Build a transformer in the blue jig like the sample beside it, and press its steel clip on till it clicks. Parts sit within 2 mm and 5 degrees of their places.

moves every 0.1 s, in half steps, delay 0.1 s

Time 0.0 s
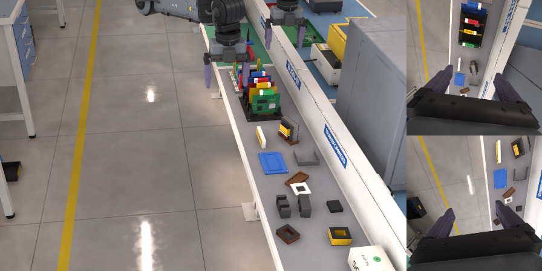C534 R520669570500600500599500512094e465630640 L570670636500600500599500512094e572624726

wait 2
Re494498494
hold
Re493498488
hold
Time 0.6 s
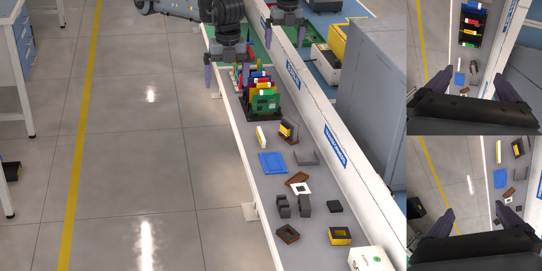C534 R520669570500600500599500512094e464630639 L570670636500600500599500512094e572624726

hold
hold
hold
B502502495
B505505485
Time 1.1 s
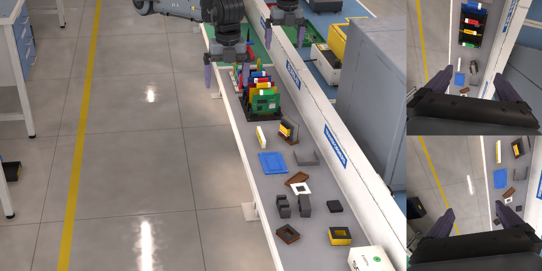C534 R520669570500600500599500512094e464629638 L570670636500600500599500512094e572624726

B508508475
B512510465
B515513456
B518516447
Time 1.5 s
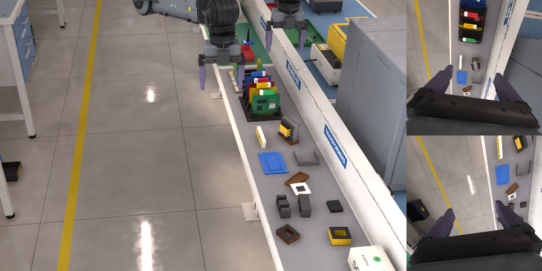C534 R515669566500600500600500505094e464630638 L569670629500600501600500505094e578624718

B521518440
B523519434
B525520430
B526521426
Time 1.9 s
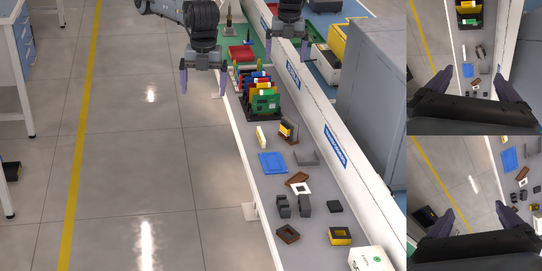C534 R502669558500600500599500486094e465630638 L567670610500600500599500486094e592624696

B527522423
B527522422
B527522423
B526522425
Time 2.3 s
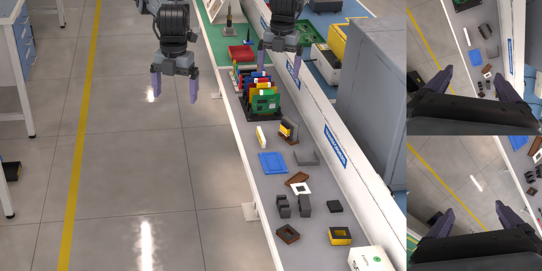C534 R483669551500600500593500463094e465630638 L558670586500600500593500463094e602625664

B525520429
B524518433
B522517439
B519516446
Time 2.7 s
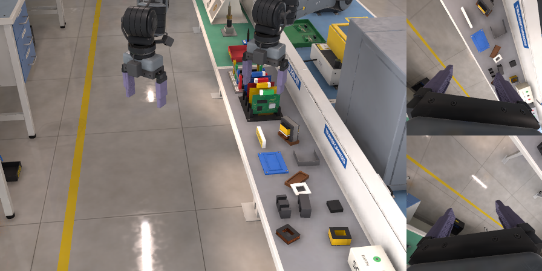C534 R463669549500600500583500444094e466630637 L544670567500600500583500444094e605625633

B515513454
B512511463
B509508473
B506505483
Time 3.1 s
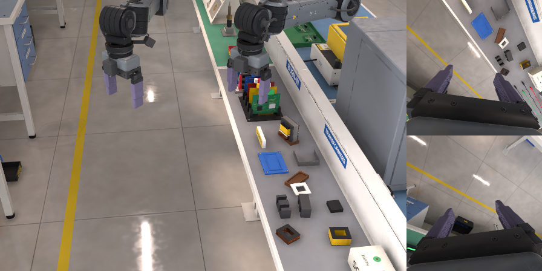C534 R451669550500600500573500432094e466630637 L533670556500600500573500432094e603625612

B502502492
hold
hold
hold
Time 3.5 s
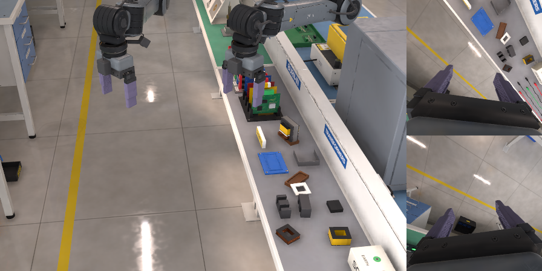C534 R448669551500600500571500430094e466629637 L531670554500600500571500430094e602624608

hold
hold
L497504498497500501500
L492514495494500501500
L487524494492502502500
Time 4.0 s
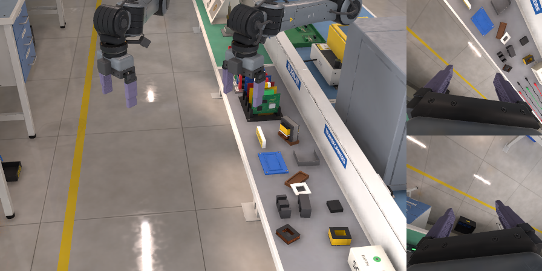C534 R448669551500600500571500430094e466629637 L530670553500600499571500430094e603624607

L483532494489504502500
L482540495488504504500
L482550498487504506500
L485560505487504506500
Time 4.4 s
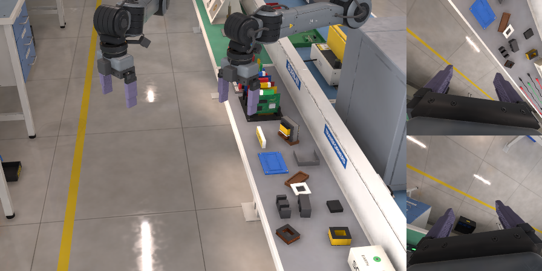C534 R448669551500600500571500430094e466629637 L527677552498600491570495428094e608624599

L492568509490506508500
L506576516494506510500e535476434
L523582524496506510500e539468420
L545584522500506507500e537462419
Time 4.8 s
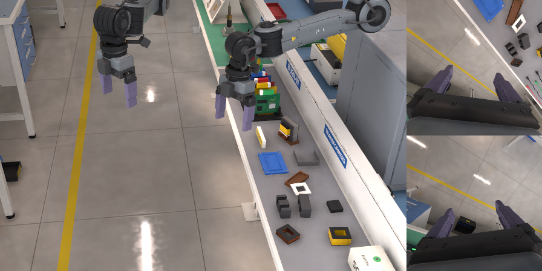C534 R448669551500600500571500430094e466629637 L526693554493598483567492426094e616620582

L567584526507504504500e533458426
L586580524511502502500e528454426
L604572516513498499500e526450426
L615560509515496495500e521448430
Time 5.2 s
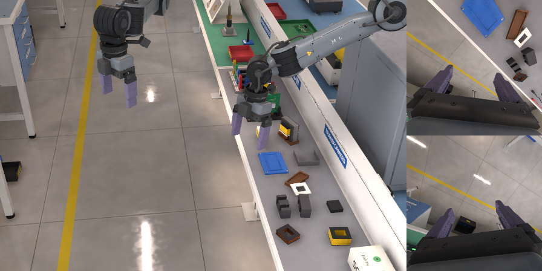C534 R448669551500600500571500430094e466630637 L540711559489598486565496424094e623611564

L619546503514496492500e515450439
L614534497514494490500e510454447
L601524494511492490500e506462457
L582516491508494491500e504470467
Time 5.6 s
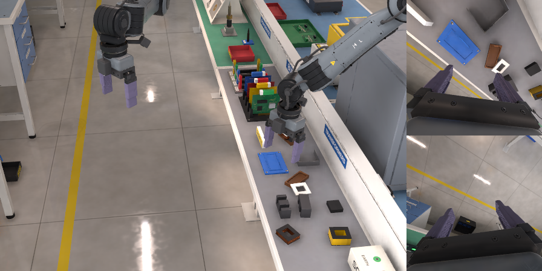C534 R448669551500600500571500430094e466629637 L565722560495600496568500427094e627600550

L561510494505496492500e502478478
L534504495e500488488
hold
hold
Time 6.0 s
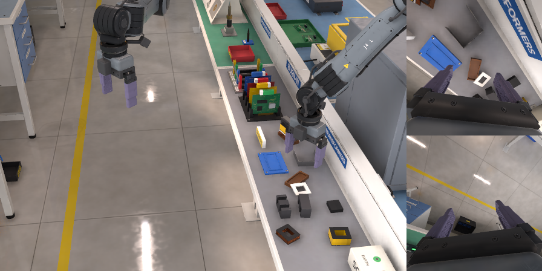C534 R448669550500600500571500430094e466629637 L579725558500600499571500429094e628595545

hold
L500500500
L500502500502500501460
L498518499502500501460
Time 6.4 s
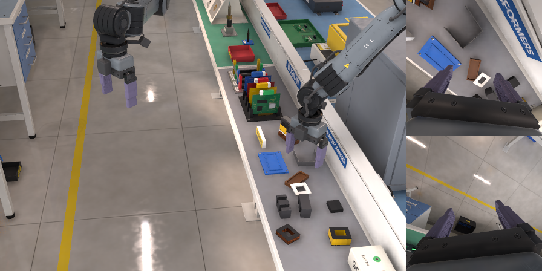C534 R448669551500600500571500430094e466629637 L579725558500600500571500429094e628595545

L498536496500500500460
L498550496
L499556497
L499548497500500500460
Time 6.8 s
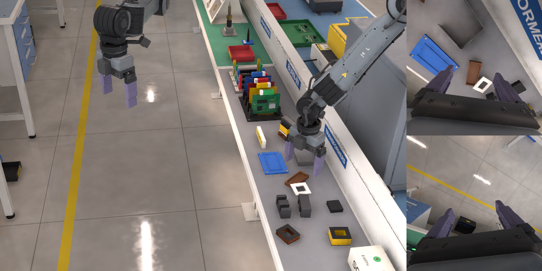C534 R448669551500600500571500430094e466629637 L579734557500600500571500429084e626600548

L498536499500500500465
L499522497
L500512500
hold
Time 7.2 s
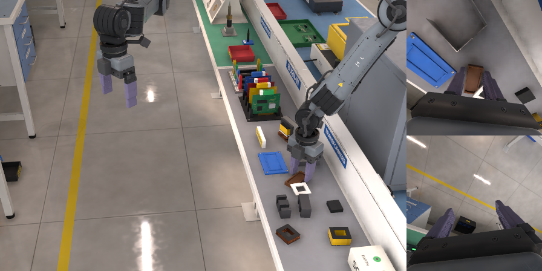C534 R448669551500600500571500430094e466629637 L579741557500600500571501429042e622606551

hold
L500498500500500500483
L500500500
hold
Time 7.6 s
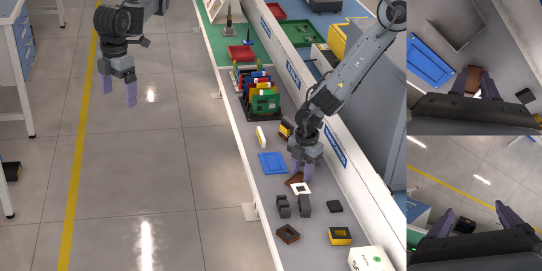C534 R448669551500600500571500430094e466629637 L579741557500600500571500429033e622607552

hold
hold
L500502500500500500490
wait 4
L499498513
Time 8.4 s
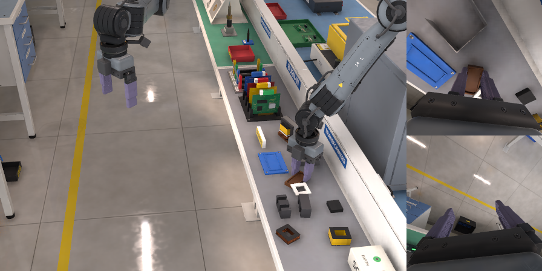C534 R448669551500600500571500430094e466629637 L579741557500600500571500429033e622607552

L497490527
L497470524500498500500
L495452511500494500500
L487464513500482500500
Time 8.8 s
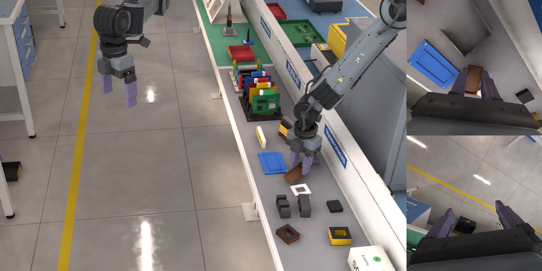C534 R448669551500600500571500430094e466629637 L578736561500600500572500430033e624605552

L478488524501470498500
L471500534500464500500
L472500529500462500500
L474500526500462500500e496518526
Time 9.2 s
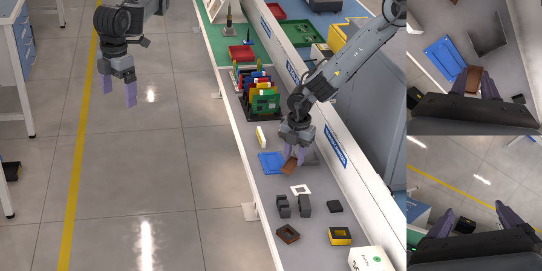C534 R448669551500600500571500430094e466629637 L573733567500600500586500449033e626605555

L473500528500464500500
L473502528500464500500
L473502530500464500500
L473500528500464500500
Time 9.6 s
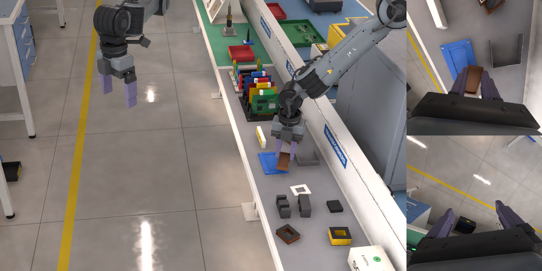C534 R448669551500600500571500430094e466629637 L567733573500600500597500475033e625609562

L473500528500464500500
L474500526498466499500
L477504525498468499500
L484514518500476500500
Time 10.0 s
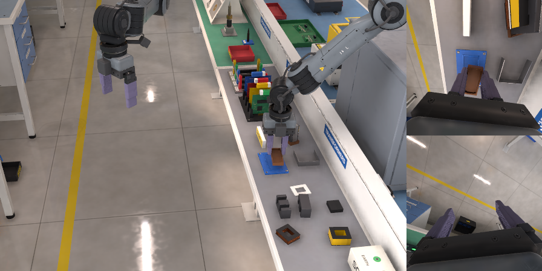C534 R448669551500600500571500430094e466629637 L561734579500600500600500502033e624613571

L489522510500488500500
L496516502499496502500
hold
L503500499500500500500
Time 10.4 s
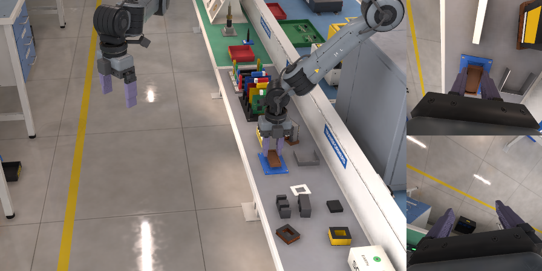C534 R448669551500600500571500430094e466629637 L559737581500600500599500511033e621616575

hold
hold
L499502502
L499504502501500498500
L497506501
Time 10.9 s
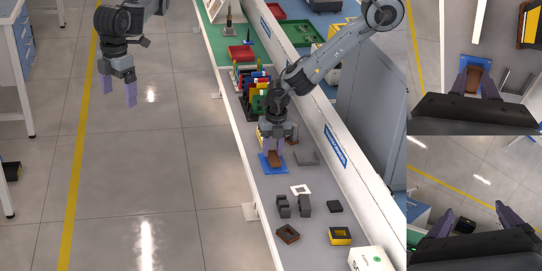C534 R448669551500600500571500430094e466629637 L559737581500600500599500511033e621616575

L498506499
L500508500
L502508501
L500506500
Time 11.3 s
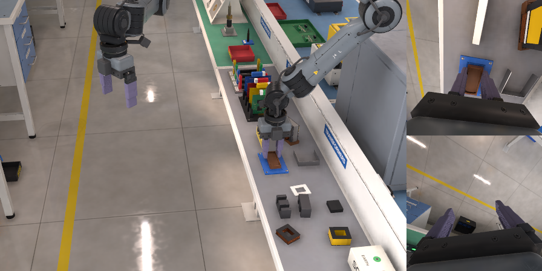C534 R448669551500600500571500430094e466629637 L559739581500600500599499511033e620617576

L500504500
hold
hold
L500502500500498500511
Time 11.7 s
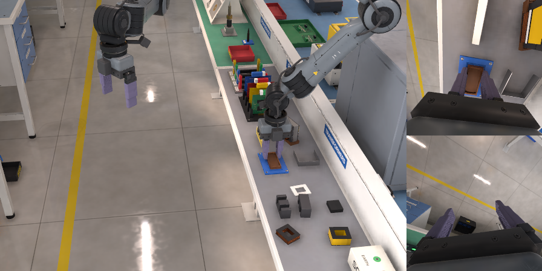C534 R448669551500600500571500430094e466629637 L559740581500600500599500511033e620617576

hold
hold
hold
hold
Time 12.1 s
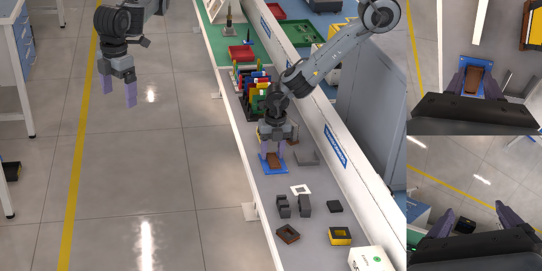C534 R448669551500600500571500430094e466629637 L559740581500600500599500512044e619617576

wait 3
L499478497500502500504e511488486
L499458490
L502464456
L502478423
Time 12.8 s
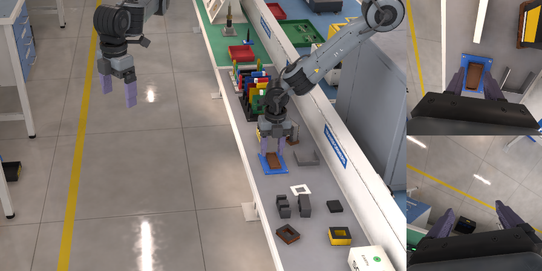C534 R448669551500600500571500430094e466629637 L559735580500600500599500511044e622615574

L500486403
L502492400502502501500
L502494400e490500460
L502494400e486502458
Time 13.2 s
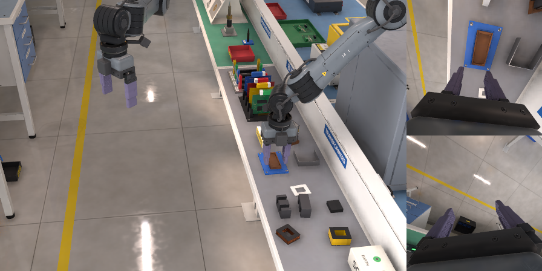C534 R448669551500600500571500430094e466629637 L560731560500600500599500511048e623613568

L501494398500502500500
L500492403
L502492404
L500494410
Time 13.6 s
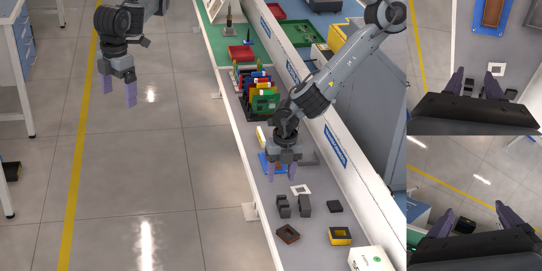C534 R448669551500600500571500430094e466630637 L560730538499600500600501510048e619613559

L500496429
L501496451500502500500
L501498477
L500500493
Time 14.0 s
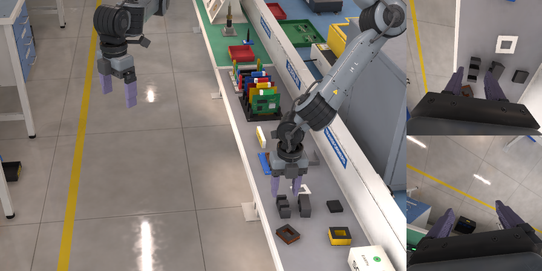C534 R448669551500600500571500430094e466630637 L560729522499600500600501509048e615614553

hold
hold
L500514500499500497500
L499530502
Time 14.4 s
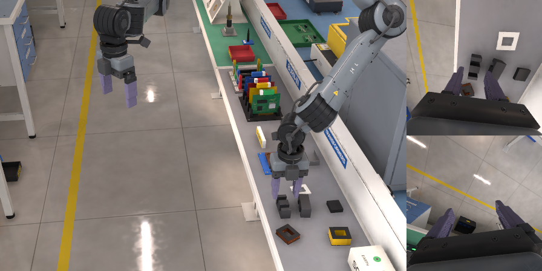C534 R448669551500600500571500430094e466630637 L560729521499600500600501509048e615614553

L499536502
L500534500
L500530500
L500524500500500500470
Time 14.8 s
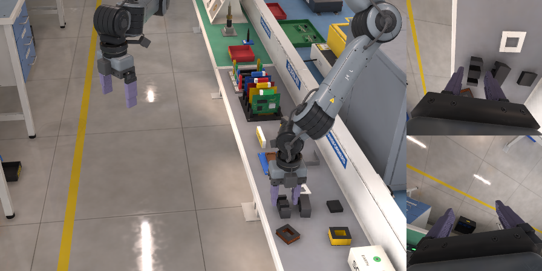C534 R448669551500600500571500430094e466630637 L560736521501600500600499509048e610618553

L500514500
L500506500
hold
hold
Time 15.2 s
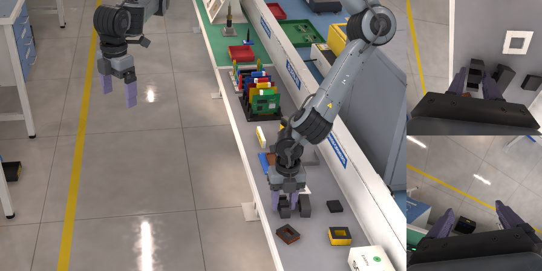C534 R448669551500600500571500430094e466630637 L560740521501600500600499509032e608619554

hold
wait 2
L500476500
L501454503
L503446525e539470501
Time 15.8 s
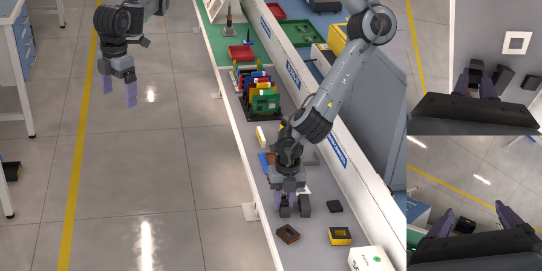C534 R448669551500600500571500430094e466630637 L560738521501600500600499509027e610619554

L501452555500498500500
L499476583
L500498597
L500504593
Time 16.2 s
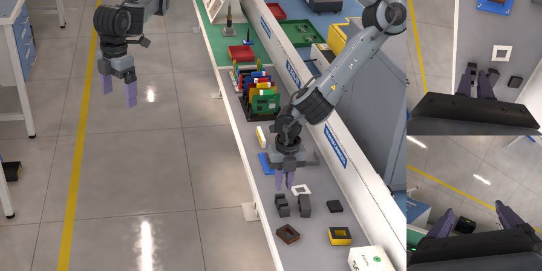C534 R448669550500600500571500430094e466629637 L560728532501600500600499510018e618613557

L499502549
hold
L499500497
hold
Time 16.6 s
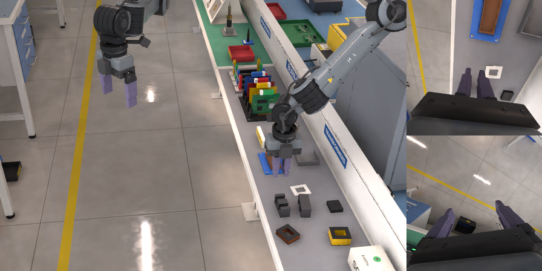C534 R448669551500600500571500430094e466629637 L560729544501600500600499510018e621613562

hold
L499500476500498500530
L499500450
L498500425500498500500
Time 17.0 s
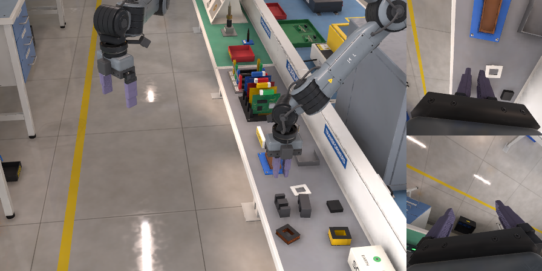C534 R448669551500600500571500430094e466629637 L560729542501600500599499510018e621613561

L499500416500496500500
L497500427
L499500450502498501500
L499500476
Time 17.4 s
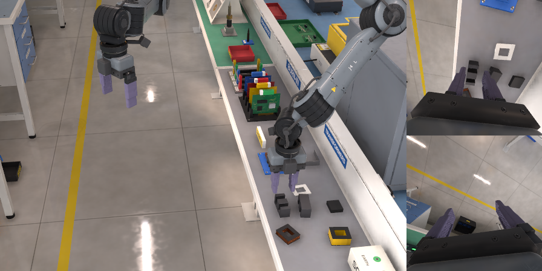C534 R448669550500600500571500430094e466629637 L560729526500600500599500513047e616615556

hold
L500500500
hold
L501502498
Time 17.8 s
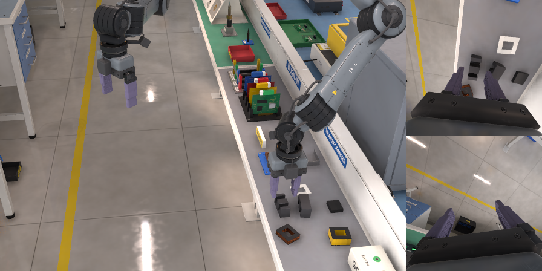C534 R448669551500600500571500430094e466629637 L560729522500600500599500513048e614615554

L500516500
L500528500498498499500
L500534500
L500534500
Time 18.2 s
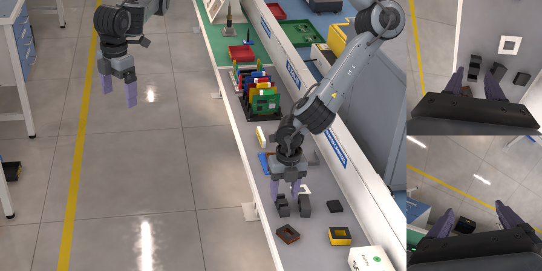C534 R448669551500600500571500430094e466629637 L560732522500600500599500514048e613617555

L500530500
L500524500499500502470
L500516500
L500508500
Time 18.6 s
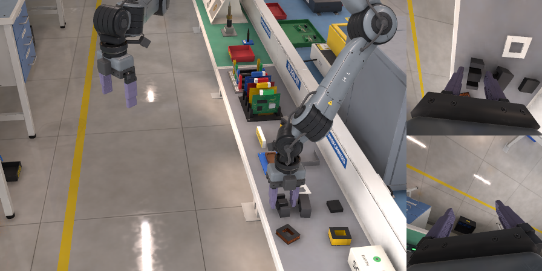C534 R448669551500600500571500430094e466629637 L560739522500600500599500514048e609619555

hold
hold
hold
hold
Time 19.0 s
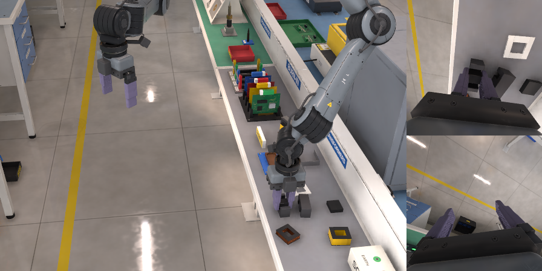C534 R448669551500600500571500430094e466629637 L560740522500600499599500514027e609620556

hold
L500476500
L500452504
L504446524e538472500
L503452552
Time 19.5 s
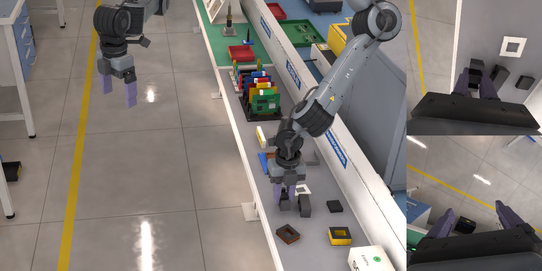C534 R448669550500600500571500430094e466629637 L560733523500600499599500514027e612618556

L500474578
L501496595500502500500
L499504602
L499504602
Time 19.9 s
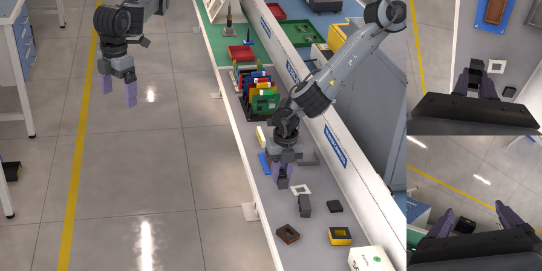C534 R448669551500600500571500430094e466629637 L560729542500600499599500513027e620613561

L499504602
L502504601500502500500e514496526
L501504598e510498521
L500506590
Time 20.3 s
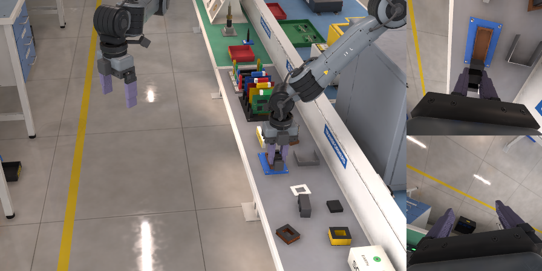C534 R448669551500600500571500430094e466629637 L560730564500600499599500512027e624612569

L500514564
L502522534
L501514510
hold
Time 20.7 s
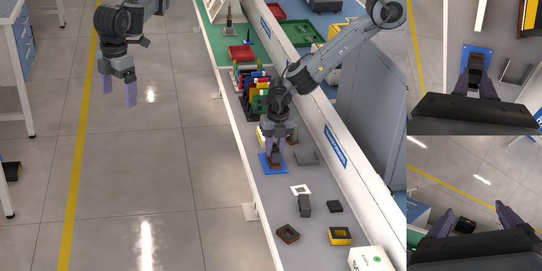C534 R448669551500600500571500430094e466630637 L560733576500600499599500512027e623613573

hold
L498504499
L498508499502500501500
L498506499
L501506498
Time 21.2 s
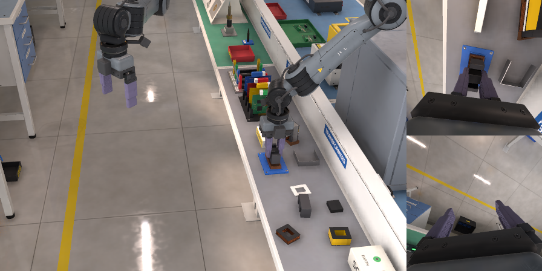C534 R448669551500600500571500430094e466630637 L560735576500600500599500512027e623614574

L500506500
L500506500
L500508500
L500508500
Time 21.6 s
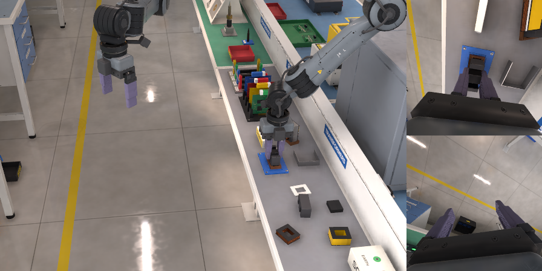C534 R448669551500600500571500430094e466630637 L560736576500600500599500512027e622615574

L499506502
hold
hold
L500502500500500500511
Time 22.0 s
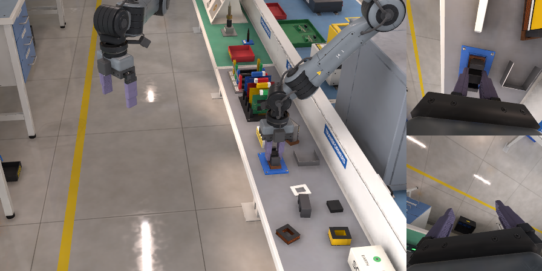C534 R448669551500600500571500430094e466630637 L560737576500600500599500512027e621616574

hold
hold
hold
hold
hold
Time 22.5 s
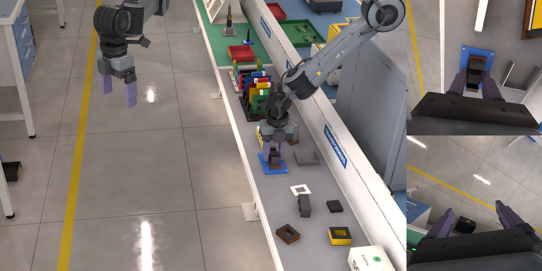C534 R448669551500600500571500430094e466630637 L560738576500600499599500512038e621616574

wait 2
L500476500
L500454496500502500533
L502452471500512500500
L501462443500524500500e510478454
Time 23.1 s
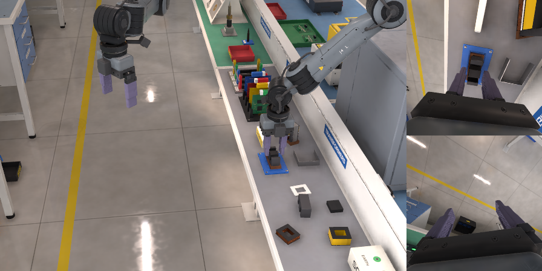C534 R448669551500600500571500430094e466630637 L560731575500600500599500510038e624613574

L498480421500530500500e498486444
L499496412500534500500
L500502410500536500500
L500502410500536500500
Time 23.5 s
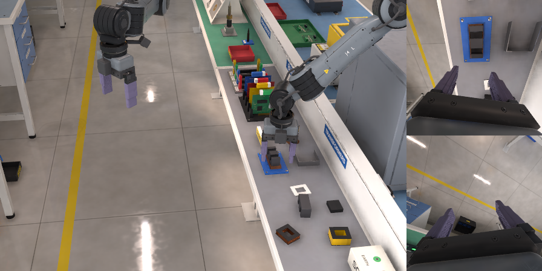C534 R448669551500600500571500430094e466629637 L560727558499600499599500486071e624610563

L500502410501536498500
L500502407501536498500
L500502407500536500500
L500502410500536500500
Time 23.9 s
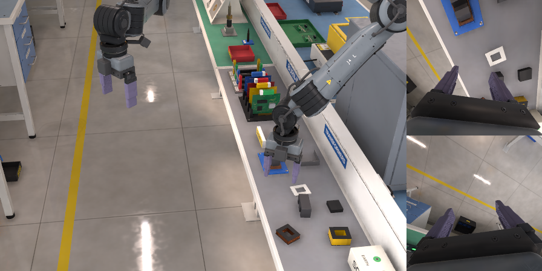C534 R448669551500600500571500430094e466629637 L560728537500600500591500459071e620609552

L500502410500536500500
L499502409500536500500
L499502409500536500500
L499502409500536500500
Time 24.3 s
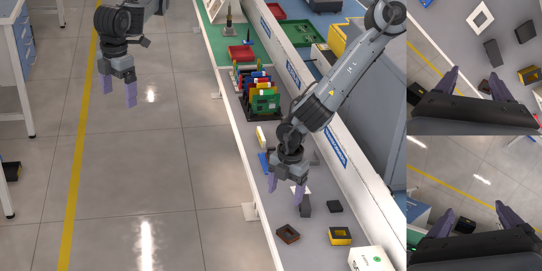C534 R448669551500600500571500430094e466629637 L560728517500600500576500435071e614609542

L499502412500534500500
L499506419500532500500
L500520448500520500500
L500530478500508500500
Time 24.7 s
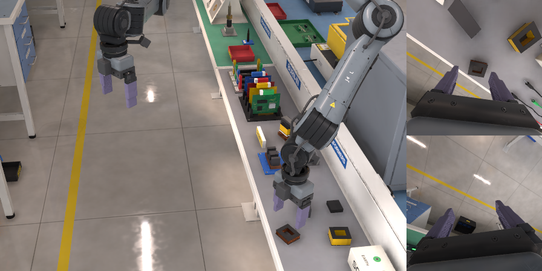C534 R448669550500600500571500430094e466629637 L560730498500600500557500418071e605609534

L499522497
hold
L502500497498500499500
hold
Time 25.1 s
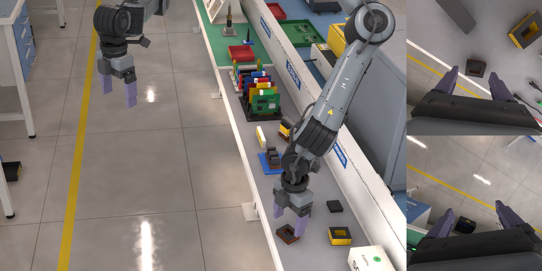C534 R448669551500600500571500430094e466629637 L560733497500600500556500417071e600611534

L500504500
L501518498
L502534497
L500538500
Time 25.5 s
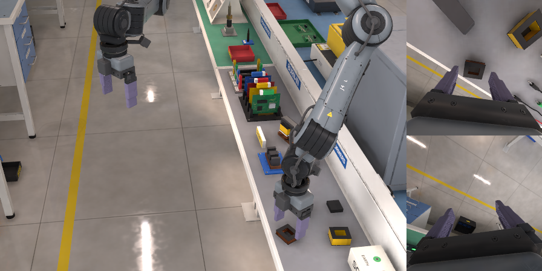C534 R448669551500600500571500430094e466629637 L561736496500600500556500417071e599612534

L500532500500502500470
L500520500
L500508500
hold
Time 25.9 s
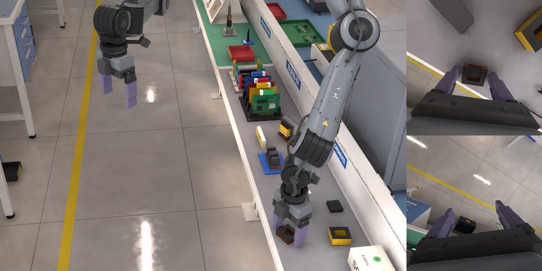C534 R448669551500600500571500430094e466629637 L561742496500600500555500416071e593616535

hold
hold
hold
hold
L500476500
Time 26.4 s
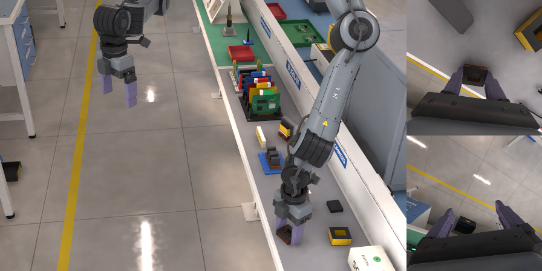C534 R448669551500600500571500430094e466629637 L561742496500600500555500416049e593616535

L500452504500498500500
L503442521500490500500
L500444545500482500500
L501466569502474501500e554478516
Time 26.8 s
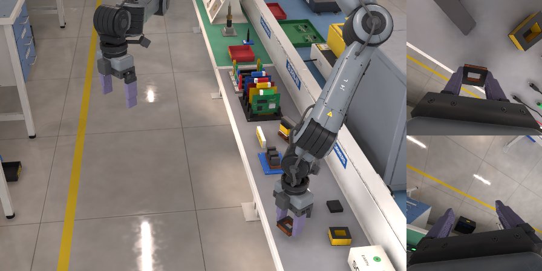C534 R448669550500600500571500430094e466629637 L561733498500600499558499418049e601612535

L498490584502466501500
L499500592500464500500
L499498594500464500500
L501498591500464500500
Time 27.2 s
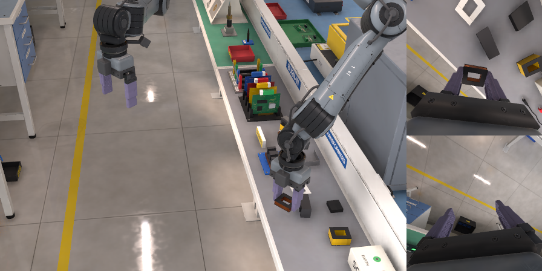C534 R448669551500600500571500430094e466629637 L560729516500600500575500434049e612609541

L500500590500464500500
L499500592502464501500
L499498592502464501500
L500498590500464500500
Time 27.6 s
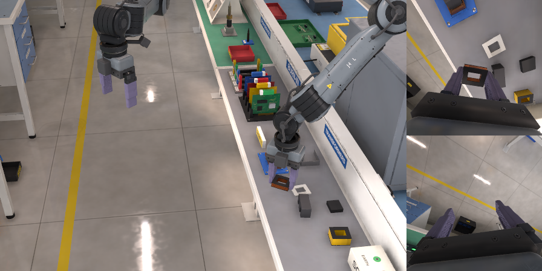C534 R448669551500600500571500430094e466629637 L560729536500600500591500458049e619610550

L501498591500466500500
L500498593500466500500e518502547
L500498590500464500500e515502547
L499498587500464500500e514502549
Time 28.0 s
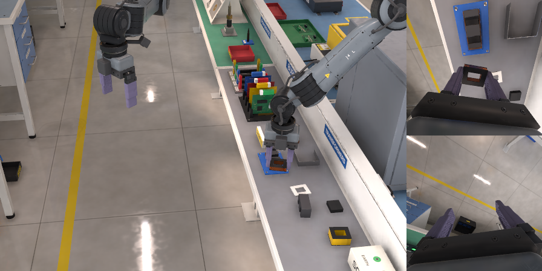C534 R448669551500600500571500430094e466629637 L560728557500600500599500485049e623610561

L501500584500468500500
L501504562500476500500
L499510539500486500500
L499508516500494500500
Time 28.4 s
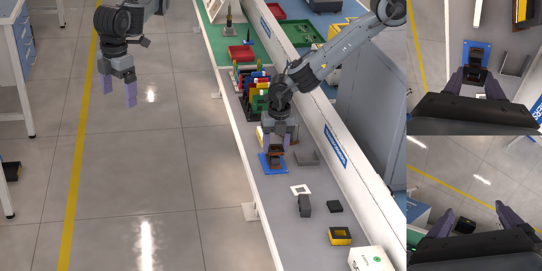C534 R448669551500600500571500430094e466629637 L560729574500600500600500509049e625611572

L500502504
hold
hold
L498504499
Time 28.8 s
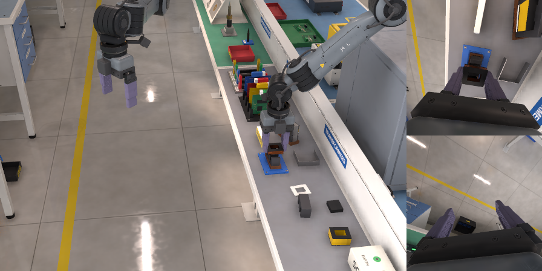C534 R448669551500600500571500430094e466629637 L560730576500600500599500512049e625612573

L498512499499500502500
L500516500
L502514501
L500508500
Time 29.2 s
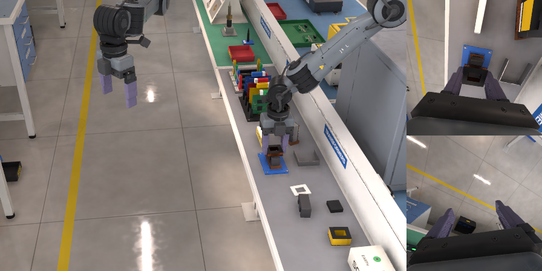C534 R448669551500600500571500430094e466629637 L560732576500600500599500512049e624613574

hold
hold
hold
L500512500
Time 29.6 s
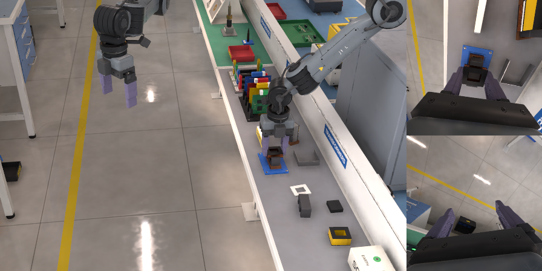C534 R448669551500600500571500430094e466629637 L560733576499600500599501512049e623613574

L500524500
L499522502
L500510500
L500504500
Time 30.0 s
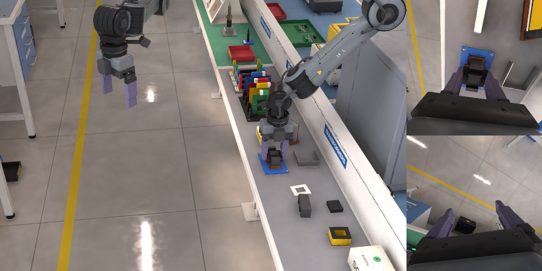C534 R448669551500600500571500430094e466629637 L560737576500600500599500512049e621615575

hold
hold
L500502500500500500511
hold
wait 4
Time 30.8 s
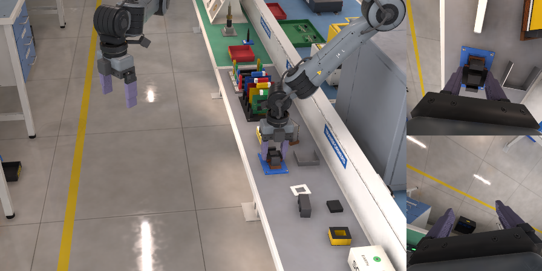C534 R448669551500600500571500430094e466629637 L560737576500600500599500511058e621615575

hold
hold
L500478500
L502456497500500500510
L514454474500496500500e527470479
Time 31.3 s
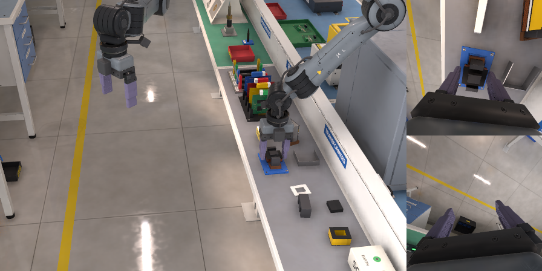C534 R448669551500600500571500430094e466629637 L559735577499600500599501511060e622615575

L525462450500494500500
L535478427501492498500
L541496417501492498500
L543502414500490500500
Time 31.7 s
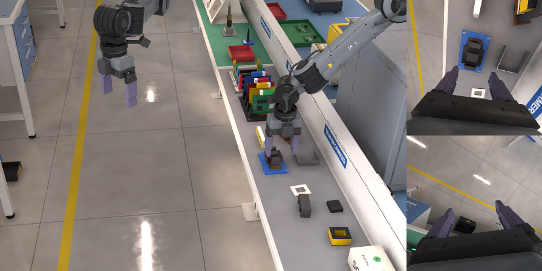C534 R448669551500600500571500430094e466629637 L565727566500600500599500516070e628608570

L543504414500490500500e504486467
L539516420500492500500
L530526431500492500500
L517536466
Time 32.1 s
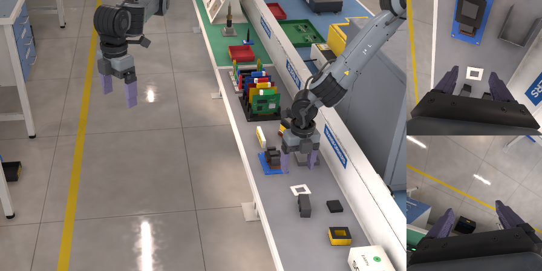C534 R448669550500600500571500430094e466630637 L574729547500600500597500522070e629605564

L505538489
L499524502
hold
hold
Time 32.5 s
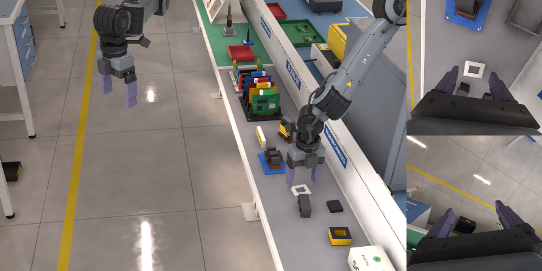C534 R448669551500600500571500430094e466630637 L576736543500600500597500524070e625609564

hold
L500512500
L501524498
L498526499
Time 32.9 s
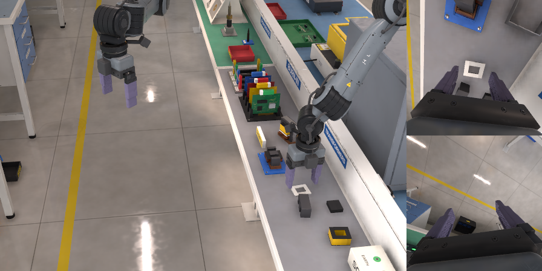C534 R448669551500600500571500430094e466630637 L577737543500600500597500524070e625610564

L500522500
L500516500
L500510500
hold
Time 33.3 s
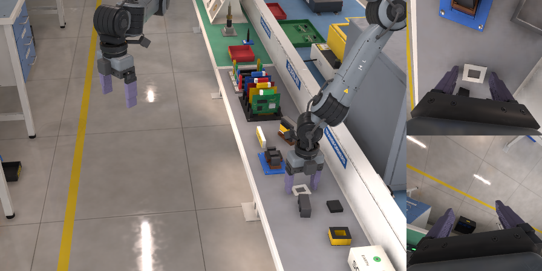C534 R448669551500600500571500430094e466630637 L576742543500600500597500524070e622613565

hold
L500500500500500500471
L500502500
L500502500
hold
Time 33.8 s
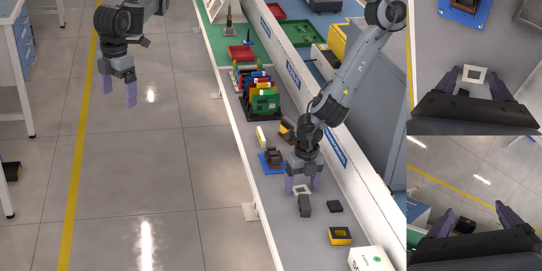C534 R448669551500600500571500430094e466630637 L576743543500600500597500524070e621613565

hold
hold
hold
hold
L500500500500500500490
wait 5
L500480500
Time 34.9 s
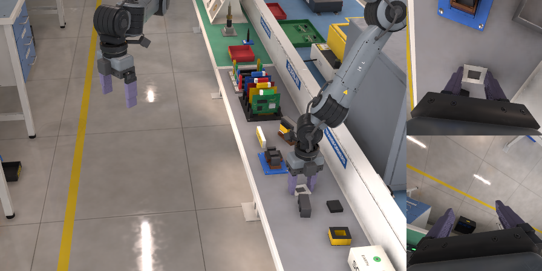C534 R448669551500600500571500430094e466630637 L576743543500600500597500524049e621614565

L499456502
L497440512500502500500e533462490
L486438529500504500500
L473460554500506500500
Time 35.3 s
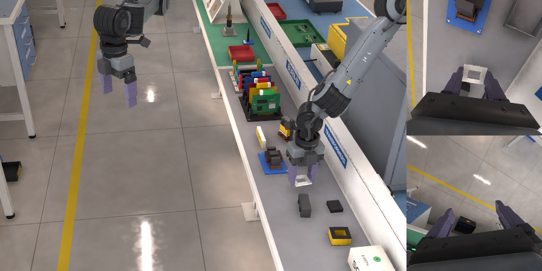C534 R448669550500600500571500430094e466629637 L576732545500600500597500523049e626608564

L463486576500508500500
L458498587500508500500
L458498585500508500500e494516525
L460498581500508500500e492516521
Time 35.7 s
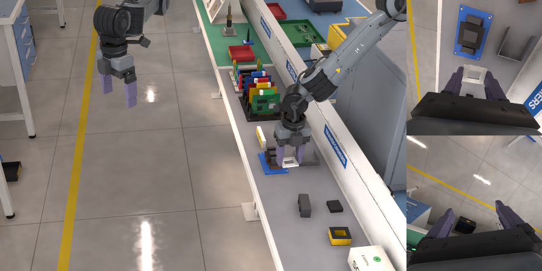C534 R448669551500600500571500430094e466629637 L567729561500600500598500518049e628607568

L464500575500508500500
L473506557502506501500
L484510533500504500500
L491506513
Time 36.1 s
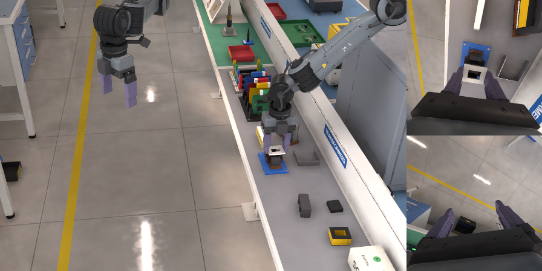C534 R448669551500600500571500430094e466629637 L560730575500600500599500513049e626611573

hold
hold
hold
L501504498
L502506497501500503500
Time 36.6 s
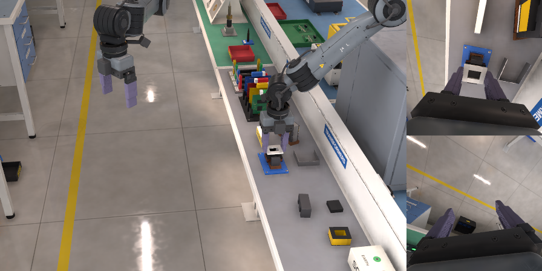C534 R448669551500600500571500430094e466629637 L560730576500600500599500512049e625612574

L502506497
L503508499
L500508500
L499508502
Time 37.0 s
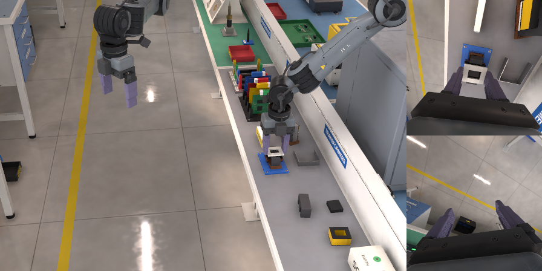C534 R448669551500600500571500430094e466629637 L560732576499600500599501512049e625612574

L500512500
L500518500
hold
hold
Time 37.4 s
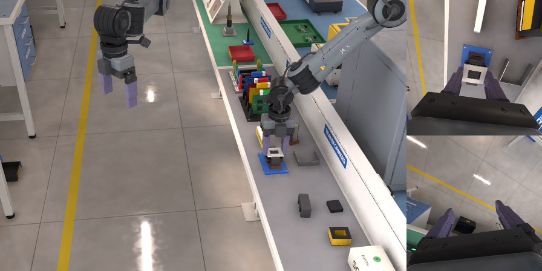C534 R448669550500600500571500430094e466629637 L560732576498600500599502512049e624613574

hold
hold
L500502500500500500511
hold
hold
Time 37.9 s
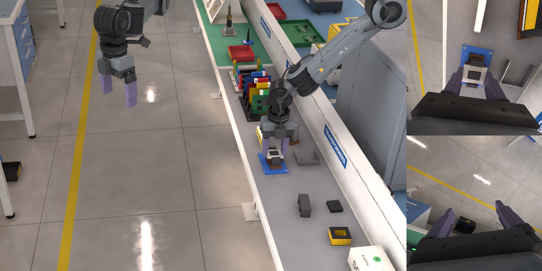C534 R448669551500600500571500430094e466630637 L560734576499600500599500512049e623614574

hold
hold
hold
hold
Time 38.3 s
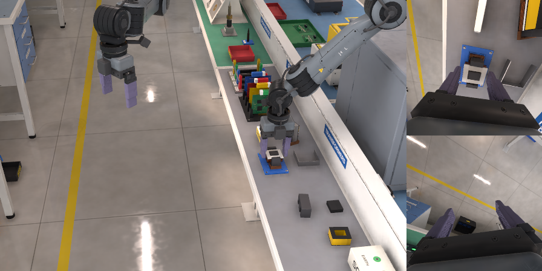C534 R448669551500600500571500430094e466630637 L560734576499600500599501512060e623614574

hold
L501478498
L504458490500500500510
L515466462500502500500e522474473
L527482432500504500500e514476464
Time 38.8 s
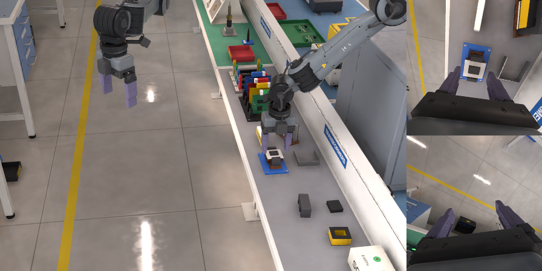C534 R448669551500600500571500430094e466629637 L561729574499600501599501512060e625611574

L534492413e510478462
L535500411500502500500
L535504411500504500500
L535502408500504500500
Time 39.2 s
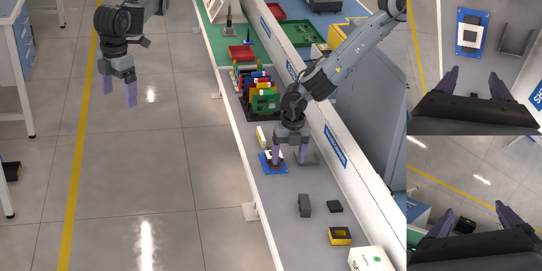C534 R448669551500600500571500430094e466629637 L568728555499600500600501509070e628607565

L536502409501504498500
L536502409
L535502408500504500500
L535502408e488490459
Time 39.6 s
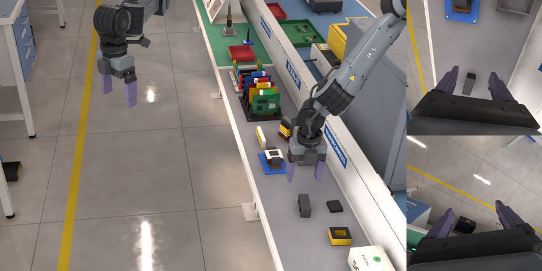C534 R448669551500600500571500430094e466629637 L577728535500600500600500507070e627604557

L536502409500504500500
L535502408
L535502411498504499500
L535502411
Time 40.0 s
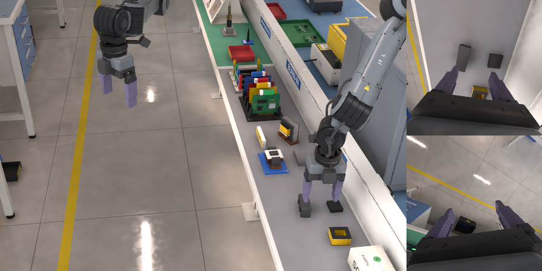C534 R448669551500600500571500430094e466629637 L585728515499600500600500504070e624603549

L534502413500502500500
L531502418500504500500
L523508441
L514512466
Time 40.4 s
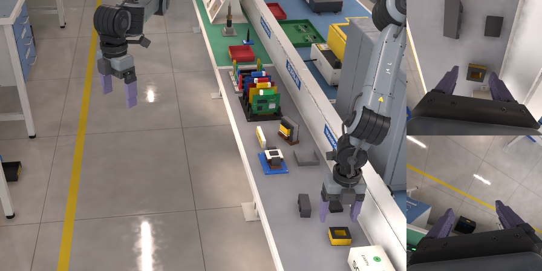C534 R448669550500600500571500430094e466629637 L592729496499600500600501501070e618604542

L506510487
hold
hold
L500500500
L500502500
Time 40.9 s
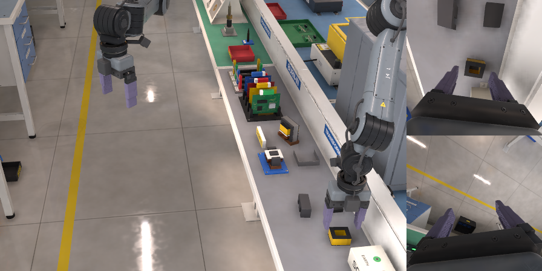C534 R448669551500600500571500430094e466629637 L594731493500600500600500501070e615606540

L501514498
L501526498
L500530500
L500530500
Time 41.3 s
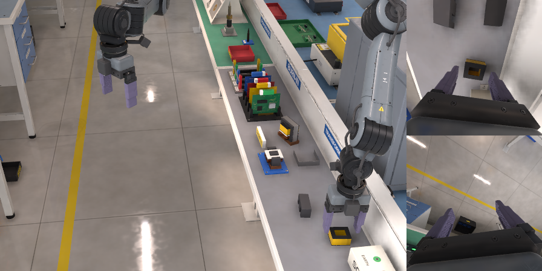C534 R448669551500600500571500430094e466629637 L594734493500600500600500501070e612608540

L501528498
L500524500500500500471
L500514500
L500506500
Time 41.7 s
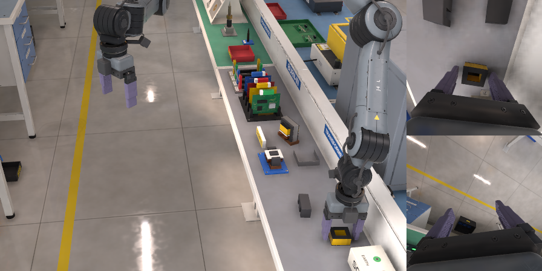C534 R448669551500600500571500430094e466629637 L594740493500600500600500501070e606612539

hold
hold
hold
hold
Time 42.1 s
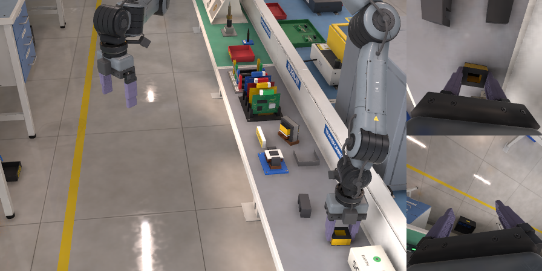C534 R448669551500600500571500430094e466629637 L594741493500600500600500501050e605613539

hold
L502476501
L501452503
L493442519
L481444545500498500500
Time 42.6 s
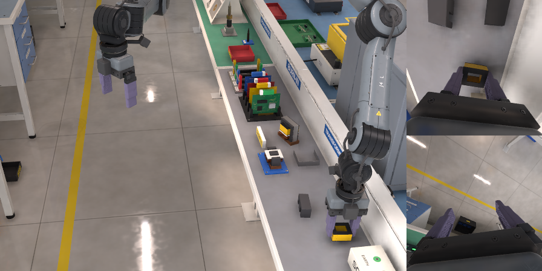C534 R448669551500600500571500430094e466629637 L594735493500600500600500501050e611609540

L471464572e554464520
L465488589502498501500
L460498596502496501500
L462500597500496500500
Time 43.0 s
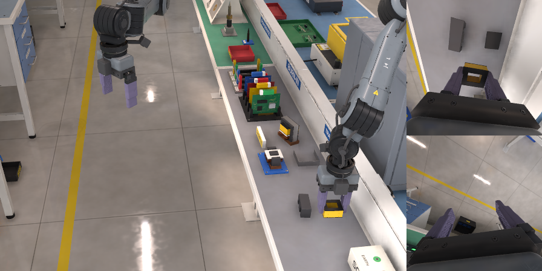C534 R448669550500600500571500430094e466629637 L588727508500600500600500502050e622602545

L463498595500496500500
L462498597
L460498596500496500500
L461498594500496500500e507508533
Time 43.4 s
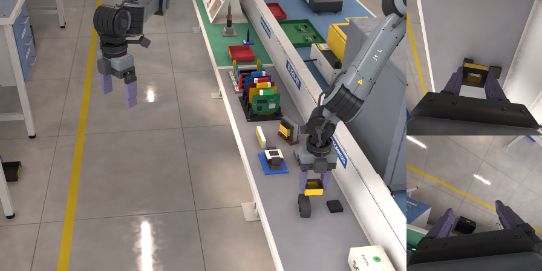C534 R448669551500600500571500430094e466629637 L579727529500600500600500505050e627603554

L461498594502496501500e506510532
L461498594e504514538
L463498595500496500500e502516542
L463498595e498516541
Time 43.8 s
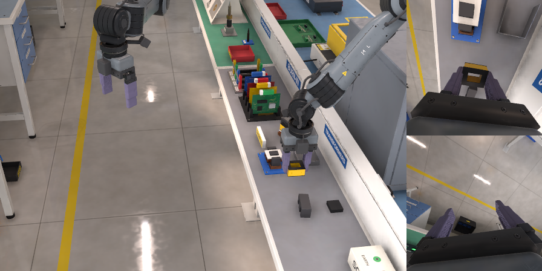C534 R448669551500600500571500430094e466629637 L570727550500600501600500508050e628605562

L464498591499496502500e495516537
L465500584
L474504564500498500500
L483508541
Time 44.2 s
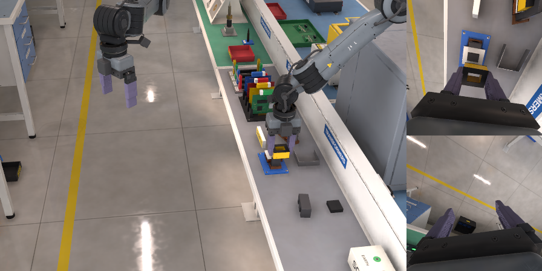C534 R448669551500600500571500430094e466629637 L562727571500600500599500511050e627609571

L494506517
hold
hold
L500500500
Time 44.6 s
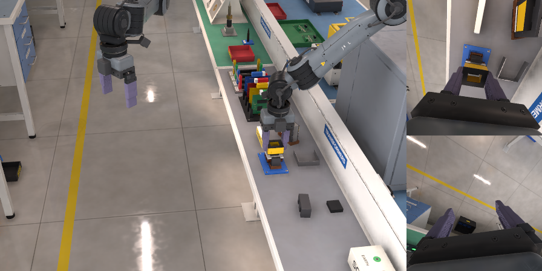C534 R448669551500600500571500430094e466629637 L560728576500600500599500512050e626611573

hold
hold
L499504497
L499508497
L500508500
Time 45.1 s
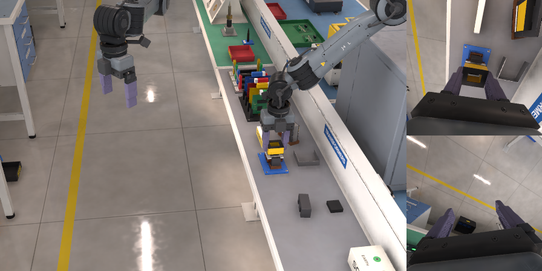C534 R448669551500600500571500430094e466629637 L560729576500600500599500511050e625611573

L502506501
L500506500
L498506499
L500506500
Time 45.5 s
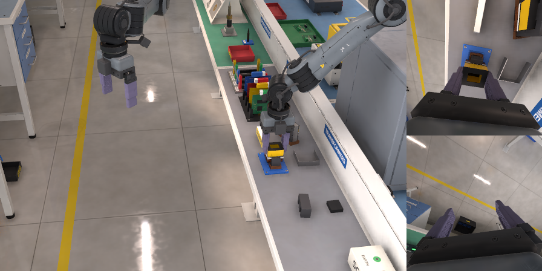C534 R448669551500600500571500430094e466629637 L560730576500600500599500511050e625612574

L500504500
L500502500500498500500
hold
hold
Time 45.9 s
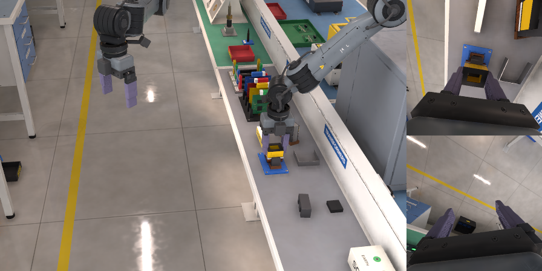C534 R448669551500600500571500430094e466629637 L560731576500600500599500512050e624612574

L500504500500500500511
hold
hold
hold
hold
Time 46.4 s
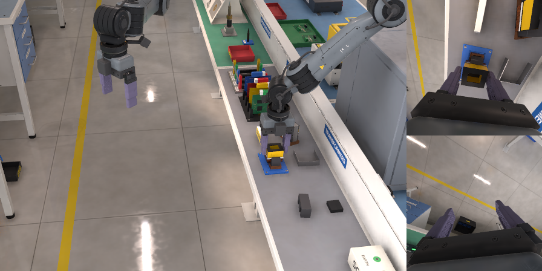C534 R448669551500600500571500430094e466629637 L560732576500600500599500512061e624613574

hold
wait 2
L500476500
L502454494500500500488
L512458467500504500500e522472473
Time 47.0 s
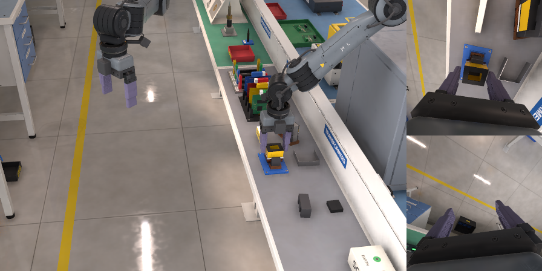C534 R448669551500600500571500430094e466629637 L560728576500600500599500512061e625612574

L518472435500506500500
L524488414500506500500
L529502407500508500500
L527508401500508500500
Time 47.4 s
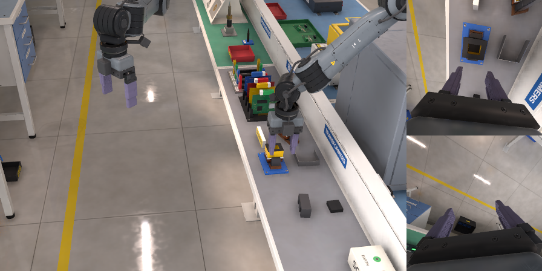C534 R448669551500600500571500430094e466629637 L564723561500600500600500508049e629606567

L526506400501508498500
L526506403501508498500e488492452
L526506403500508500500
L527506406500508500500
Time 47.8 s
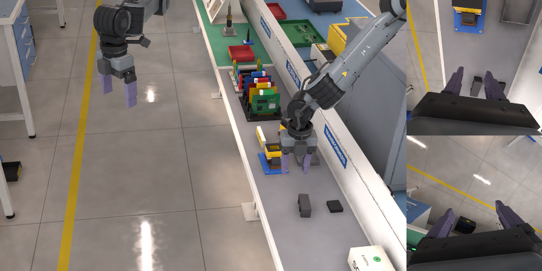C534 R448669551500600500571500430094e466629637 L571725539500600500600500501049e627605558

L524508414500508500500
L517516440500506500500
L509522468
L502518489
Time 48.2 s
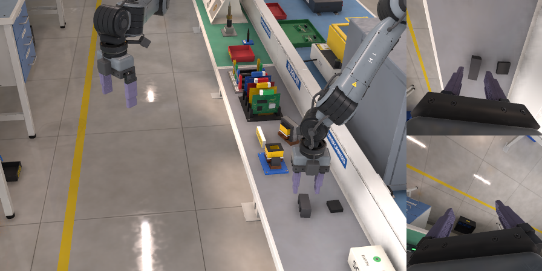C534 R448669550500600500571500430094e466629637 L575727523500600500600500496049e624605551

hold
hold
hold
L502516501
L502534501
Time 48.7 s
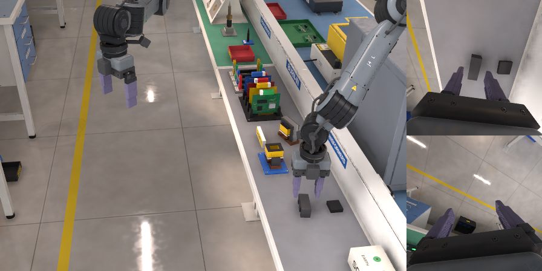C534 R448669551500600500571500430094e466629637 L575729522500600500600500496049e622606551

L499536502
L498530499498502499470
L501518498
L500508500500500500500
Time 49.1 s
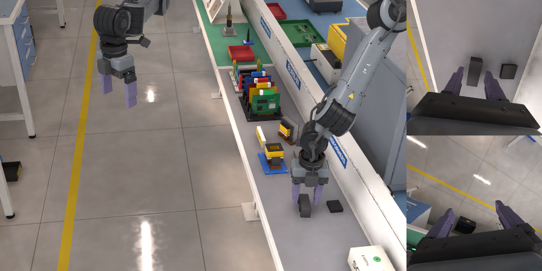C534 R448669551500600500571500430094e466629637 L575736522500600500600500496049e618611552

hold
hold
hold
hold
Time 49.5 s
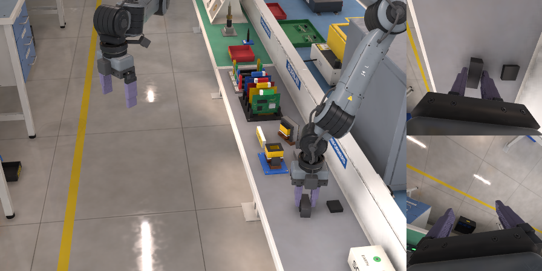C534 R448669551500600500571500430094e466629637 L575737522500600500600500496027e618611552

hold
L500476500
L500452504
L496442526500498500500
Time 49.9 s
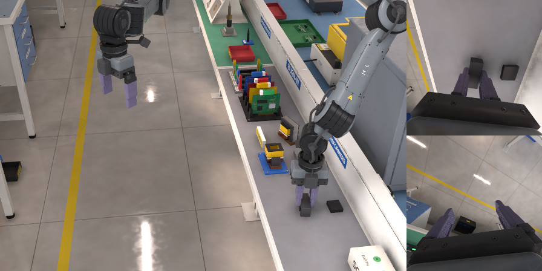C534 R448669551500600500571500430094e466629637 L575735522500600500600500496027e619610552

L486446555500496500500
L477462580500494500500e530478519
L474478593500492500500e521492527
L473486599502490501500e517500537
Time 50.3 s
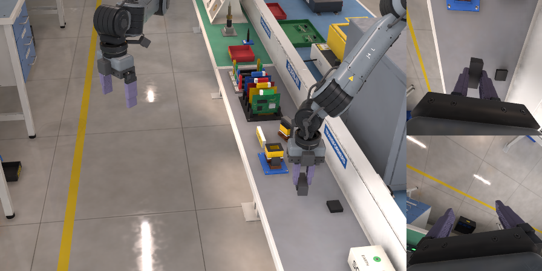C534 R448669551500600500571500430094e466629637 L572724533500600500600500499027e627604555

L472486600502492501500e513504539
L471486598500492500500e510504540
L473486599500492500500
L474486597499492502500
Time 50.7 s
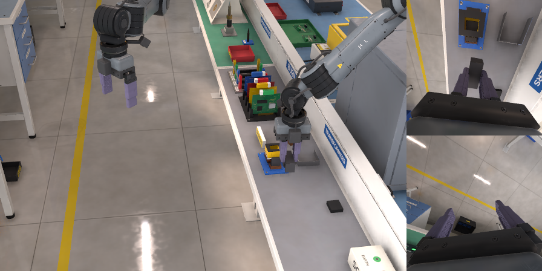C534 R448669551500600500571500430094e466629637 L566721555500600500600500506027e629604563

L475488591500492500500
L480494568500494500500
L486502541
L495504518
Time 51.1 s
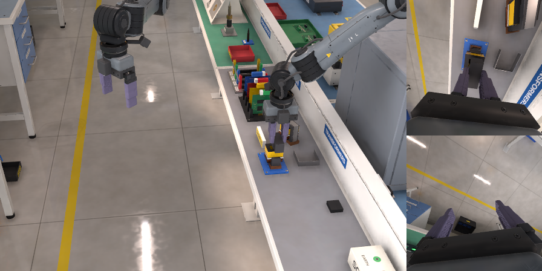C534 R448669551500600500571500430094e466629637 L560719574500600500599500511027e630606571

hold
hold
hold
L499502497502498501500
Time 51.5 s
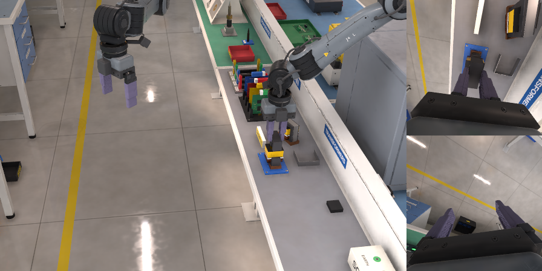C534 R448669551500600500571500430094e466629637 L560719577500600500599500511027e629607572

L499504497
L501504498
L500506500
L500510500
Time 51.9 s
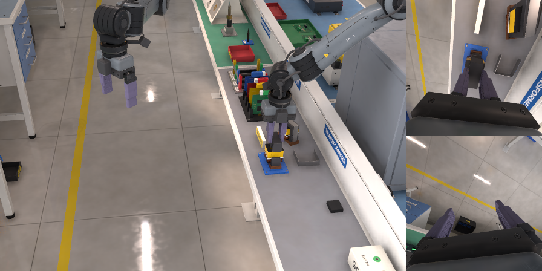C534 R448669551500600500571500430094e466629637 L560720576500600500599500512027e629607573

L500514500
hold
hold
hold
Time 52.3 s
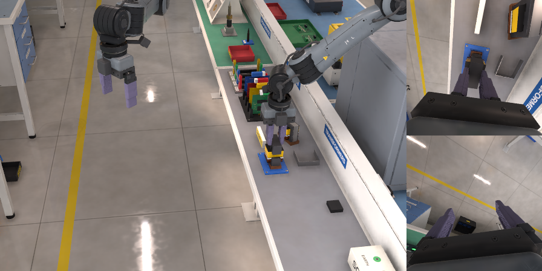C534 R448669551500600500571500430094e466629637 L560723576500600500599500512027e628608573

L500512500
L500522500
L498516499e492510495
L500508500
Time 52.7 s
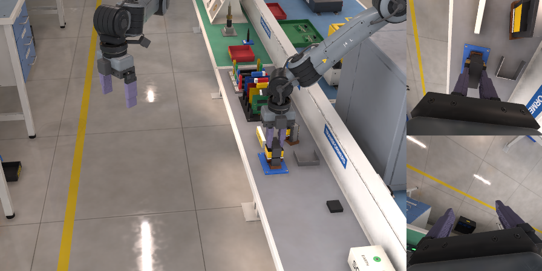C534 R448669551500600500571500430094e466629637 L560726576500600500599500512027e627609574

L501504498
hold
hold
L500502500500500500511
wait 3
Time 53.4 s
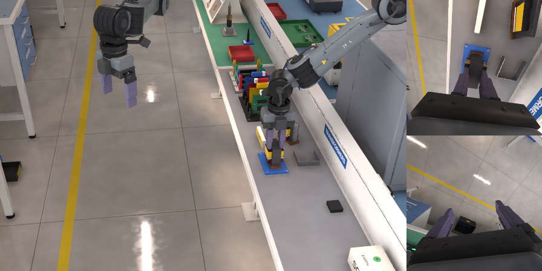C534 R448669551500600500571500430094e466630637 L560726576500600500599500512027e627610573

hold
hold
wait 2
L500476500
L504456500504502500540
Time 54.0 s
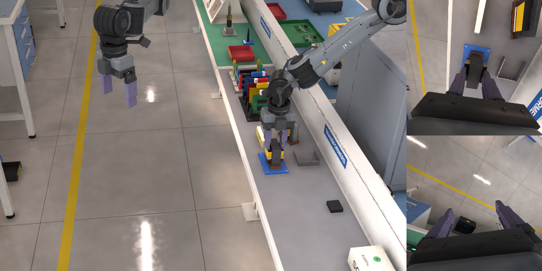C534 R448669551500600500571500430094e466630637 L560727576500600500599500512038e627610573

L519466503515502502540
L534484503527502503540
L543494506534502503540
L546500506537502502531
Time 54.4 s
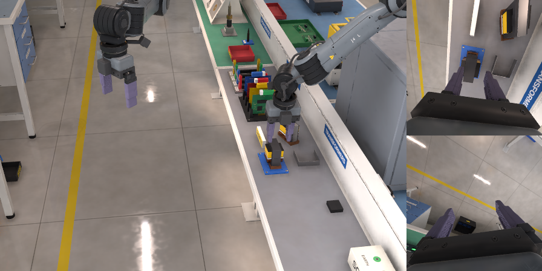C534 R448669551500600500571500430094e466630637 L564720577498599511599501511055e631605572

L546502506538502500500
L544502505537500502500
L546500506538500503500
L546500506538502503500
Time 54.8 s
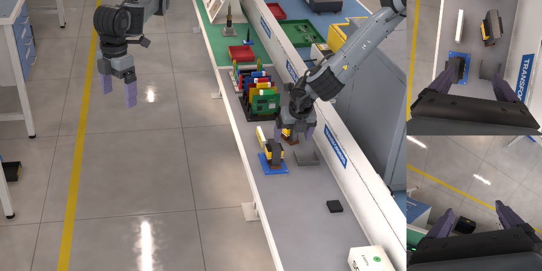C534 R448669551500600500571500430094e466630637 L574720578496593537599500510086e630605566

L543500504537502502500
L543502504535502501500
L538520503531502503500
L528540501525500502500
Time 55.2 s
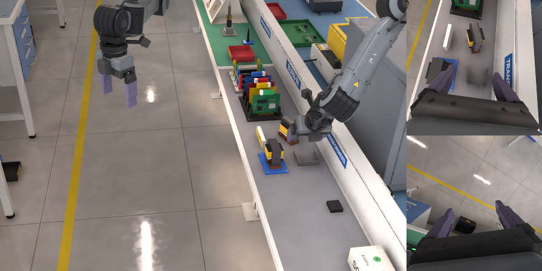C534 R448669551500600500571500430094e466630637 L584720579495579562600500509086e625608560

L512546503514500500500
L503542499
L503524499
L500508500
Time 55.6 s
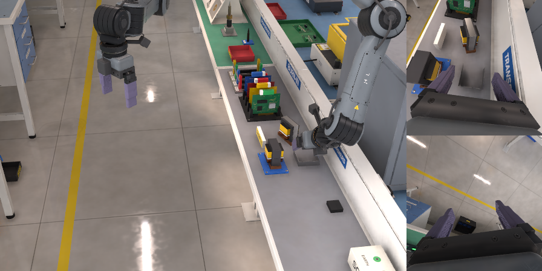C534 R448669551500600500571500430094e466630637 L587729580494570571600500509086e614616557

hold
hold
L500514500
L500528500499500502500
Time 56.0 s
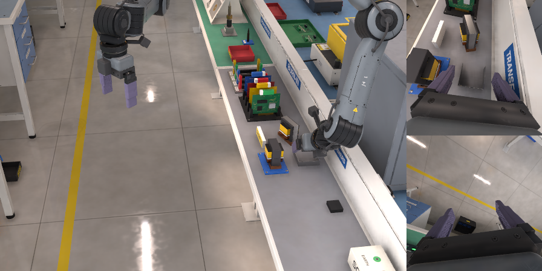C534 R448669551500600500571500430094e466630637 L587730580494571571600500508086e614617557

L497532501
L500532500
L501530498
L500524500500500500474
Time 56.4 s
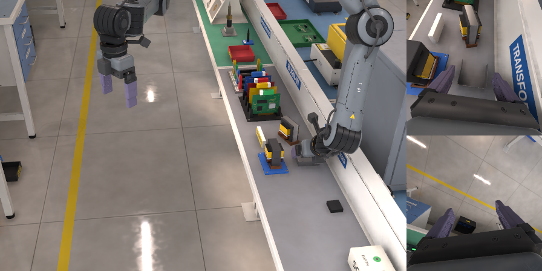C534 R448669551500600500571500430094e466630637 L587737580494571571600501508086e607621556

L500514500
L500506500
hold
L500500500
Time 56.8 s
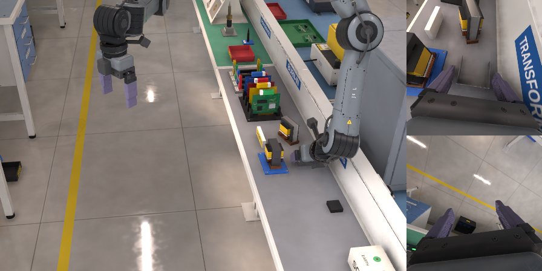C534 R448669551500600500571500430094e466630637 L587740580494571571600501508086e602624556

hold
hold
hold
L500476500
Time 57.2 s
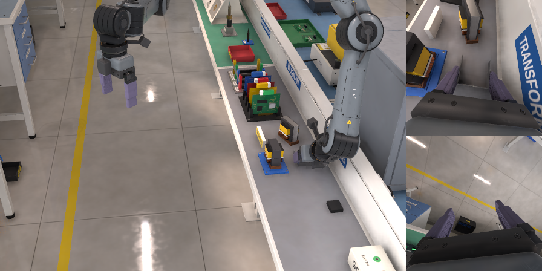C534 R448669551500600500571500430094e466630637 L587740580494571571600501508068e602624556

L500448500498500499500
L501426498496498495500
L494416498495492492500
L487436499490486486500
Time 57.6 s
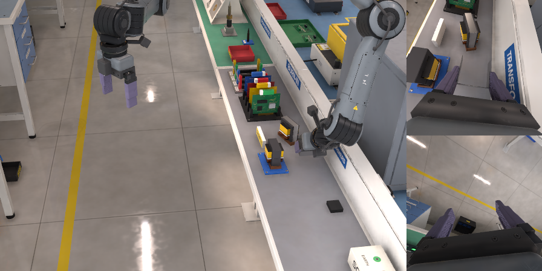C534 R448669551500600500571500430094e466630637 L587728579495573569600498510068e615616558

L482462498484480480500
L479476499482478479500
L481482497481478478500
L481482497481478478500
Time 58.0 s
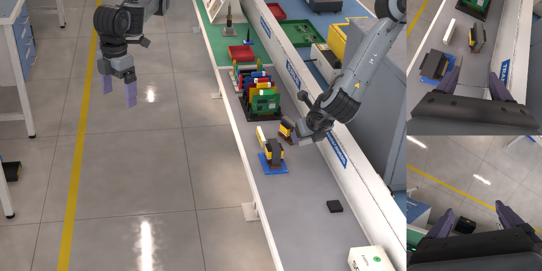C534 R448669551500600500571500430094e466630637 L583719579497581559596485525068e626608562

L481480500481480478500
L481482497482480477500
L483482496482478477500
L482482495481478478500
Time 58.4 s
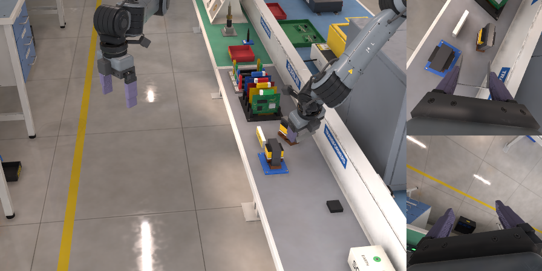C534 R448669551500600500571500430094e466630637 L579715578503589546586474544068e629605566

L483484496481480478500e496510521
L482488498482482479500e482534569
L482490498484482480500e459558631
L486492500484482480500e430566657
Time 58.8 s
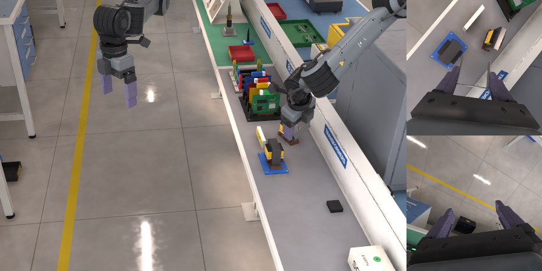C534 R448669550500600500571500430094e466629637 L575711577512593534573468560068e628608574

L488496500482482479500e423552636
L488498500481482478500e426536605
L485496498481480478500e423528591
L481494497482480477500e421520583
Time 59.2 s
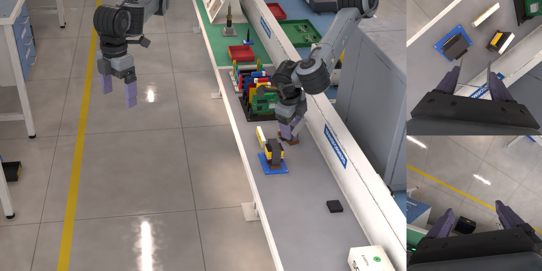C534 R448669551500600500571500430094e466629637 L572710577522594524558467575068e613620603

L481494497483480475500e457506546
L482496498482478477500e501498503
L485500498481478478500e523498475
L484504499481480478500e527500465
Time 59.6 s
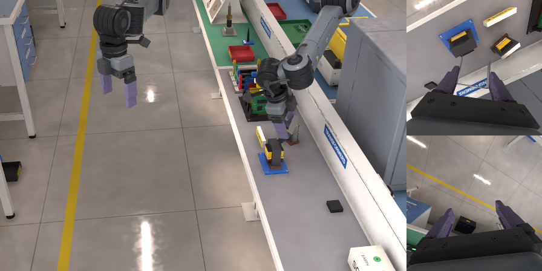C534 R448669551500600500571500430094e466629637 L569709576536592517537469588068e603622613

L481504500482480477500e524502456
L482504498482480477500e518506450
L484506499481478478500e509510444
L484506499481478478500e499514442
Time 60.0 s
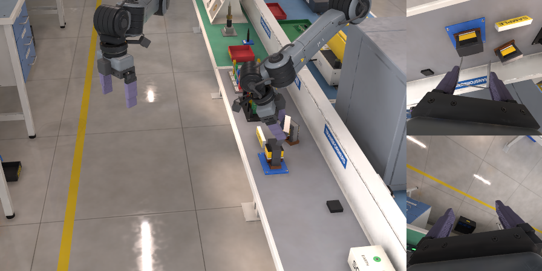C534 R448669551500600500571500430094e466629637 L565710576551586511518477596068e608623604

L484506499481478478500e487516442
L484506499481478478500e479520444
L484504499481480478500e471522448
L486504500484482480500e469520456
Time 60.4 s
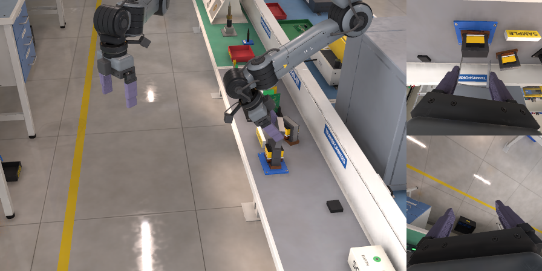C534 R448669551500600500571500430094e466629637 L561711576563577508498491600068e606626591

L489502502488486485500e471514467
L493502500492490490500e480508480
hold
hold
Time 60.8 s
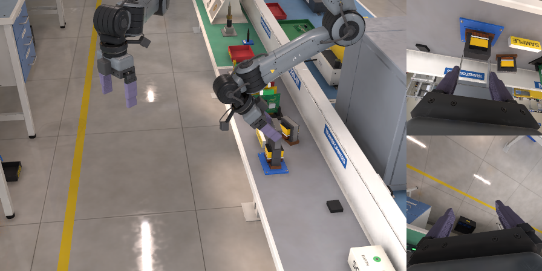C534 R448669551500600500571500430094e466629637 L559712576570571509488500599068e600630584

hold
L502502501498500499500
L503504502499498497500
L502506501
L500508500500500500500e496502488
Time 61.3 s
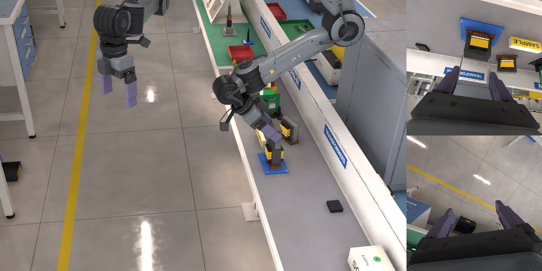C534 R448669551500600500571500430094e466629637 L560713576571570509488500599068e599630583

L500510500
L501512498
L499510502
hold
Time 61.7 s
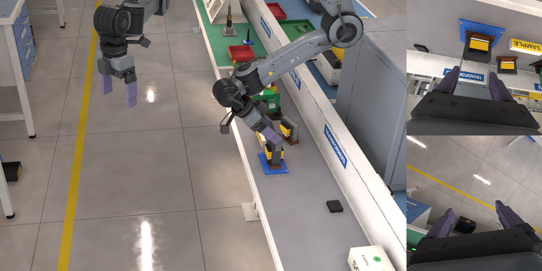C534 R448669551500600500571500430094e466629637 L560715576571570509488500599068e598630582

L500500500
hold
L500502500
L500512500
L500524500e485506490
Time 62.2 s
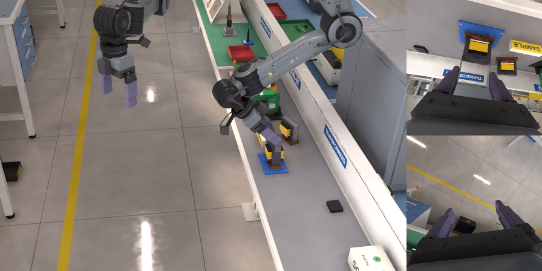C534 R448669551500600500571500430094e466629637 L560715576571570509488500599068e598631582

L500528500e480508490
L500528500e482506495
L499528502e481506500
L500530500e480508502
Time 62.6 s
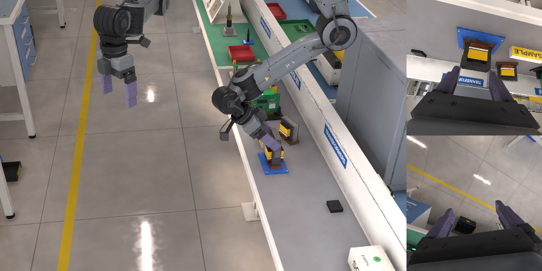C534 R448669551500600500571500430094e466629637 L560721576571570509487500599068e594632581

L500530500e479508503
L499528502500502500500e478506505
L499520502
L498512499
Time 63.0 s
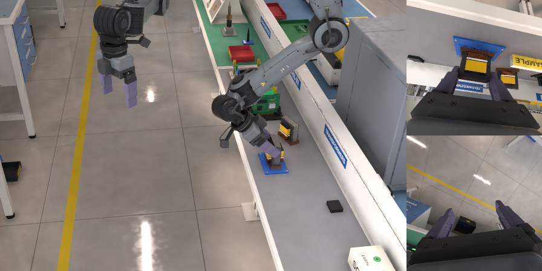C534 R448669551500600500571500430094e466629637 L560728576571570508488500599068e589634581

L500508500
hold
L502508501
hold
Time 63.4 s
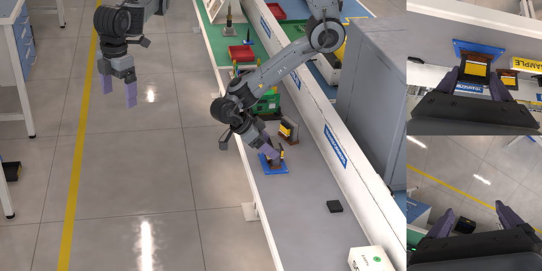C534 R448669550500600500571500430094e466629637 L559729576572569509488500599068e587634582

L502506501
L502500501
L502494501
L503492499
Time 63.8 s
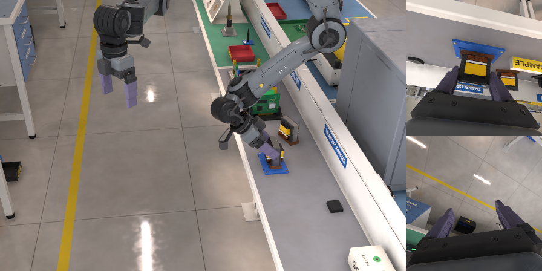C534 R448669551500600500571500430094e466629637 L559729576571570508488500599068e588634582

hold
L500502500
L500508500
L498510499
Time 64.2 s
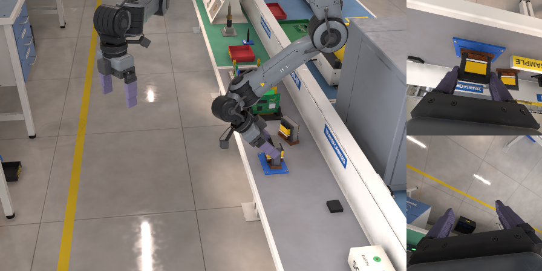C534 R448669551500600500571500430094e466629637 L560728576571570508488500599068e589634582

L500508500
L500508500
hold
hold
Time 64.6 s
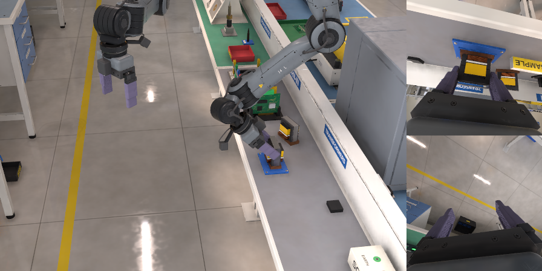C534 R448669550500600500571500430094e466629637 L559729576572569509488500599068e587634582

L500500500
L502494501
L503492499
L503496499
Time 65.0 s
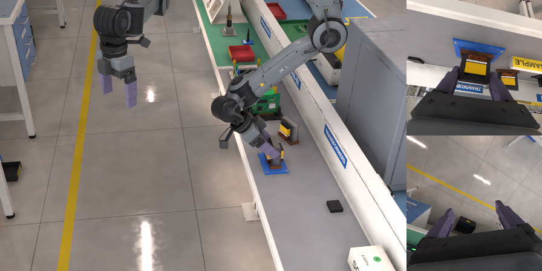C534 R448669551500600500571500430094e466629637 L560728576571570508488500599068e589634582

L500504500
L500508500
L500508500
L500508500
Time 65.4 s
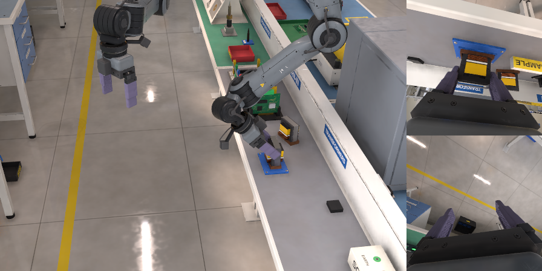C534 R448669551500600500571500430094e466629637 L560729576571570508488500599068e589634582

hold
hold
hold
L503500499
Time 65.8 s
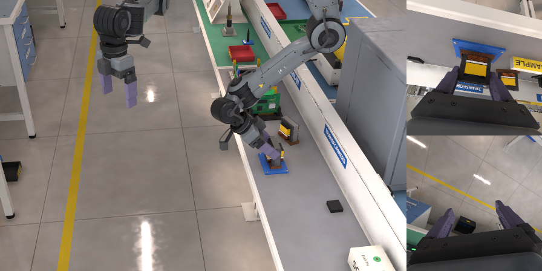C534 R448669550500600500571500430094e466629637 L560729576572569509488500599068e588634582

L502494501
L500492500
L496496500
L496504500
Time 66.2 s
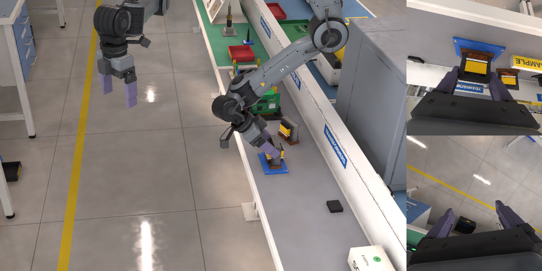C534 R448669551500600500571500430094e466629637 L560728576571570508488500599068e589633581

L498508499
L500508500
L500508500
hold
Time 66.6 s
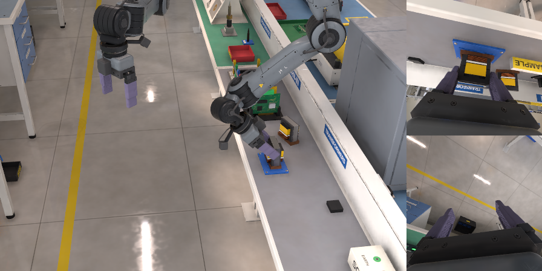C534 R448669550500600500571500430094e466629637 L559729576571570508488500599068e588634582

hold
hold
L502500501
L502494501
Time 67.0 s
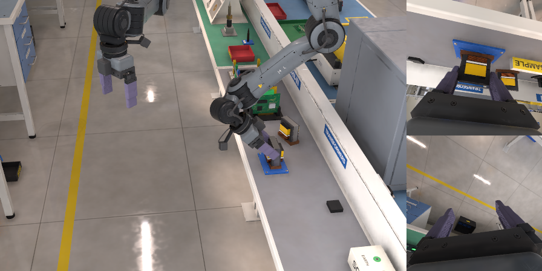C534 R448669550500600500571500430094e466629637 L559729576572569508488500599068e587634582

L503492499
hold
L501504498
L501508498
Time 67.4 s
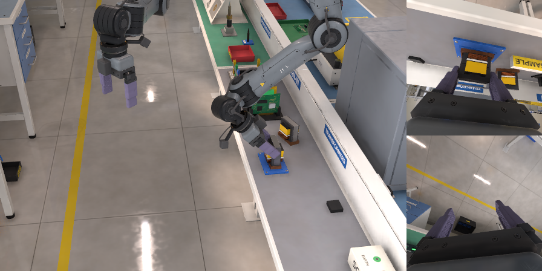C534 R448669551500600500571500430094e466629637 L560728576571570508488500599068e589634581

L500508500
L500508500
hold
hold
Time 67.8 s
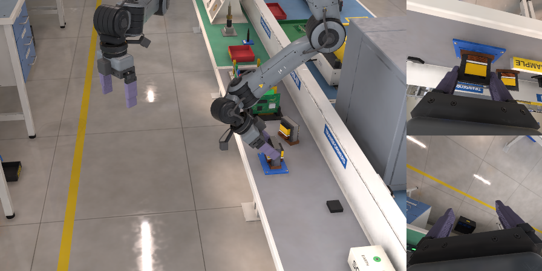C534 R448669550500600500571500430094e466629637 L560729576572569509488500599068e587634582

hold
L501500498
L500494500
L502492501
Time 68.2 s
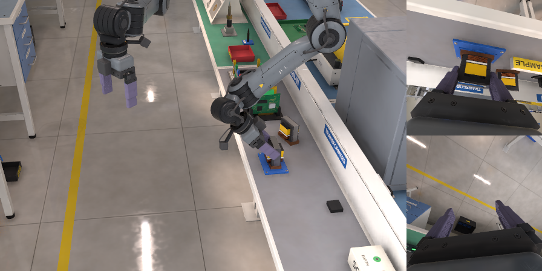C534 R448669551500600500571500430094e466629637 L560729576571570508488500599068e588634582

L501496503
L501504503
L499508502
L499508502
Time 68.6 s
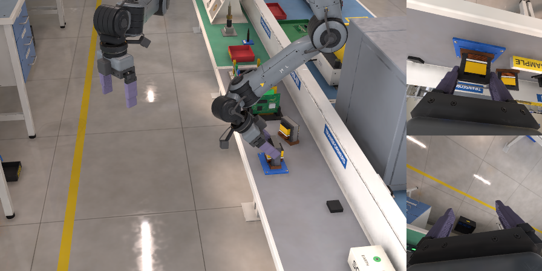C534 R448669550500600500571500430094e466629637 L560728576571570508488500599068e589634581

L500508500
hold
hold
L500500500
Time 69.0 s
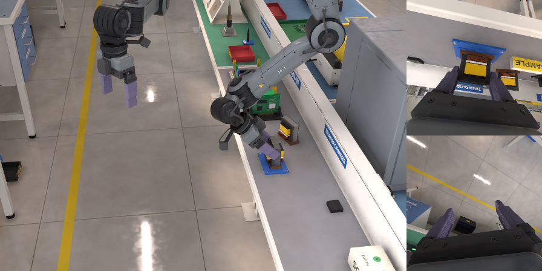C534 R448669550500600500571500430094e466629637 L560729576572569509488500599068e587634582

L502494501
L504492500
L504496500
L501504498
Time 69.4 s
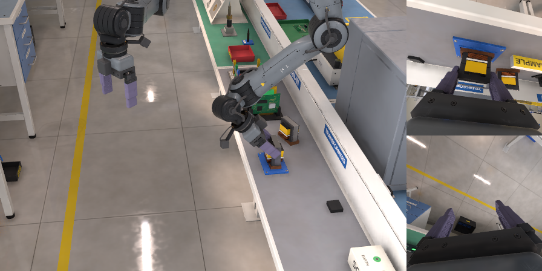C534 R448669551500600500571500430094e466629637 L560728576571570508488500599068e589633581

L500508500
L500508500
L500508500
hold
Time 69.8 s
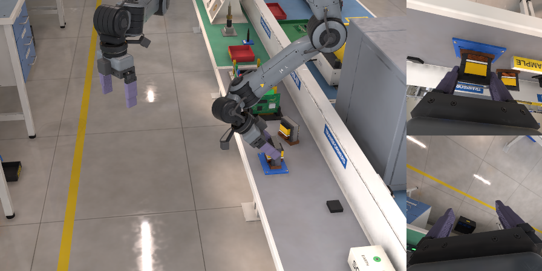C534 R448669550500600500571500430094e466629637 L560729576571570508488500599068e588634582

hold
hold
L500500500
L500494500
L498492499
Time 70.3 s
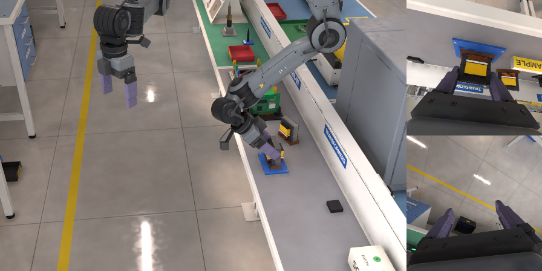C534 R448669551500600500571500430094e466629637 L560729576571570508488500599068e588634582

L494496498
L493504500
L496508500
L500508500
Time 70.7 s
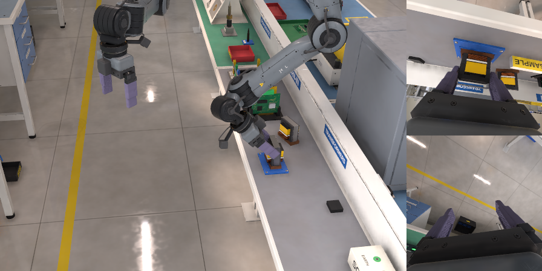C534 R448669551500600500571500430094e466629637 L559728576571570508488500599068e588634581

L500508500
hold
hold
hold
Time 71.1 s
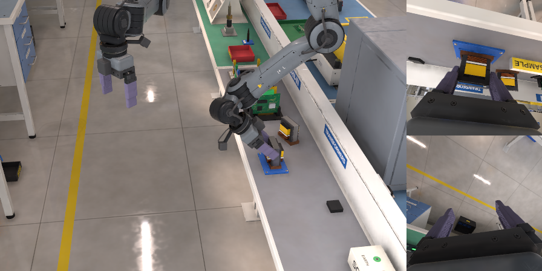C534 R448669550500600500571500430094e466629637 L559729576572569508488500599068e587634581

L502500501
L502494501
L502492501498500506500
L502494501498500506500
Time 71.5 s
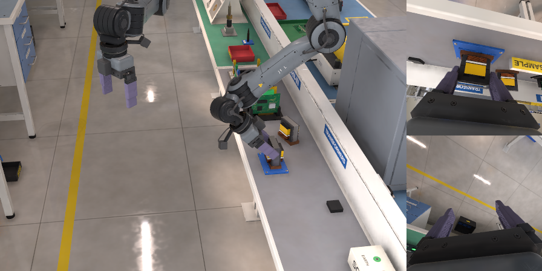C534 R448669551500600500571500430094e466629637 L559728576571570508488500599068e588634581

L502498501500500504500
hold
hold
L498502499502498501500
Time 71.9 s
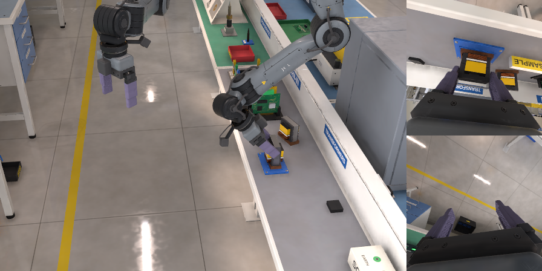C534 R448669551500600500571500430094e466629637 L559728576568573508488500599068e591633582

L498504499501498503500
L500504500
hold
hold
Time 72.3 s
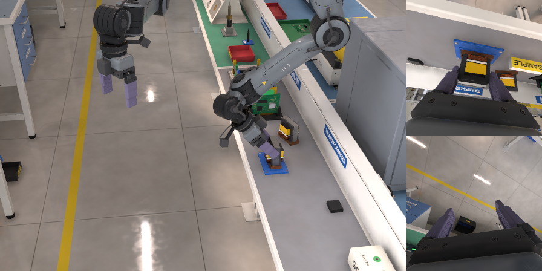C534 R448669551500600500571500430094e466629637 L559728576567574508487500599068e591633582

hold
L502502501
L502504501
L500506500
L498506499
L500504500
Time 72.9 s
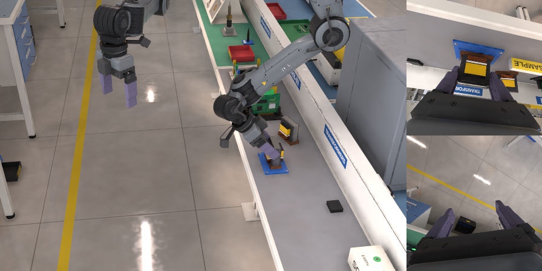C534 R448669551500600500571500430094e466629637 L559729576567574508487500599068e590633583

L500502500
hold
hold
L502506501
L503512499
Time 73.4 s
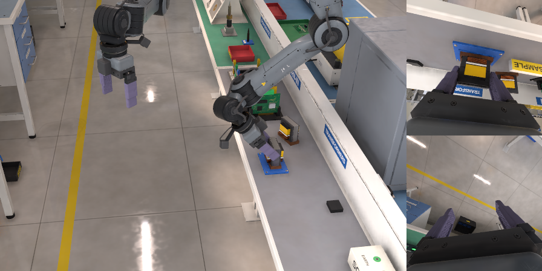C534 R448669551500600500571500430094e466629637 L559730576567574508487500599068e590633583

L504516500
L506520502
hold
hold
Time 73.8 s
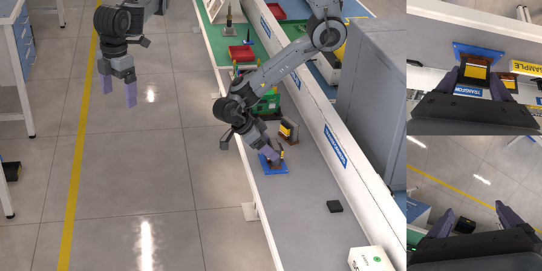C534 R448669550500600500571500430094e466629637 L559730576568573509487500599068e588634583

L502508501
L500502500
L499498502
L497496501
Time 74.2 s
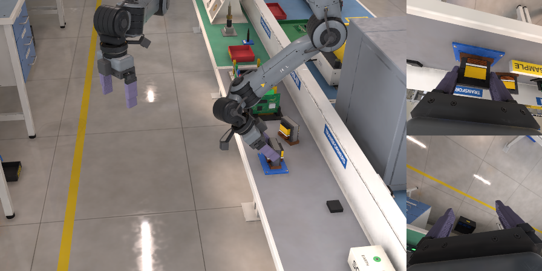C534 R448669551500600500571500430094e466630637 L559731576568573509487500599068e589634583

hold
L500496500500500500490
hold
hold
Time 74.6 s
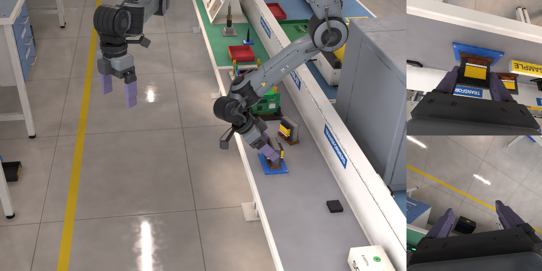C534 R448669551500600500571500430094e466629637 L559730576567574508487500599068e590633583

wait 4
L500500500
L500502500501500498517
hold
hold
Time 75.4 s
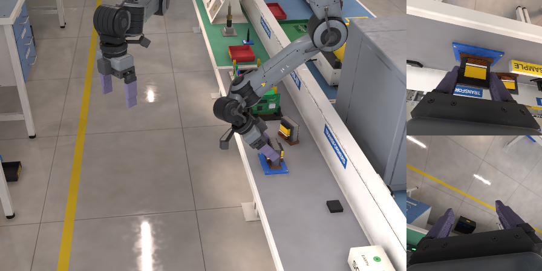C534 R448669551500600500571500430094e466629637 L559730576567574509487500599068e589633583

hold
hold
hold
L498498499501500503500
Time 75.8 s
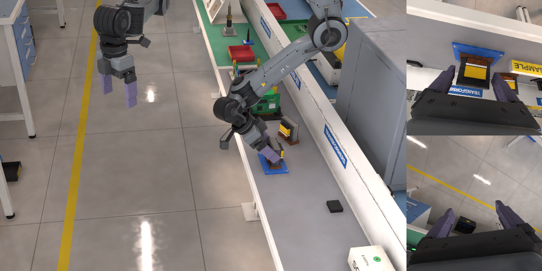C534 R448669551500600500571500430094e466629637 L559731576567573508488500599085e589634583

L487486499498500506500
L476470497499500509500
L464454496499500513500
L460444496498500518500
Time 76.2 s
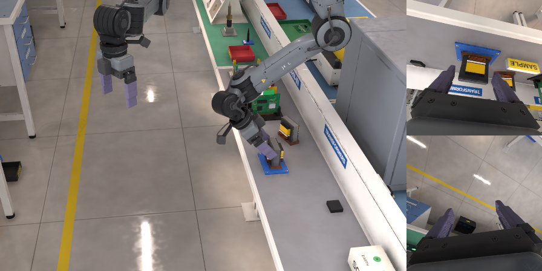C534 R448669551500600500571500430094e466629637 L555726576563577508488500599085e591633582

L463438495497500519500
L467434496497500519500
L473432497500500519500
L479432496498500518500e539482484
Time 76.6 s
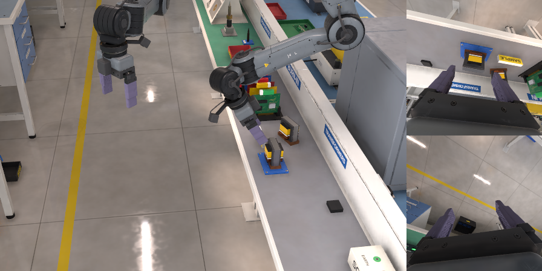C534 R448669551500600500571500430094e466629637 L547711575550586506488500599085e599630578

L483444496498500515500e530484486
L489462498498500511500
L493480500
hold
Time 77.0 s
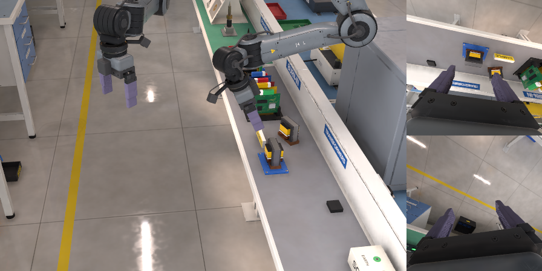C534 R448669551500600500571500430094e466629637 L544701574541591505488500599085e606626574

L500500500502500501500
hold
L500500500500500500500
hold
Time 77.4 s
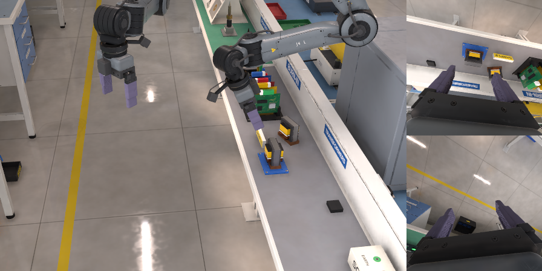C534 R448669551500600500571500430094e466629637 L544700575541591506488499599085e606626575

hold
hold
hold
hold
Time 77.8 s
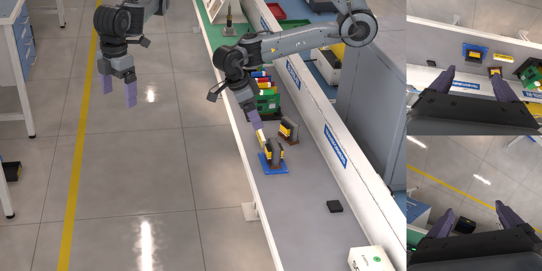C534 R448669551500600500571500430094e466629637 L544700575541591505488500599085e606626574

hold
hold
hold
hold
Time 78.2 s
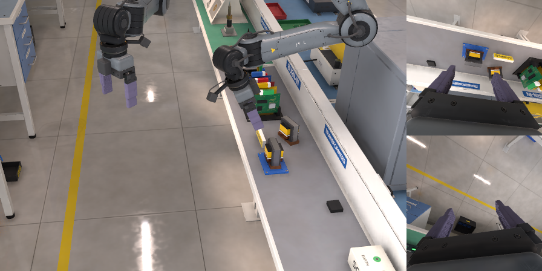C534 R448669551500600500571500430094e466629637 L544700574541591505488500599085e606626574

done
